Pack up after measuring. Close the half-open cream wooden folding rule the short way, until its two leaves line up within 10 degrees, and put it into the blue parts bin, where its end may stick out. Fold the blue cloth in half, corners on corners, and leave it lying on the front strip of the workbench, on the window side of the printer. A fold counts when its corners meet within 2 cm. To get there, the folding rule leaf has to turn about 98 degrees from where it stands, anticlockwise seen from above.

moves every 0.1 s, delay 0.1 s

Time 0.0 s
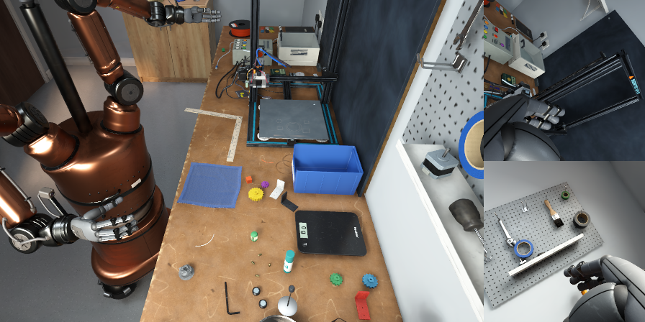C543 R436635353582498558555471422080t513490603i518589604m503590605r489590602e343595382 L476596557594485468465460415081t513510603i518411604m503411605r489410602e380564495

hold
Lm500501500
Li498500500m500516499r500509501
Li496500500m500537488r500536496
Li496500500m501548468r502554473
Li497500500m502537463r502545457
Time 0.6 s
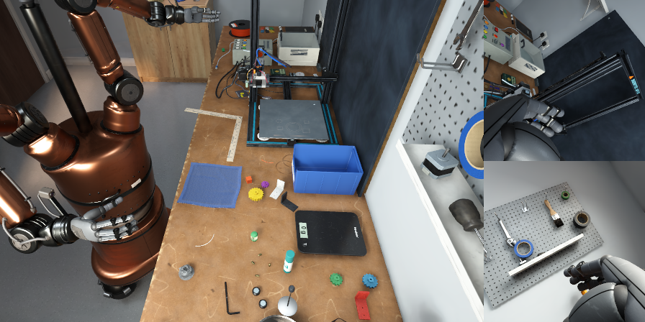C543 R436635353582498558555471422080t513490603i518589604m503590605r489590602e343595382 L476596557594486468465460415074t513510603i515411604m503437600r489432602e380564495

Lm502517472r502523461
hold
Lm500502494r500501493
Lm500500496r500499496
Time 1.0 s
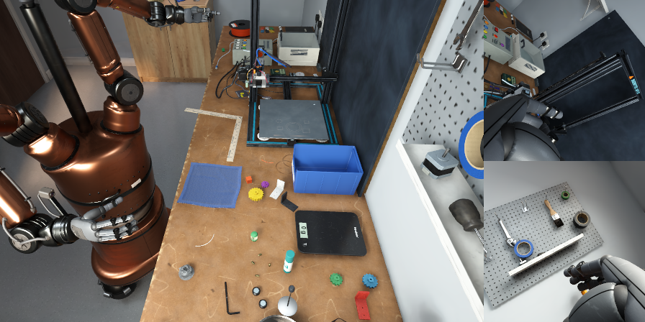C543 R436635353582498558555471422080t513490603i518589604m503590605r489590602e343595382 L476596557594486468465460415061t513510603i513411604m505463566r491467559e380564495

Rm500499500 Lr500499497
Ri498500500m500484499r500491501
Ri496500500m500463488r500464495 Lm500500499
Ri496500500m501452468r502446473
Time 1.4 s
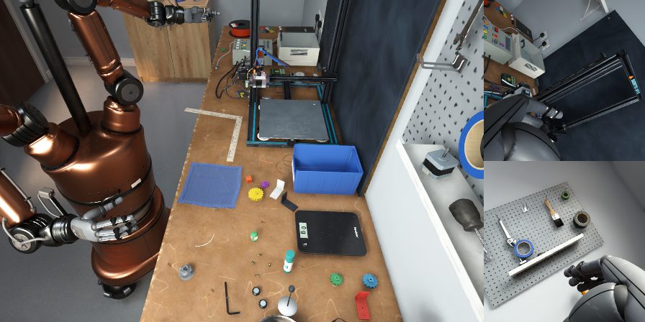C543 R436635353582498558555471422080t513490603i517589604m503581605r489585603e343595382 L476596557594486468465460415061t513511603i513411604m505463563r491466556e380564495

Ri497500500m502463463r502455456
Rm502483472r502478459
Rr501496477
Rm500498494
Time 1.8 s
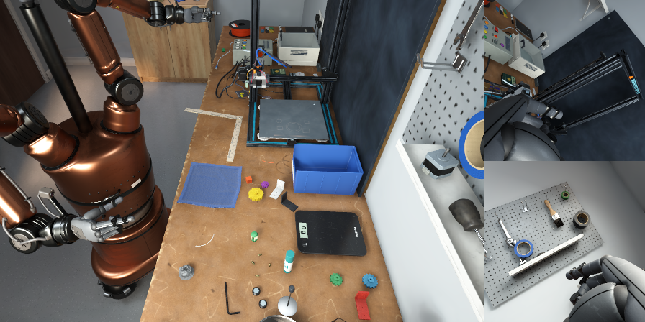C543 R436635353582498558555471422060t513490603i513589604m505537568r491533560e343595382 L476596557594486468465460415061t513511603i513411604m505463562r491466556e380564495

Rt500501500i500499500m500500496r500500497 Lt500499500i500501500
R501501504498499500500t500511501i500489501 L500509502502500505500t500492501i499509500
R504504511495498499500t500514501i500487501 L501524505504501512500t500489497i500512495
R507508518492496498500t500515501i500485501m500500499 L502534506506501517500t500487492i500509496
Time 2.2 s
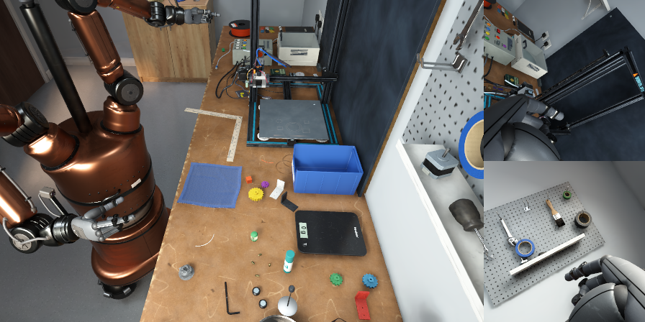C543 R436635354581499559556469423052t513495604i513582605m505537563r491533555e343595382 L476599557594491468467460415054t513506604i513417605m505463562r491466556e380564495

R510511524489495498500t500512500i500487500 L502536507507501519500t500494494i500505494
R510512527487495498500t500513500i500487500 L500535507507501518500t500496494i500503495
R510512528487494498500t500513500i500488500 L498534508507501518500t500496500i500505498r500500499
R511512529487494498500t500504500i500499500 L496534508507501518500t500488499i501512498m500500498r500500497
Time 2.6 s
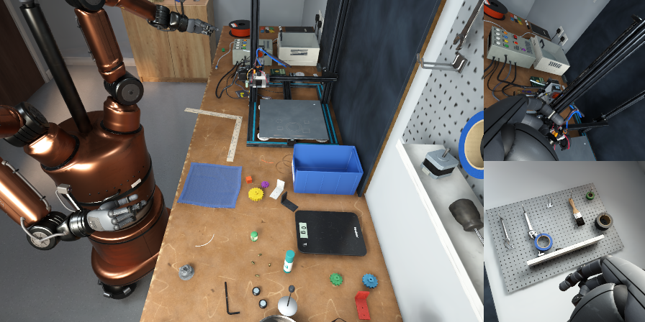C543 R440640364577507564560455433027t513511605i513566605m505537562r491533555e346598381 L476616560592520467476461411039t513496597i513426597m505463562r491466556e385563499

R511512528487494497500t501510498i501489498m500500499r500501499 L494533509507502518500t500499498i500500499m500500501r500500499
R510513528487494497500t500502500i500496500m500499500r500501500 L493533510508502518500m500500501e517500506
R510512528487494498500t499503500i499496500m500500501 L493532510508502518500m500500501r500500501e518500506
R511512529487494498500t500507499i500494499m499500500 L491530511508502518500
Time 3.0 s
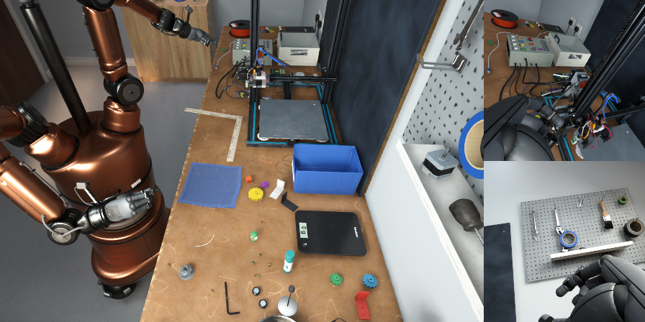C543 R445646377572517568563441449015t513519604i514558605m505536562r491534555e352600381 L473631565582547469484466407035t513493595i513428596m505463563r491466555e392563502

R511512529487494498500t502523493i503478492m500500498r500500498 L489528512509503517500
R510512528487494498500t501506499i501494499m500500499r500499500 L487527513509503517500
R510512528487494498500t499494502i498508502m500500501 L487527513509503517500
R511512528487494498500 L487526514509504517500
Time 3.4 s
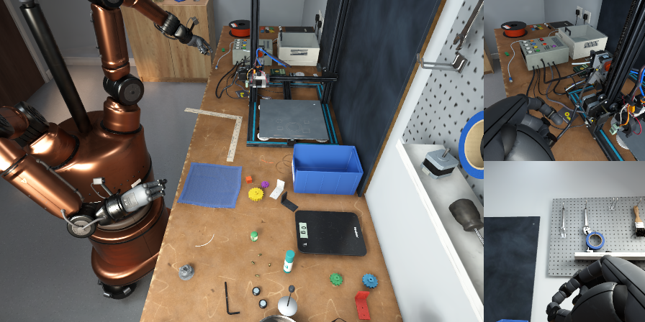C543 R449652389566529569564431467000t514531602i515546602m505536561r491534554e357602383 L468644570566571474488475404037t513494595i513427596m505463563r491466555e398563505

R511512529487494498500i498509502r500500501 L487523514509505516500
R510512529487494497500 L486521515510506516500
R510513528487494497500t500499500i500501500 L486521515510506516500
R510512528487494498500 L486520516510506515500
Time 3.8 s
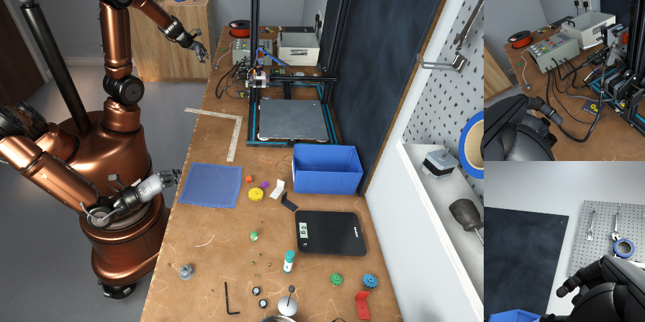C543 R454658402561540568564424487014t512520605i512558605m505536563r491533555e364603385 L461655576544588481485486402037t513494595i513427596m505463563r491466555e404564510

R510512529487494498500 L487518516510507515500
R510512529487494498500 L488516516510508515500
R511512528487494498500 L488516517511508514500
R510512528487494498500e517500514 L490515517511509513500
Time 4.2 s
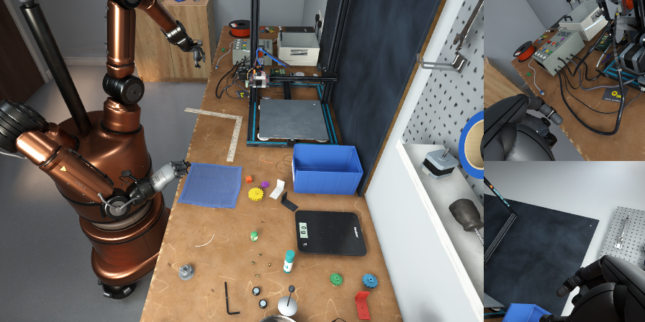C543 R459664414557551564562422508014t512520605i513558605m505536563r491533555e370604389 L455663584522597492476497403037t513494595i513427596m505463563r491466555e409566515

R510512529487494498500 L491514516511510513500
R510512530487495498500 L492514517511510513500
R510513529487495498500 L494513516510511512500
R510512529487494497500 L496512516510512511500
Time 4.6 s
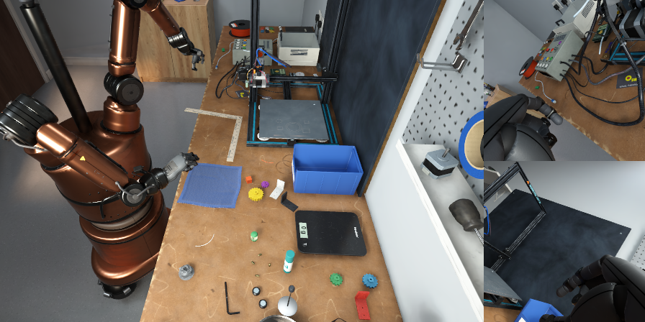C543 R463670427554561558558423528014t512520605i513558605m505536563r491533555e377604395 L451669592503600506461507408037t513494595i513427596m505463563r491466555e411568522

R511512529487494497500 L498512515510513510500
R510513529487494498500 L499512514510514510500
R510512529487494498500 L501512513510514509500
R510512529487494498500 L503512512509515508500
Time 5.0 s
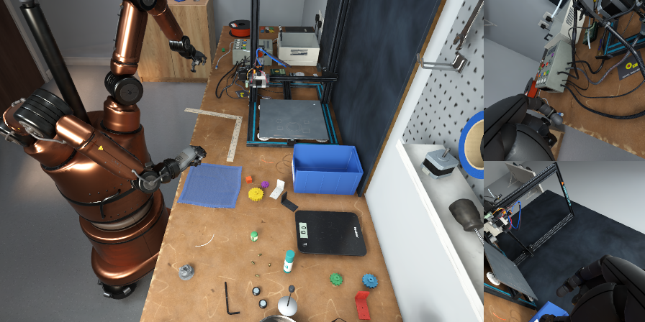C543 R468676439551570550552429548014t512520605i513558605m505536563r491533555e383605401 L450675599490597522442512419037t513494595i513427596m505463563r491466555e417571528

R510512529487494498500 L505513510508516507500
R510512529487494497500 L506513508508516507500
R510513529487495497500 L508513506508517506500
R510512529487495498500 L509513504507517504500e515513510
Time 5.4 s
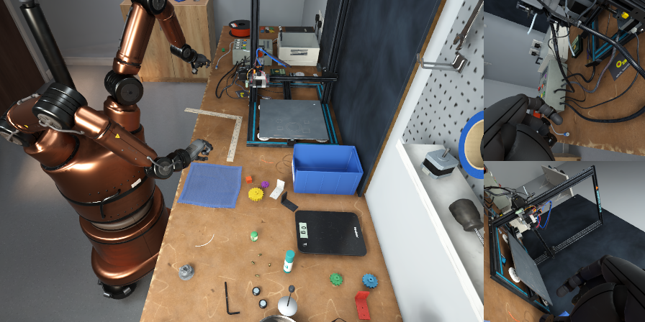C543 R472681451550577540544438565014t512520605i513558605m505536563r491533555e389605410 L452680603487592537424514437037t513494595i513427596m505463563r491466555e423576533

R510512530487494498500 L511515501506518503500
R510513529487494498500 L512516498505519502500
R510513529487494497500 L512515497505519501500
R510512529487495497500 L512515494504519500500
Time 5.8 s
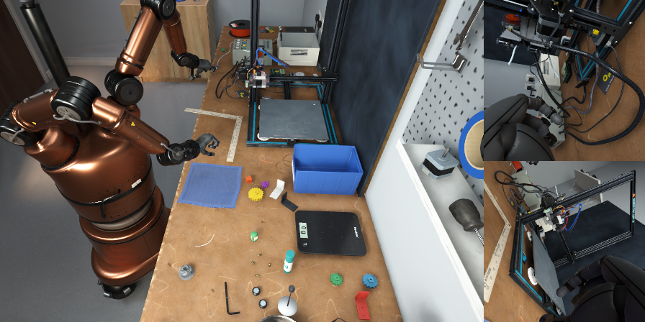C543 R477687464549582528536451579014t512520605i513558605m505536563r491533555e394607420 L457687604495588547409516462037t513494595i513427596m505463563r491466555e429582538

R510513529487495498500 L513515490503519499500
R510513529487494498500 L512515487502519498500
R510512529487494497500 L512514485502519497500
R510513529487494497500 L511514483501519496500
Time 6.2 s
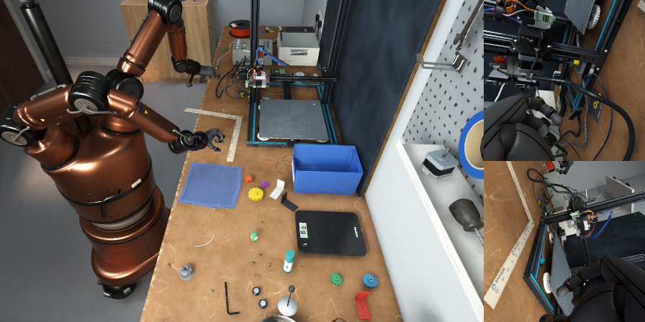C543 R481693476550585516527467590014t512520605i513558605m505536563r491533555e399609432 L464693599511585551402518490037t513494595i513427596m505463563r491466555e433588543

R510513529487495498500 L511514481500519496500
R510512529487495498500 L509512479499518495500
R510512529487494497500 L507511476498518494500
R508511526489495497500 L506510474497518493500
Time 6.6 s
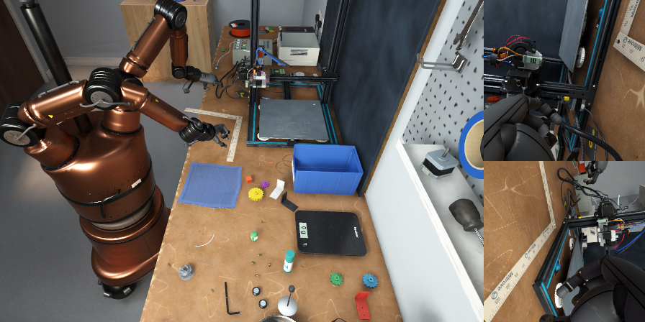C543 R486699489553585504518485597014t512520605i513558605m505536563r491533555e402614446 L469699590531584545405525517037t513494595i513427596m505463563r491466555e436595548

R506509520491496498500 L505508474497518492500
R504505513494497499500 L504505480498513494500
R502502505 L502502491
L500500498499501500500
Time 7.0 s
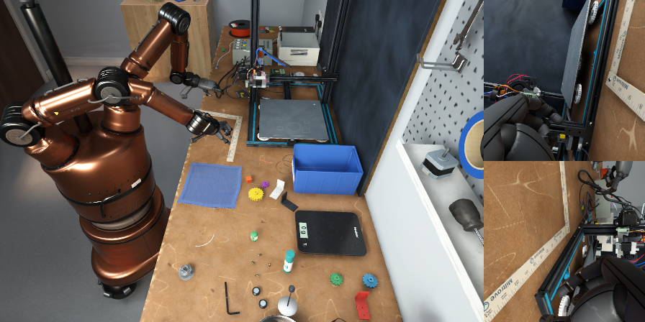C543 R488702496555584497513496599014t512520605i513558605m505536563r491533556e403619458 L471702581547582534413534536037t513494595i513427596m505463563r491466555e438601553

hold
L499500501500500500500
R501506498 L500507499
R502516494 L502518497
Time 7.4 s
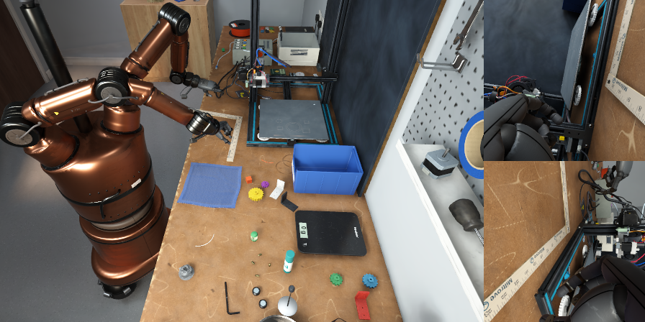C543 R488703496555584497513495599014t512520605i513558605m505536563r491533556e403619458 L471702581547582533413534536037t513494595i513427596m505463563r491466555e438601553

R504528491 L504530495
R506534489 L504538495
R504531492 L503535496
R502521496 L501523498
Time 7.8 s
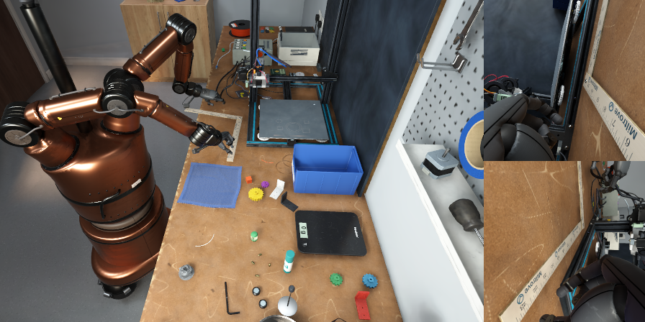C543 R490715492554584497513496599014t512520605i513558605m505536563r491533556e406628456 L473716579547582533413534536037t513494595i513427596m505463563r491466555e442612557

R500512499 L499513499
R500508499 L499509500
R500505500 L500506500t500501501
Rt501499500
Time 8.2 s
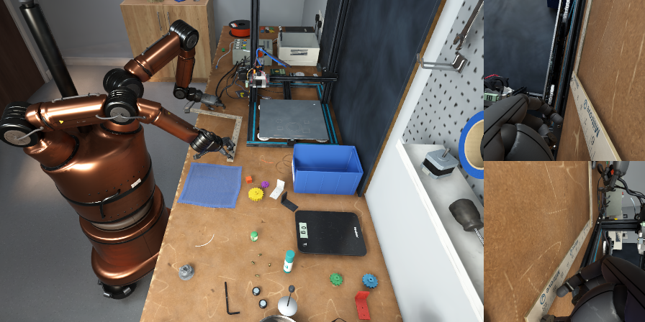C543 R491720492555584497513495599014t511521604i513558605m505536563r491533555e407634455 L473721578547582534413534536035t511493594i513427596m505463563r491466555e444619559

Rt502499500 L501504500t502504502
Lt503504502
Rt503499500 Lt504505502
L500503499
R500503500t504499500 L499501497t505506502
Rt504499501 L495501487t505506502e498499502
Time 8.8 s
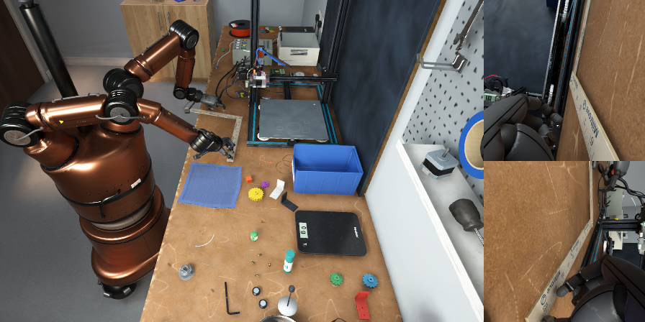C543 R491720492555584497513496599014t511520604i513558605m505536563r491533556e407634455 L473721578546582534413534536035t510492594i513427596m505463563r491466555e444619559

L490501473t506506502
Rt505499501 L489501465
L492502462t508505501
L496502460t509504501
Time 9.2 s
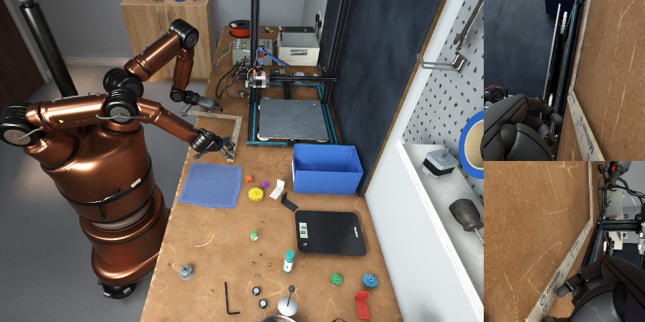C543 R491720492555583497513496599014t511520604i513558605m505536563r491533556e407634455 L469720569546582534413534537038t509495596i513427596m505463563r491466555e444618558

L500502459t510503500
Rt506499500 L504503460t511502500
L507503460
L511503461t511501500
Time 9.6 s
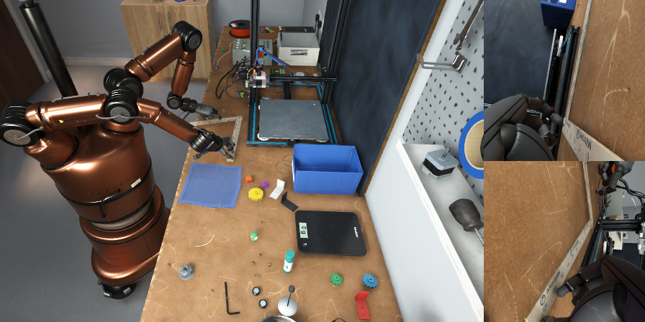C543 R491720492555583497513496599014t511520604i513558605m505536563r491533555e407634455 L469720553546582534413534537039t510497596i513427596m505463563r491466555e448619555

Rt506499501 L515503463t511501500
L519503464t511500500
Rt507499501 L522503466t511500500
L526503469
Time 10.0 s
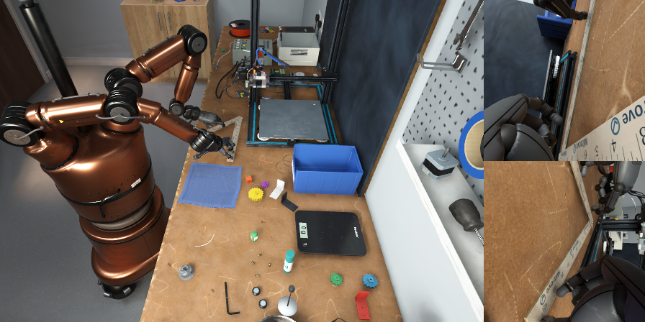C543 R491720492555583497513496599014t512520604i513558605m505536563r491533556e407634455 L474720538546582534413534537039t512496595i513427596m505463563r491466555e454620548

L529503472
L532502475e509499484
L534502477e507500486
Rt507499500 L532503482
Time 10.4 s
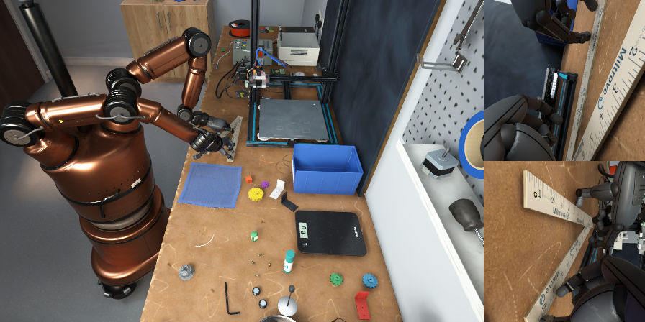C543 R491720492555583497513496599014t512520605i513558605m505536563r491533555e407634455 L486720526546582534413533537038t515495595i513427596m505463563r491466555e459618540

L527503487
L518503493t506501501
Lt505501502
L503503499t504501502
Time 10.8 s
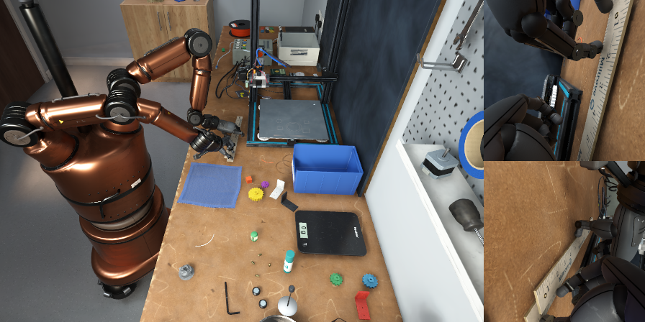C543 R491720492555583497513496599014t512520604i513558605m505536563r491533556e407634455 L496720521546582534413533537038t516495594i513427596m505463563r491466555e461617536

Lt503501502
Rt508499500
R499502500 L501503500t503500501
R499499500 L499503501t502500501
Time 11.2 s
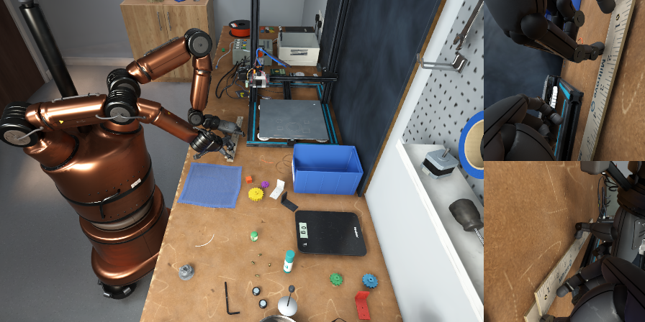C543 R491720492555583497513496599014t513520604i513558605m505536563r491533556e407634455 L496720520546582534413534536038t515496595i513427596m505463563r491466555e461617536

R497491496500501501500t507499501 L498500501t502500501
R495481489501503501500t504499501 L497496501t501501501
R490477483502508501500t497500500 L496494499498499501500
R481483480503514503500t494501500 L496494495495498504500t498501500
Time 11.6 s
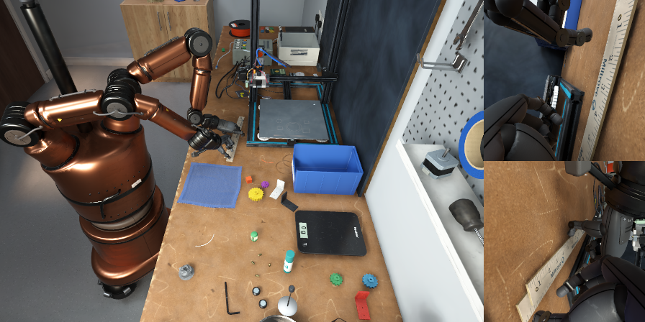C543 R489714488554584495516495599016t519519605i513558605m505536563r491533556e406629453 L495719521546583533413534536038t516495596i513427596m505463563r491466555e460616536

R475489480504517504500e491467480 L497496492493498509500t497500499
R474491480504517504500t496501500 L498498490490497512500
R474491480503517504500 L498500489489496513500
R475491479503518504500 L498502489489496513500t499500500
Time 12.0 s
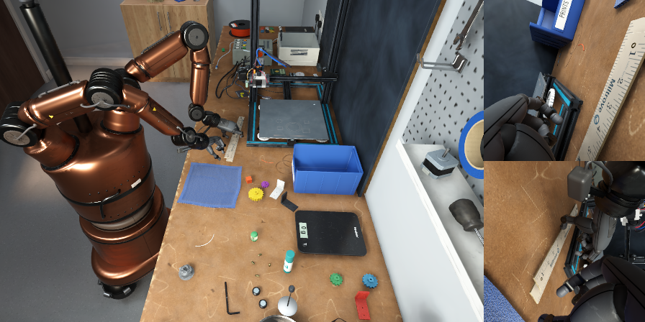C543 R478710479547587488540491591014t513520605i513558605m505536563r491533556e402614446 L494718517532592524408525529038t513495595i513427596m505463563r491466555e458609535

R475491478504519503500 L498502489488496514500
R476491478504519503500 L498502489488496514500
R476491478503519504500 L498502490489496513500
R475491479503518504500 L499503491490496513500
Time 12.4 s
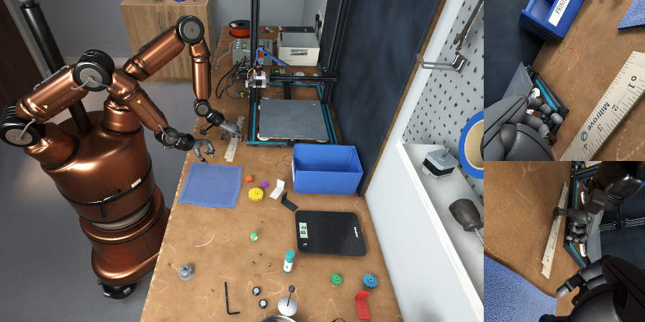C543 R467706470538590481564489576014t513520605i513558605m505536563r491533556e396603453 L492719511511599509403510520038t513495595i513427596m505463563r491466555e455603534

R475491479504518504500 L499506493492497510500
R475491479504518504500 L499509495
R478492481503516503500 L499510497
R483493485502513502500 L500509499
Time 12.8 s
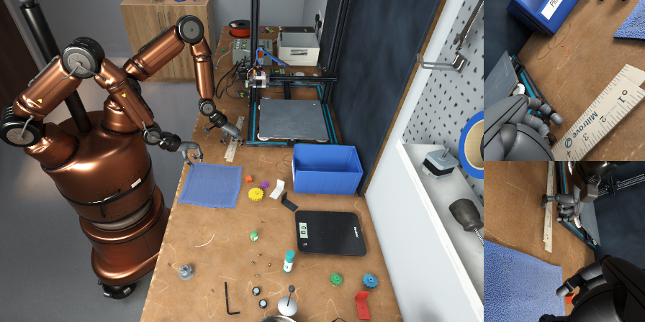C543 R456702461527594477582490556014t513520605i513558605m505536563r491533556e390594456 L491723508500600500401500516038t513495595i513427596m505463563r491466555e455604534

R490496491501508502500 L499506500
R496499497
hold
R501500500500500500500
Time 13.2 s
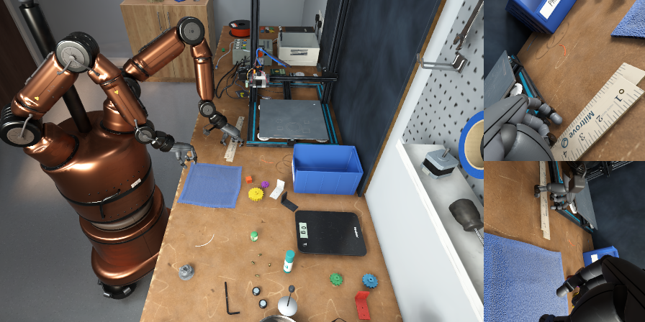C543 R452701457523594476588491547014t513520605i513558605m505536563r491533556e387591458 L491723508500600500401500516038t513495595i513427595m505463563r491466555e455605534

R501500500 Lt500499500i500501500
Lt500495496i500505496
hold
Lt500495497i500505497
Lt501495499i501504499
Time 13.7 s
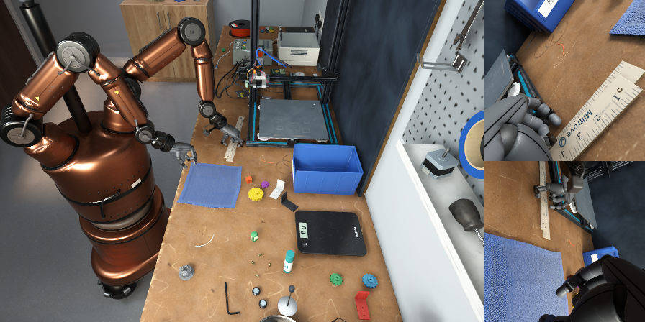C543 R452701457523594476588491547014t513520605i513558605m505536563r491533556e387591458 L491724508500600500401500516032t512491591i513431592m505463563r491466555e456605534

Li501505500
R500500500 Lt501494499
L500501500i500505500
Li500505500
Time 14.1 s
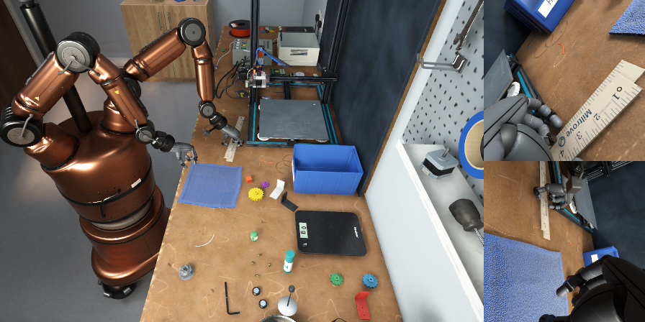C543 R452701457523594476588491547014t513520605i513558605m505536563r491533556e387591458 L491724508500600500401500516024t513486590i514435591m505463563r491466555e456606534

Lt500498500
Li500505500
Lt500498500i500499500
Lt501497500
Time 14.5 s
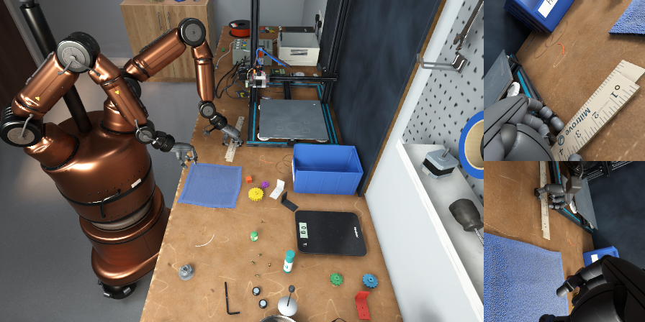C543 R452701457523594476588491547014t513520605i513558605m505536563r491533556e387591458 L491724508500600500401500516019t513483590i514440591m505463563r491466555e456606534

Lt501496500
Lt501496500
hold
Lt500497500
hold
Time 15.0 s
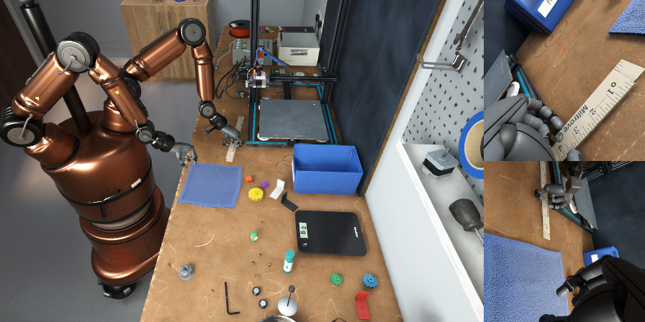C543 R452701457523594476588491547014t513520605i513558605m505536563r491533556e387591458 L491725508500600500401500516016t514479590i514438591m505463563r491466555e456606534

hold
Lt500501499i500502500
Lt500497498i501506499m500500498r500500498
Lt500494498i501509498m500500497
Lt500493498r500500497
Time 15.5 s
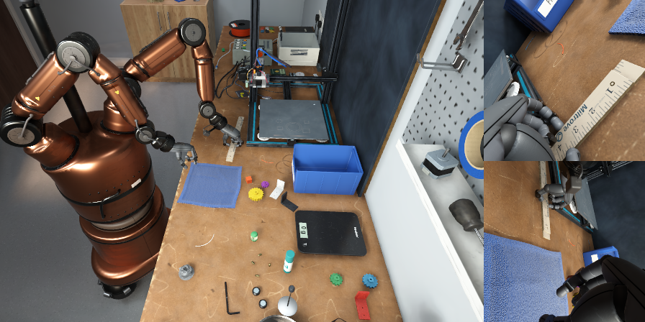C543 R452701457523594476588491547014t513520605i513558605m505536563r491533556e387591458 L491725508500600500401500516014t514478589i514440590m505463562r491466554e456606534

Lt501492498i501508498m500500497
Lt501491498m500500497r500500498
L500501500i501509497r500500498
Lt501491497m500500497r500500498
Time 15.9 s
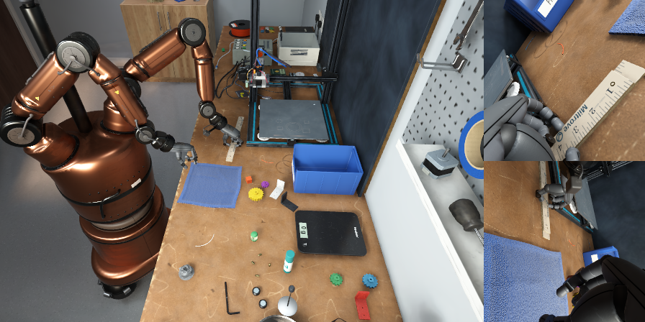C543 R452701457523594476588491547014t513520605i513558605m505536563r491533556e387591458 L491724508500600500401500516013t514477590i514440591m505463558r491466552e456606534

Lr500499498
hold
Lm500500498r500499498
hold
hold
Lm500499498r500499499
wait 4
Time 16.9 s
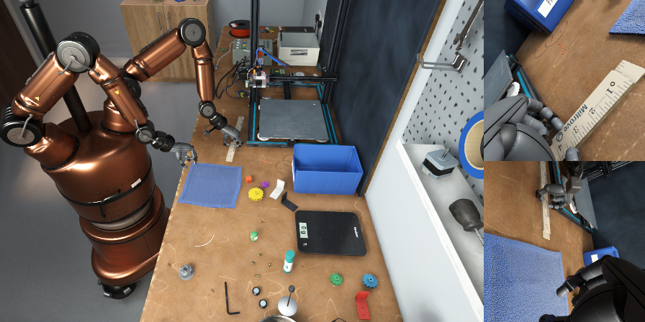C543 R452701457523594476588490547014t513520605i513558605m505536563r491533556e387591458 L491725508500600500401500516013t514477590i514440591m505462552r491464547e456606534

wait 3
L500501500503500500500
L500501499507500499500
L500501498511500498500e507501484
L499501498514501498500
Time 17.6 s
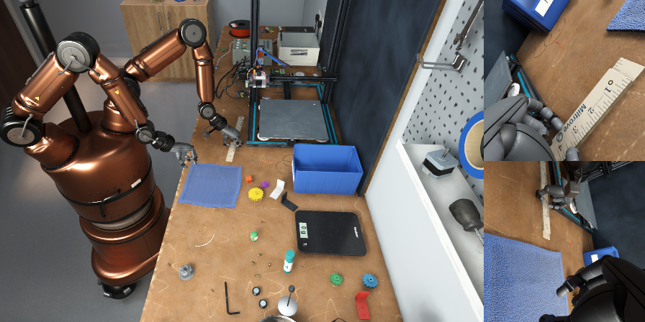C543 R452701457523594476588491547014t513520605i513558605m505536563r491533556e387591458 L491724508501600507401500516013t514477590i514440591m505462552r491464547e457606532

L499501498516501498500
L499501498516501497500
L499501497516500497500
L498501498516500498500
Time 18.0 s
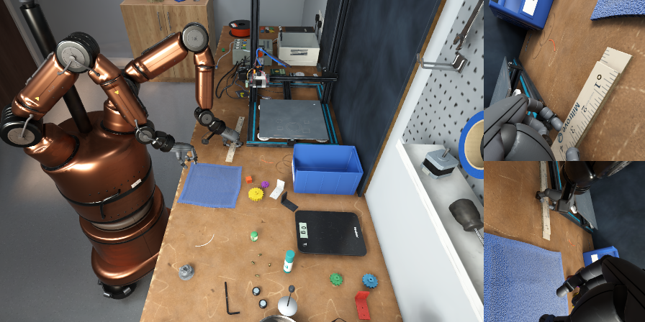C543 R452701457523594476588491547014t513520605i513558605m505536563r491533556e387591458 L491724508506596529402501517013t514477590i514440591m505462552r491464547e461606522

L498501498516501498500
L498500498515501498500
L499498499509500499500
L500494500
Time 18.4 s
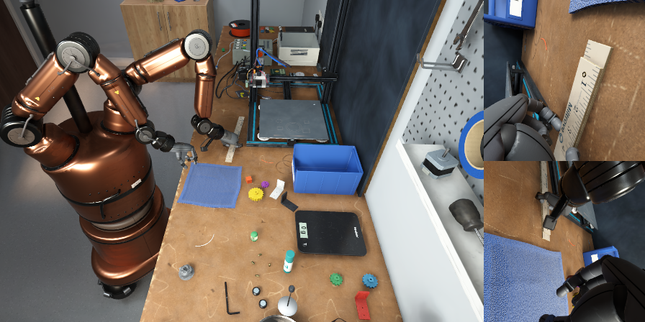C543 R452701457523594476588491547014t513520605i513558605m505536563r491533556e387591458 L491724508509587548402500518013t514477590i514440591m505462552r491464547e464609512

L500488500
L500482498
L503473495501502500500
L506465492501504500500
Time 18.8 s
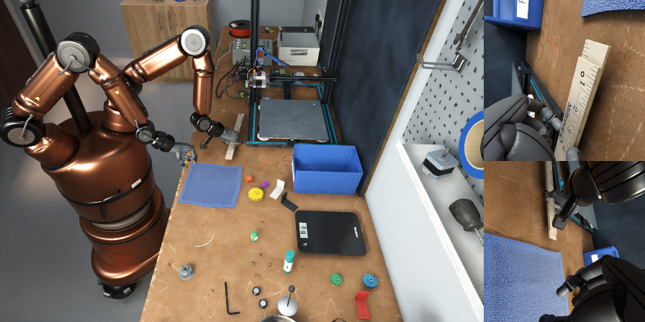C543 R452701457523594476588491547014t513520605i513558605m505536563r491533556e387591458 L491718507509587549402500518013t514477590i514441591m505462552r491464547e462605511

L509461486500507500500
L512463481500511500500
L514468477500514500500
L516473475500517500500e484483504
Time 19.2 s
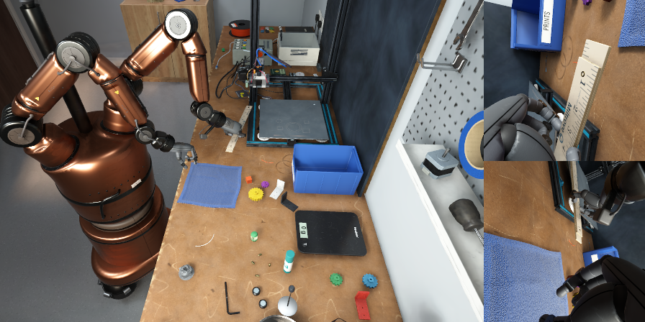C543 R452701457523594476588491547014t513520605i513558605m505536563r491533556e387591458 L496702500516586548405500531013t514477590i514441591m505462552r491464547e453591510

L517476474500518500500
L518476474500518499500
L517475472500518499500
L517476473500518500500
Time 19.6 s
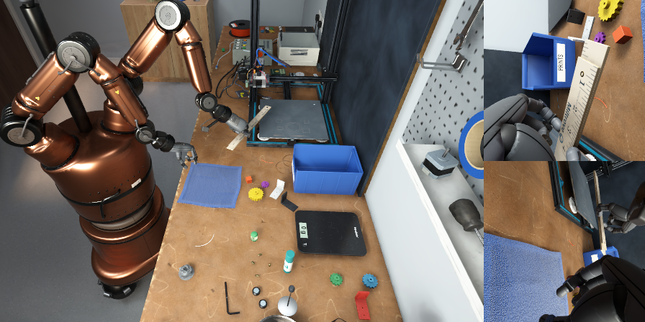C543 R452701457523594476588491547014t513520605i513558605m505536563r491533556e387591458 L504691489528586542417500555013t515477590i514441591m505462552r491464547e446584511

L515480478500515500500
L510486484500511500500
L505492491500506500500
L502496498
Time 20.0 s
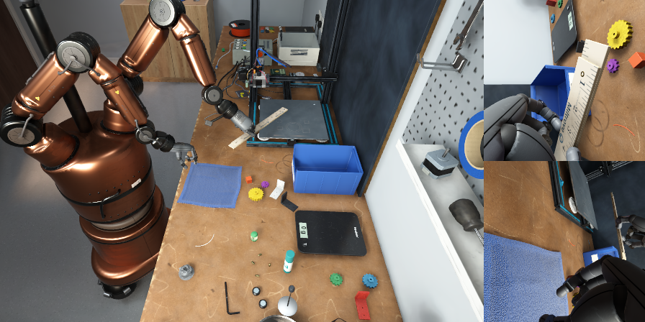C543 R452701457523594476588491547014t513520605i513558605m505536563r491533556e387591458 L509684480536586536429500571013t515477590i514441591m505462552r491464547e442581511

hold
hold
L504500493500504500500
L509501486500509500500
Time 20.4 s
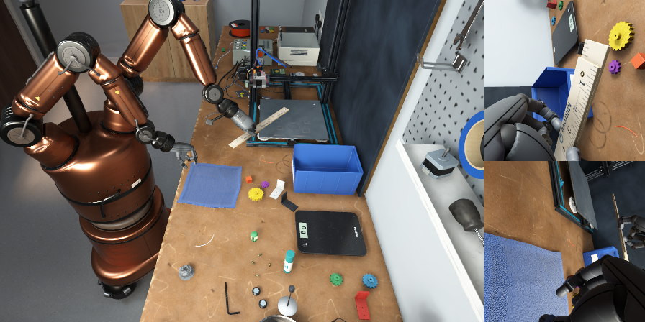C543 R452701457523594476588491547014t513520605i513558605m505536563r491533556e387591458 L510683479536586535430500572013t515477590i514441591m505462552r491464547e442581511

L514501480500514500500
L518500476500517499500
L519500473500518499500
L519500473500518500500
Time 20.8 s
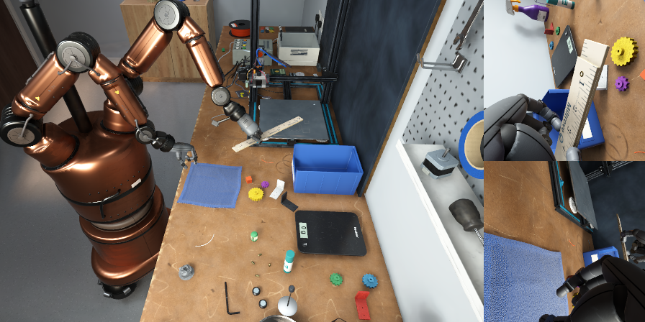C543 R452701457523594476588491547014t513520605i513558605m505536563r491533556e387591458 L517684470544586527448500585013t515477590i514441591m505462552r491464547e446584511

L519501475500518500500
L519503477500518500500
L520505481499518501500
L523508484499516503500
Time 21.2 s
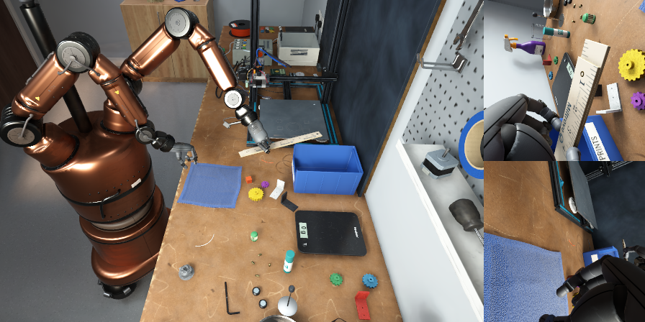C543 R452701457523594476588490547014t513520605i513558605m505536563r491533556e387591458 L525685458549586514473499596013t515477590i514441591m505462552r491464547e453591512

L528514490498509509500
L533520493497503515500
L534524499496500517500e525546484
L531524503496499517500e522549482
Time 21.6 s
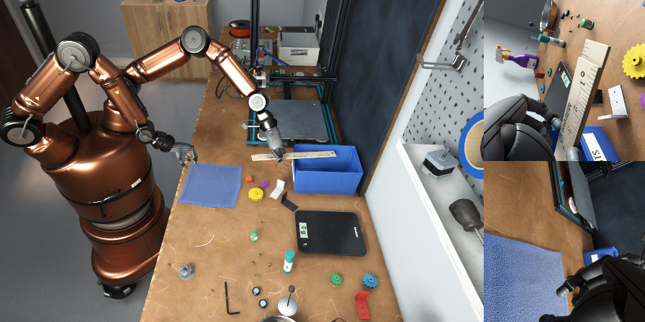C543 R452701457523594476588490547014t513520605i513558605m505536563r491533556e387591458 L538692454535593506484499599013t515477590i514441591m505462552r491464547e463607513

L528522504497500514500
L524520505499500509500
L518515504499500505500
L511508502499500503500
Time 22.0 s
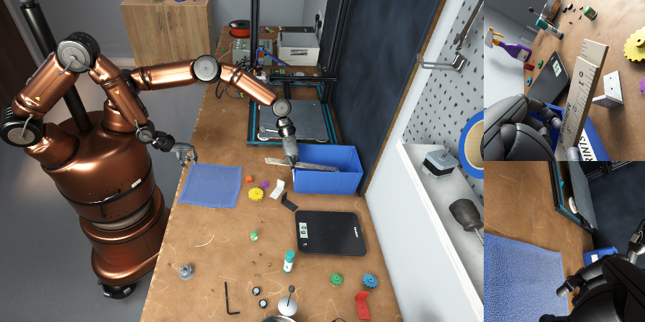C543 R452701457523594476588491547014t513520605i513558605m505536563r491533556e387591458 L548702456517599503484500599013t515477590i514441591m505462552r491464547e472629505

hold
L501500500500499500500
hold
hold
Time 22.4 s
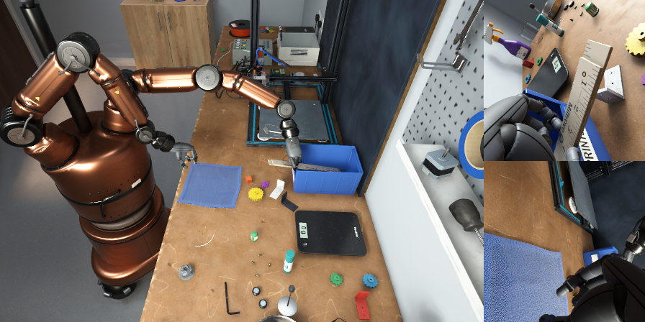C543 R452701457523594476588491547014t513520605i513558605m505536563r491533556e387591458 L550704456515599502484500599013t515477590i514441591m505462552r491464547e473637502

L500500501t500495499i501505499
L500501501t499500500i500501500
L500502500t500502500i500498500
L500502500t499505500i499496500
Lt499510500i499489500m500501502r500501502
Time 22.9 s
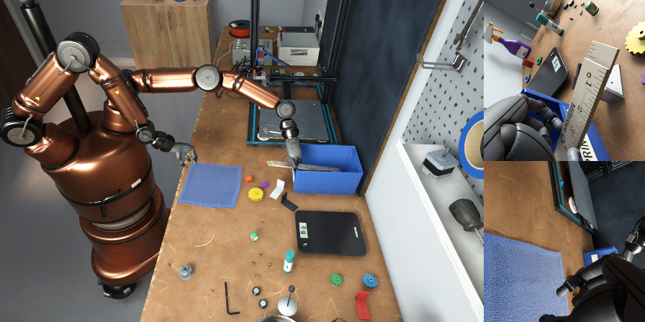C543 R452701457523594476588491547014t513520605i513558605m505536563r491533556e387591458 L550704456515599502483500599014t514478591i514440591m505462552r491464547e473637502

L500500500t497511501i499492500m500501506r500501504
Lt498508500m500501507r500501504
L500498500m500501506r500501505
L499492500t501502499m500500504r500501504
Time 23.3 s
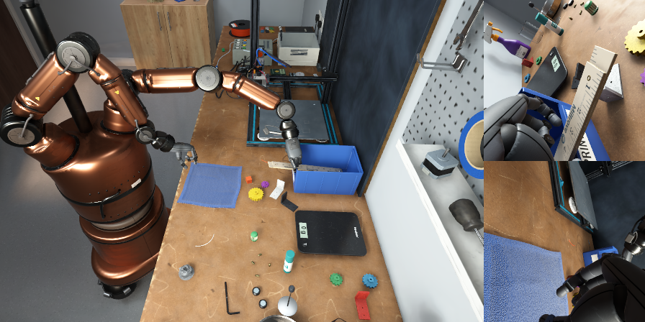C543 R452701457523594476588491547014t513520605i513558605m505536563r491533556e387591458 L550705456515599502483500599029t512489591i513431591m505463557r491465551e473637502

L497485500t501501500m500500503
L495478501r500500502
L493472502
L487468504
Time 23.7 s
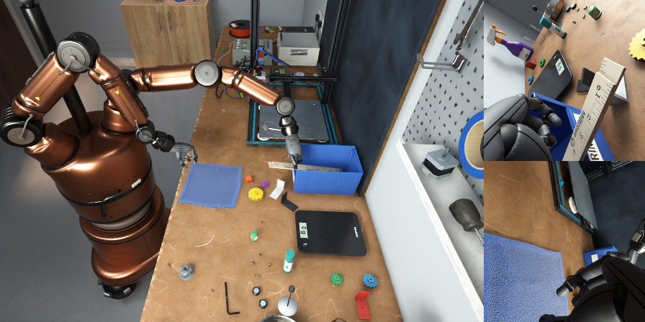C543 R452701457523594476588491547014t513520605i513558605m505536563r491533556e387591458 L549699456515599502483500599030t513490591i513431591m505464562r491466555e472632503

L481467506
L479472507
L482480506
L489489503
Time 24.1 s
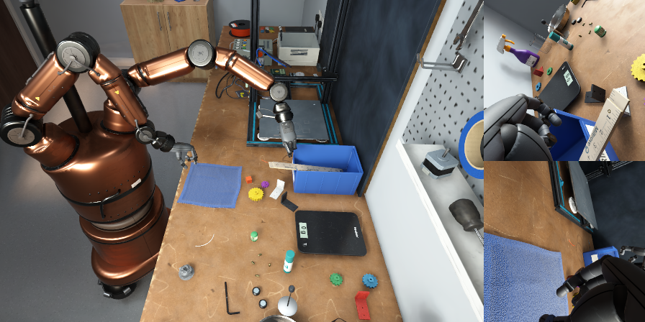C543 R452701457523594476588491547014t513520605i513558605m505536563r491533556e387591458 L542686459515599502483500599031t513490591i513431591m505464562r491466555e467616510

hold
hold
hold
Lt500500501i500499502
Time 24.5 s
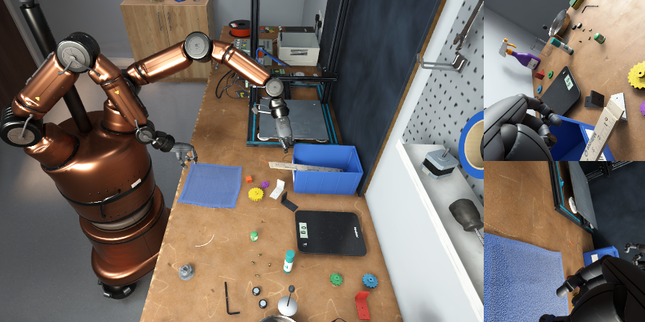C543 R452701457523594476588491547014t513520605i513558605m505536563r491533556e387591458 L539684459515599502483500599031t513490591i513431591m505464562r491466555e466612512

Lt501503506i499495508
Lt502510511i499488512
Lt500516511i500485510
Lt500517507i501488506
Lt499510502
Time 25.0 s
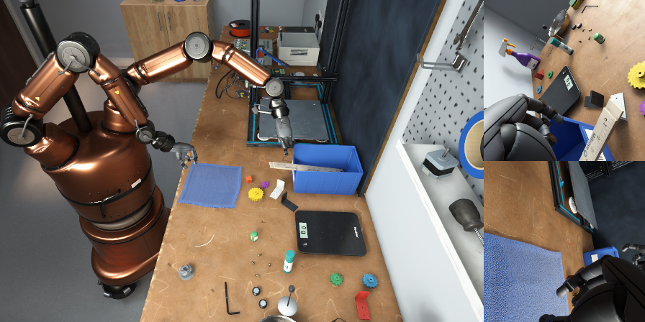C543 R452701457523594476588491547014t513520605i513558605m505536563r491533556e387591458 L539684459515599502484500599046t514499601i512419603m505464562r491466555e466612512

Li501497500
Lt499501500
hold
Li500499500
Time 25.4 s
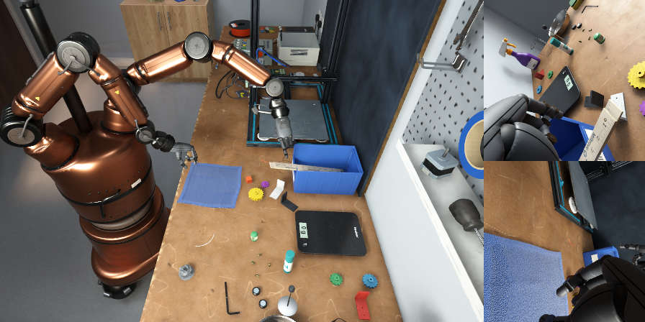C543 R452701457523594476588491547014t513520605i513558605m505536563r491533556e387591458 L539684459515599502484500599059t513510603i513412604m505464562r491466555e466612512

Lt500501500
Re501499489
Re503498477
Re503499472
R500500500e503501472
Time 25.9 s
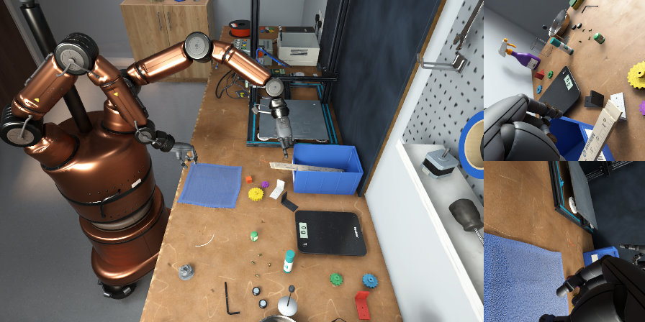C543 R452701457523594476588491547014t513520605i513558605m505536563r491533556e388591453 L539684460515599502484500599061t512511603i513411604m505464562r491466555e466612512

Re502502471
Re502503471
R499500501501500500500e502503477 L498499501500499501500t500489501i499509501
R499501503501502500500e502502493 L495500502498495502500t500487501i499512501
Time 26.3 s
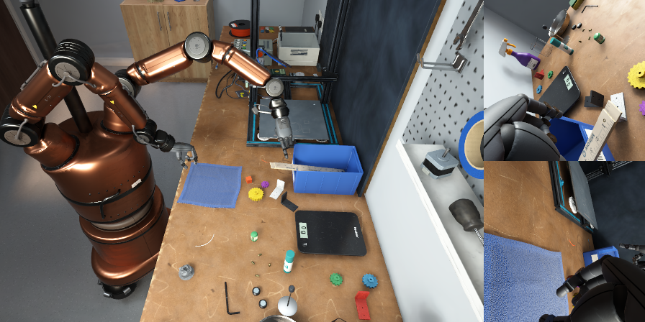C543 R452701457523594476588491547014t513520605i513558605m505536563r491533556e389592441 L539684460515599502484500599061t513511603i513411604m505464562r491466555e466612512

R500502505501504501500e501502506 L490501504497491503500t500487501i500513501
R501502508501506501500e501501514 L485502506495487504500i500513500
R501502509501508501500 L482502507494485505500t500497499i500513500
R501502509501508501500 L481502507494484506500t500497498i500512500
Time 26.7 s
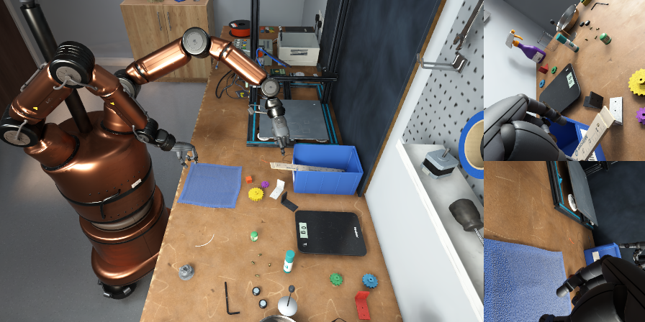C543 R452702459520595477590491542014t513520605i513558605m505536563r491533556e389592442 L535684461510599499471504596039t513496606i513426605m505464562r491466555e463608515

R500503509502508502500 L481503507494484506500t500492499i500511500
R500502509502508502500 L481503506494484506500t500489500i500505500
R501502509502508501500 L481503506494484506500t500489500i500504500
R501503509501508501500 L481503507494484505500t500500501
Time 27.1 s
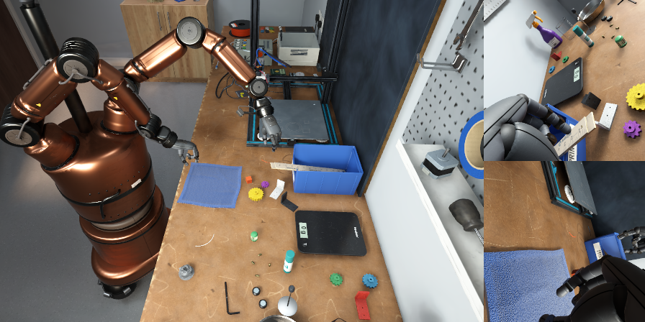C543 R452703463515596477595492530014t513520605i513558605m505536563r491533556e390593450 L527686464502600492448508585026t513490604i512439605m505464562r491466555e458601521

R501503508501508502500 L481503507495483505500t500496500i501508499m500500499r500500499
R501502509502508502500 L481503507494484506500t500496500i500501500m500500501r501500500
R500502509502508501500 L482503506494484506500
R500503509501508501500 L482505506494484506500t500495499i500501500m500500501
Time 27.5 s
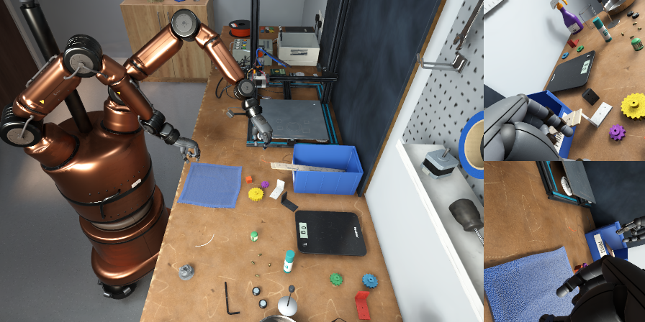C543 R453705467510597478598494518014t513520605i513558605m505536563r491533556e389594459 L518687466497599483428510569018t513484605i513444605m505464562r491466555e454597526

R501503509501508502500 L483506506494484505500t500497500i500499500
R501503509501508502500 L484508506494484505500r499500500
R501502509502508501500 L483511506494485506500
R500502508502508501500e497505517 L477518508494484506500
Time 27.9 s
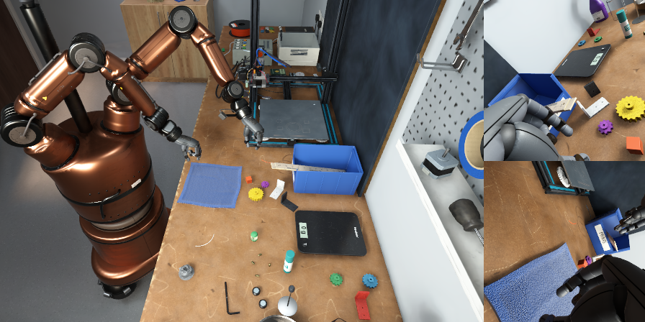C543 R453706471505598479600497506014t513520605i513558605m505536563r491533556e388596469 L511690469495596473413509548015t513480605i513442605m505464563r492466555e451598534

R500503508501508502500e496506518 L473524509494483506500
R500503509501507502500e494508523 L474530509494483506500
R501502509502507501500e493507522 L478530507495485505500
R501501507501506501500e497506513 L483525505496488504500
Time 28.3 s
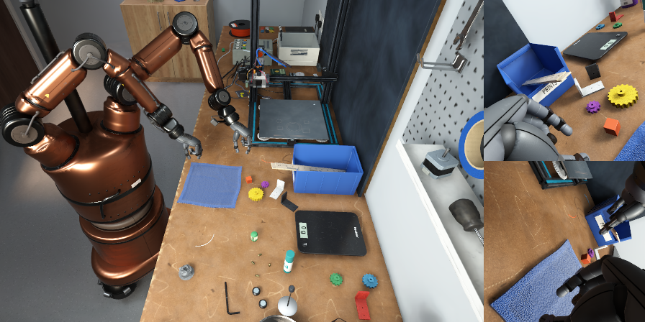C543 R453707475500598481600499495014t513520605i513558605m505536563r491533556e386599477 L500700472493593463403503525015t513480605i513442605m505464563r491466555e450610547

R501501504501504501500e499503505 L488517504497492502500
Re500502502 L494508502498496501500
hold
hold
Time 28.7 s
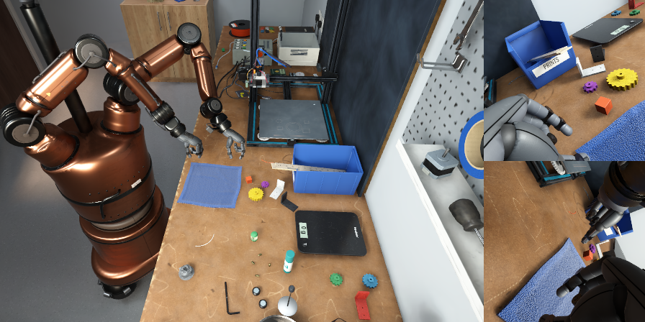C543 R453708477497599483599500488014t513520605i513558605m505536563r491533556e385600481 L495708474495591458401500512015t513480605i513442605m505464563r491466555e449621554

hold
hold
R499509503e506505496 L499507499e502511503
R498517505e511509493 L499509499
R499513503e508507495
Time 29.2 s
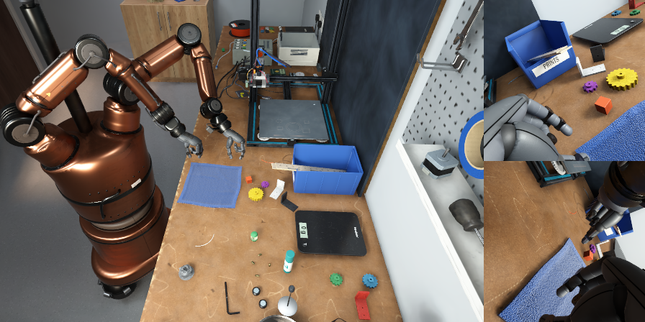C543 R453710478498599483599500488014t513520605i513558605m505536563r491533556e386601481 L495709474495591458401500512014t513480605i513442605m505464563r491466555e450622555

Re503502498
hold
hold
hold
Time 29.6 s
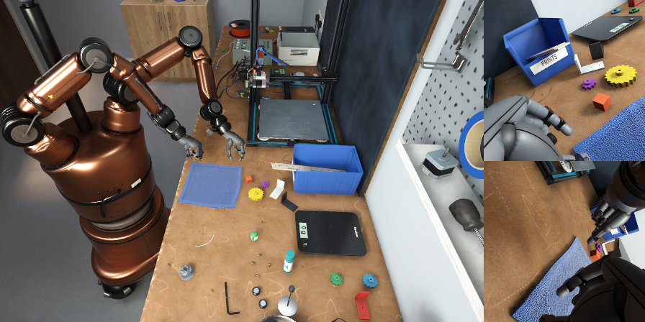C543 R453713478498599483599500488014t513520605i513558605m505536563r491533556e388603479 L495710474495591458401500512014t513480605i513442605m505464563r491466555e450624555

hold
Le501496497
Le503491492
L499500499e504489491
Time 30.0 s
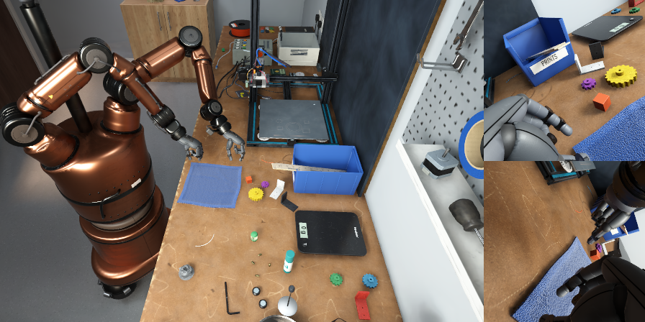C543 R453713479498599483599500488014t513520605i513558605m505536563r491533556e388603479 L495710474495591458401500512014t513480605i513442605m505464563r491466555e450623555

R500506501 L499512499
R499516502e508512499 L498528498
R499519502e511514495 L498530498
R500515501500500499500e510511493 L499521499
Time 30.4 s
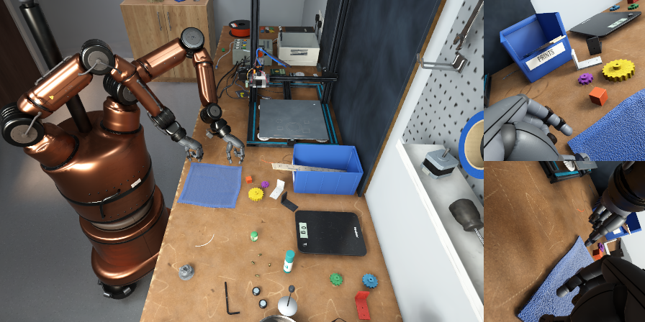C543 R453716479498599483599500488014t513520605i513558605m505536563r491533556e389605479 L495716473495591458401500512014t513480605i513442605m505464563r491466555e452627553

R500509500e507507495 L499511499501500500500
R499506500e504505498 L499509500t499500500
R501504500e502503499 L500510500
Re501503500 Lt498501500
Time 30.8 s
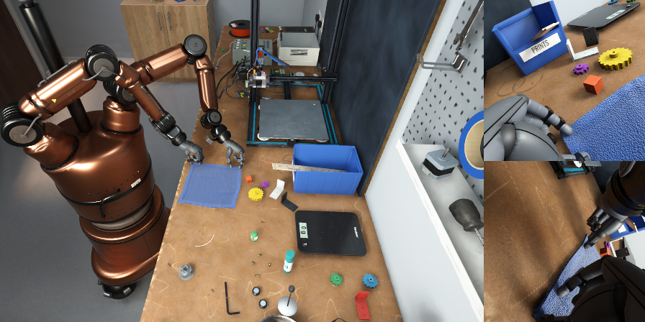C543 R452720479499599483599499488014t512521605i513559605m505536563r491533556e392609477 L495721473495591458401500512014t514479605i513442605m505464563r491466555e454632553

Li499499501
Lt497501500
Rt501499499 Lt498498499i499500500
Lt499493499i500505499m500500498r500500499
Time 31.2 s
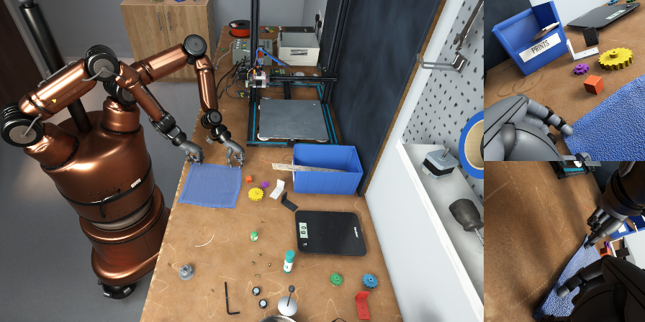C543 R453721479499599483599499488014t512520605i512558605m505536563r491533556e392609477 L495721473495591458401501512015t514480604i513443605m505464563r491466555e454632553

Rt501505500i500496500 L499509500t499488498i500509498m500500497r500500497
R500502500t500504500 L498505500t499489498
R500501500i500496500 L498502500m500500497
R501501499t501504500i501495500 L500500500t498492498m500500497r500500498
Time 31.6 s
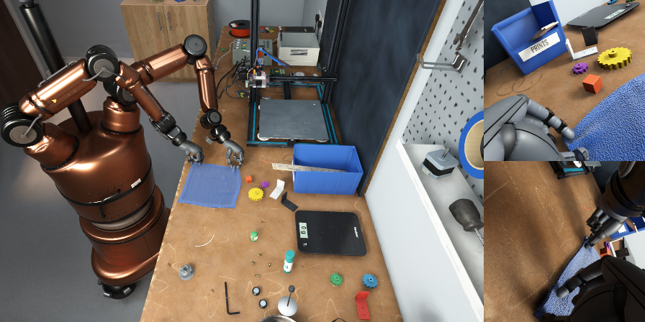C543 R453721479499599483599499488011t512523604i512557605m505536563r491533556e392609477 L494721473495591458401500512005t515474604i513450603m505464560r491466553e453632553

R501501499i501494500 L500500500i501503500r500500498
R501501499t501503500i501494500 L499501501t499494499m500500497r500500498
R501501500t500504500i500493500 L498501501t500496499r500500498
R501502500i501493499 L497500501t500496499i500503499m500500497r500499498
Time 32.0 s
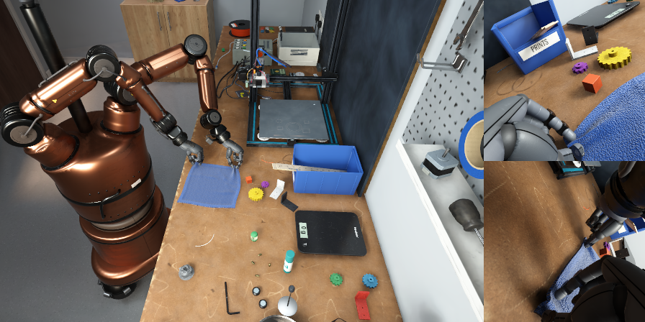C543 R454720479499599483599499488006t513526604i513554606m505536563r491533556e392609477 L494721473495591458401500512000t514469602i514452604m506464556r491466550e454631553

R501502500t500504500i501492499 Lt500496499i500504499r500499498
Rt500504500i501492499 L498500500r500499498
R500502500t500504500 L498500500t500496499m500499499
R500502500t500504500i501493499 Lt500495499m500499499r500499499
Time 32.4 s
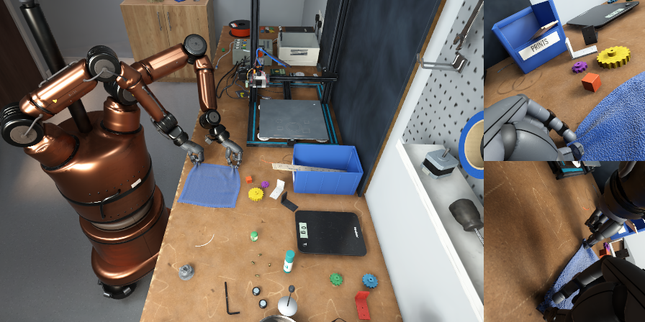C543 R454720479499599483599499488000t512529605i513548606m505536563r491533556e392609477 L493721473495591459401500512000t514468603i514453604m506464554r491465548e453631554

Rt500505500i501493499 Lr500499499
Rt501506500i501493498 Lm500499499
R499501499t501507499i501497499 L500499499t500495499i501505499
R498491497505500500500t501505498i501494498 L500490497506500499500
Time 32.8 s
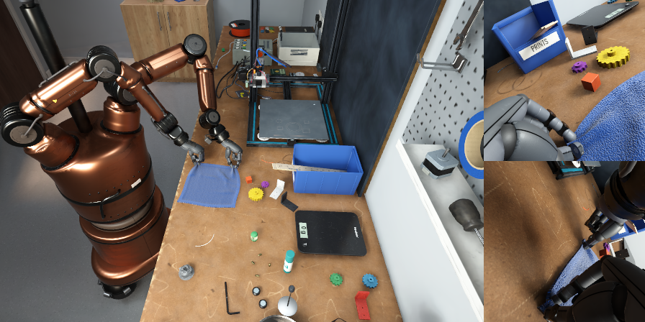C543 R455720479499599483599499488000t512530606i514545606m505536563r491533556e393609477 L493721473495591459401500512000t514468603i514452604m506462553r491464547e453631554

R498480494511500499500t502510497i502489497m500500499r500500499 L499479494512500499500
R498475489514500499500t501514495i502485495m500500497r500500497 L499474488516500498500t500494498i500506498
R497477485515500499500 L498475485517500498500
R497479483515500499500m500500497 L498477482517500498500
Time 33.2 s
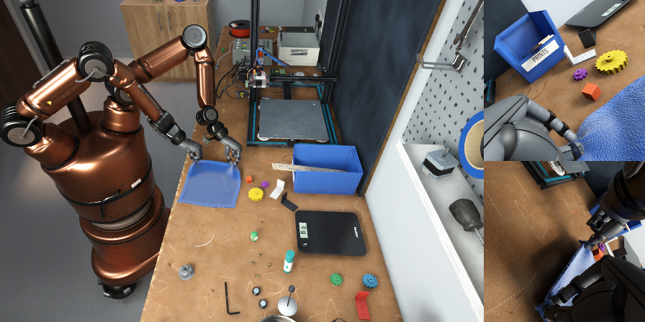C543 R454712476500600499599500488000t512530605i514544606m505536561r491534554e393602466 L492713470497597475401500512000t514468603i514453604m506462553r491464547e457618543

R497481480514500498500m501500497r500500498 L498480479516500498500e508476459
R497484476514500498500r500500498 L497483475516500498500e509487459
R497487473515500498500m500500497r500500498 L497486472516500499500
R496491471515500499500r500500498 L496489470516500499500
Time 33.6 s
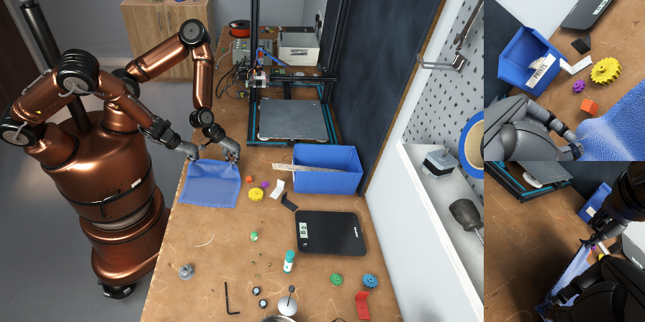C543 R453705468503598520599499488000t512530605i514544606m506536558r491534551e393597438 L491705461500600499401500512000t513468603i514453604m506462553r491464547e461607525

R495494470514500499500m500500497r500500498 L496493469516501498500
R495498471514500498500r500501498 L496498469516501498500
R496502471515500498500m500500498r500501498 L496501469517500498500
R496506471515500499500m500501498 L496504470517500498500e508522453
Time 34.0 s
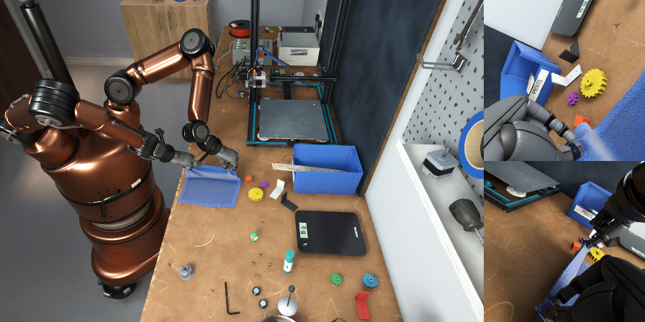C543 R451702455506591540599499487000t512530605i514544606m505537555r491534549e387602409 L490702449503597523401500512000t513468603i514453604m506462553r491464547e465608505

R496508472515500499500r500501499 L497508471516500498500
R497512475515500498500r500501499 L497512474516500498500
R497515477514500498500 L497514477516500498500
R497517480514500498500r500501499 L497517480516500498500
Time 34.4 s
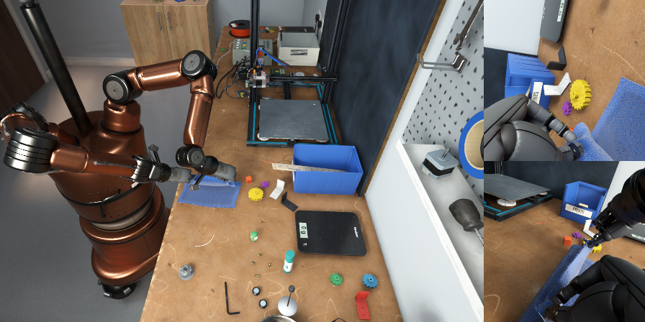C543 R450706444508580559599500488000t512530605i514544606m505537553r491535547e376619385 L488706437505588547401499512000t513468603i514453604m506462553r491464547e467618485

R498519485514500498500 L498519484515500498500
R498521489515500498500 L498521488516501498500
R499521493514500498500t501515495 L499520492515501498500
R499514496509500499500 L499513496510500498500
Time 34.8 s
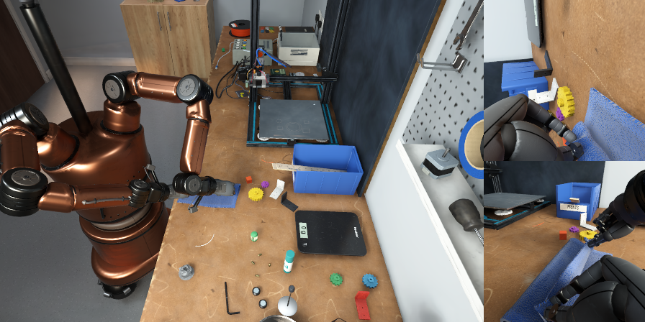C543 R449714438510566575599500488000t512530605i514544606m505537553r491536547e365643373 L488714432508574566401499512000t513468603i514453604m506462553r491464547e464630467

hold
hold
hold
L500500500
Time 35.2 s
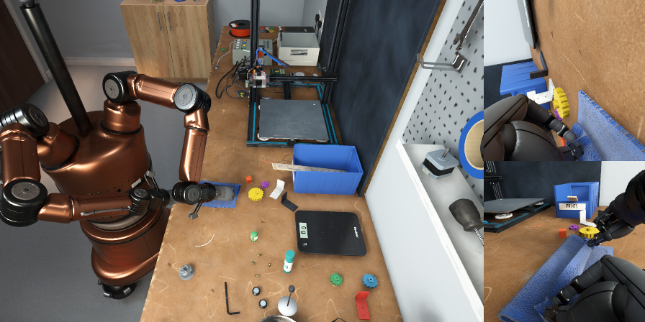C543 R449716438510562578599500488000t512530605i514544606m505537553r491536547e361652372 L488716431508570571401500512000t513468603i514453604m506462553r491464547e462635462

Rt501514495
Rt501507497i501494498m500500502r500499502 Lt500500499i500500499m500500502r500500501
Rt500491500i499512501m500500505r500498505 Lt499513501i499488501m500503504r500502505
Rt500480499i498527500m500499509r500499505 Lt499522501i499478501m500501508r500501506
Rt500478499i498529500r500499505 Lt499522501i499479501m500501505r500500506
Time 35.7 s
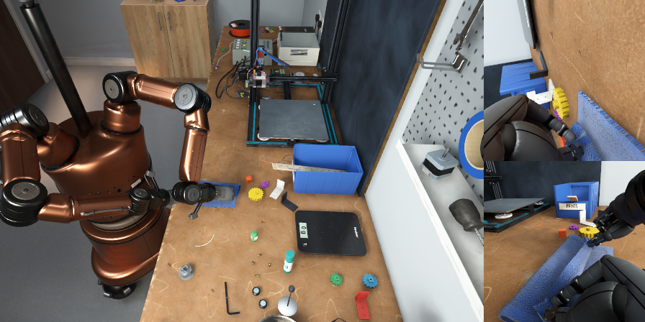C543 R449716438510562578599500488000t512528605i514544606m505537555r491535549e361652372 L488716431508570570401500512000t513470603i513451604m506463554r491464548e462635462

Rt500484499i499520497r500499505 Lm500500505r500501505
Ri500508498 Lt500507500m500500503
Rr500500502 Li500498500
hold
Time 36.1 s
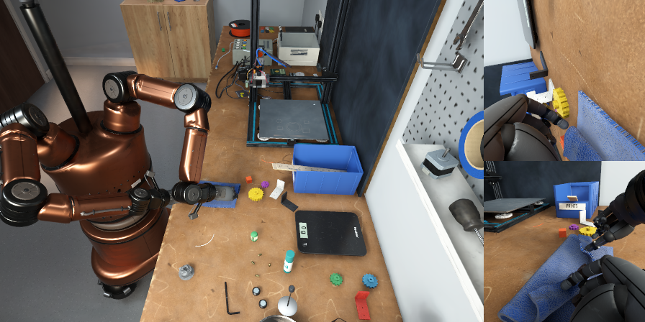C543 R449716438510562578599500488032t512508604i512571605m505536562r491533555e362652372 L488716431508570570401500512031t512491604i512430605m506464561r491466555e462635462

Ri500499500
hold
hold
hold
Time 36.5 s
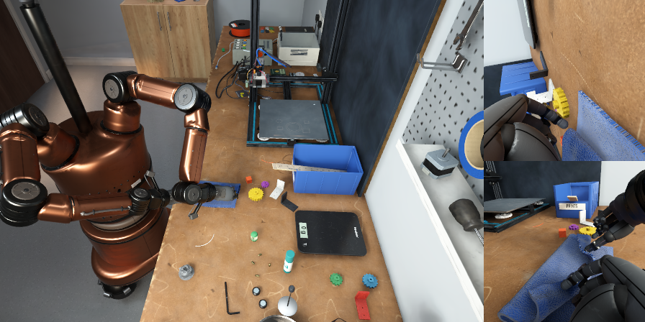C543 R449716438510562578599500488033t512507604i512570605m505536562r491534555e362652372 L488716431508570570401500512033t512492604i512429605m506464562r491467556e462635462

R499498499 L500497498
R498495497 L501495496
R497491494 L501492494
R496489492 L501490493
R494487492 L500488492
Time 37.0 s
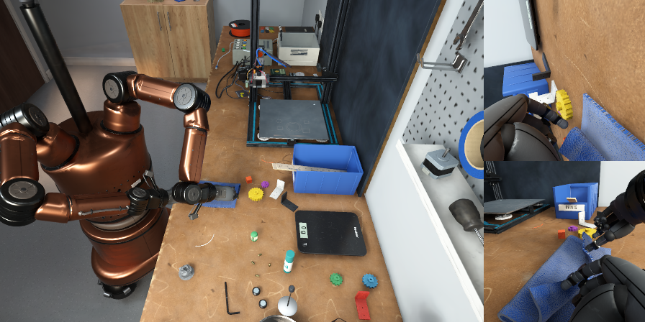C543 R448714436510562578599500488033t512507604i512570605m505536562r491534555e360650371 L488714430509570570401500512033t512492604i512429605m506464562r491467556e461634462

R493485493498500500500 L498488493499500500500
R490481494492500501500 L493483494494500501500e502488507
R486475496486500502500 L487476495489500502500e505480516
R484472497483500502500 L482472497486500502500
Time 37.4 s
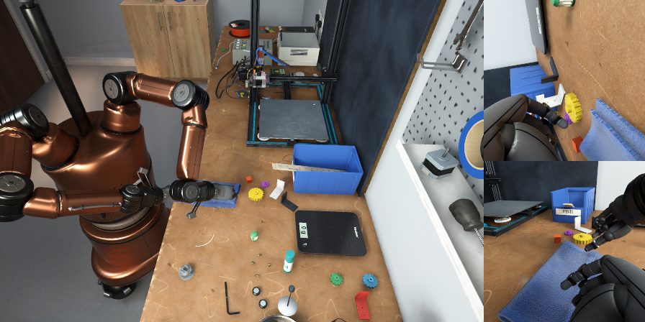C543 R445708433510566575599499488033t512507604i512570605m505536562r491534555e358640370 L487709426508573568401500512033t512492604i512429605m506464562r491467556e461630462

R483472497482500502500 L479471498484500502500
R483472498482500502500 L478471499483500502500
R483472499482500502500 L478471499484500502500
R486476499485500502500 L481476499487499502500
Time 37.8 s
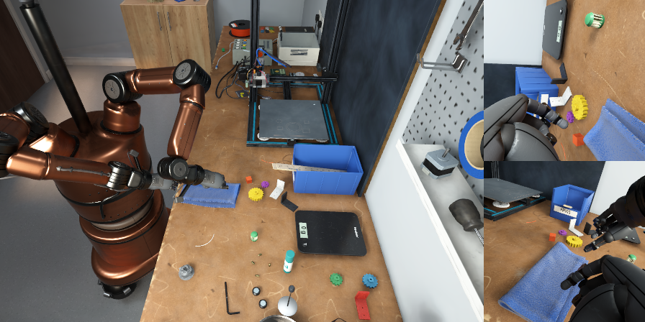C543 R438697431508583555599499488033t512507604i512570605m505536562r491534555e359610379 L478697424506587549401500513033t512492604i512429605m506464562r491467556e462618472

R490481498488500502500 L486481499489499501500
R494491499 L492490499494500501500
R498497500498500501500
hold
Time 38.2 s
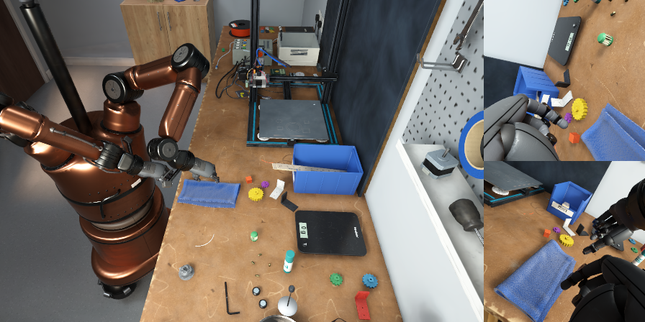C543 R433689431506592540599499487033t512507604i512570605m505536562r491534555e359592391 L472689424504594535401500512033t512492604i512429605m506464562r491467556e461610478

hold
hold
hold
hold
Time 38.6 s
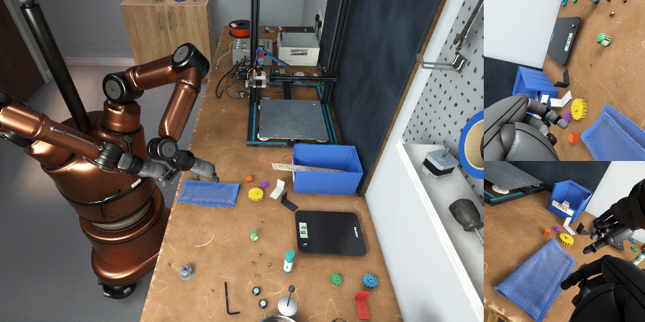C543 R433689430505592539599500487033t512507604i512570605m505536562r491534555e359592392 L472689424504594535401500512033t512492604i512429605m506464562r491467556e461610478

hold
hold
hold
hold
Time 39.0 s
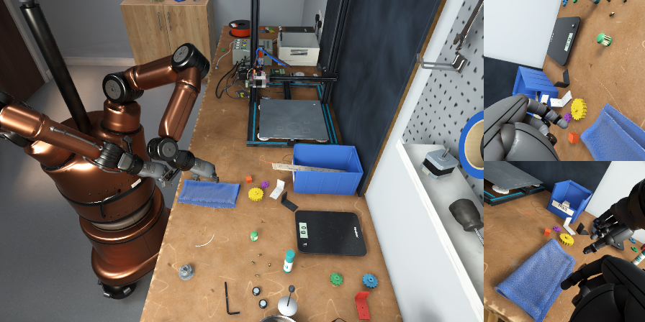C543 R433689430505592539599500487033t512507604i512570605m505536562r491534555e359592392 L472689424504594535401500512033t512492604i512429605m506464562r491467556e461610478

hold
hold
hold
hold
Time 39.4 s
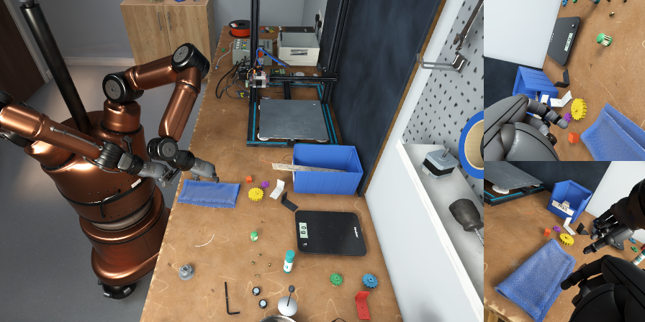C543 R433689430505592539599500487033t512507604i512570605m505536562r491534555e359592392 L472689424504594535401500512033t512492604i512429605m506464562r491467556e461610478

done
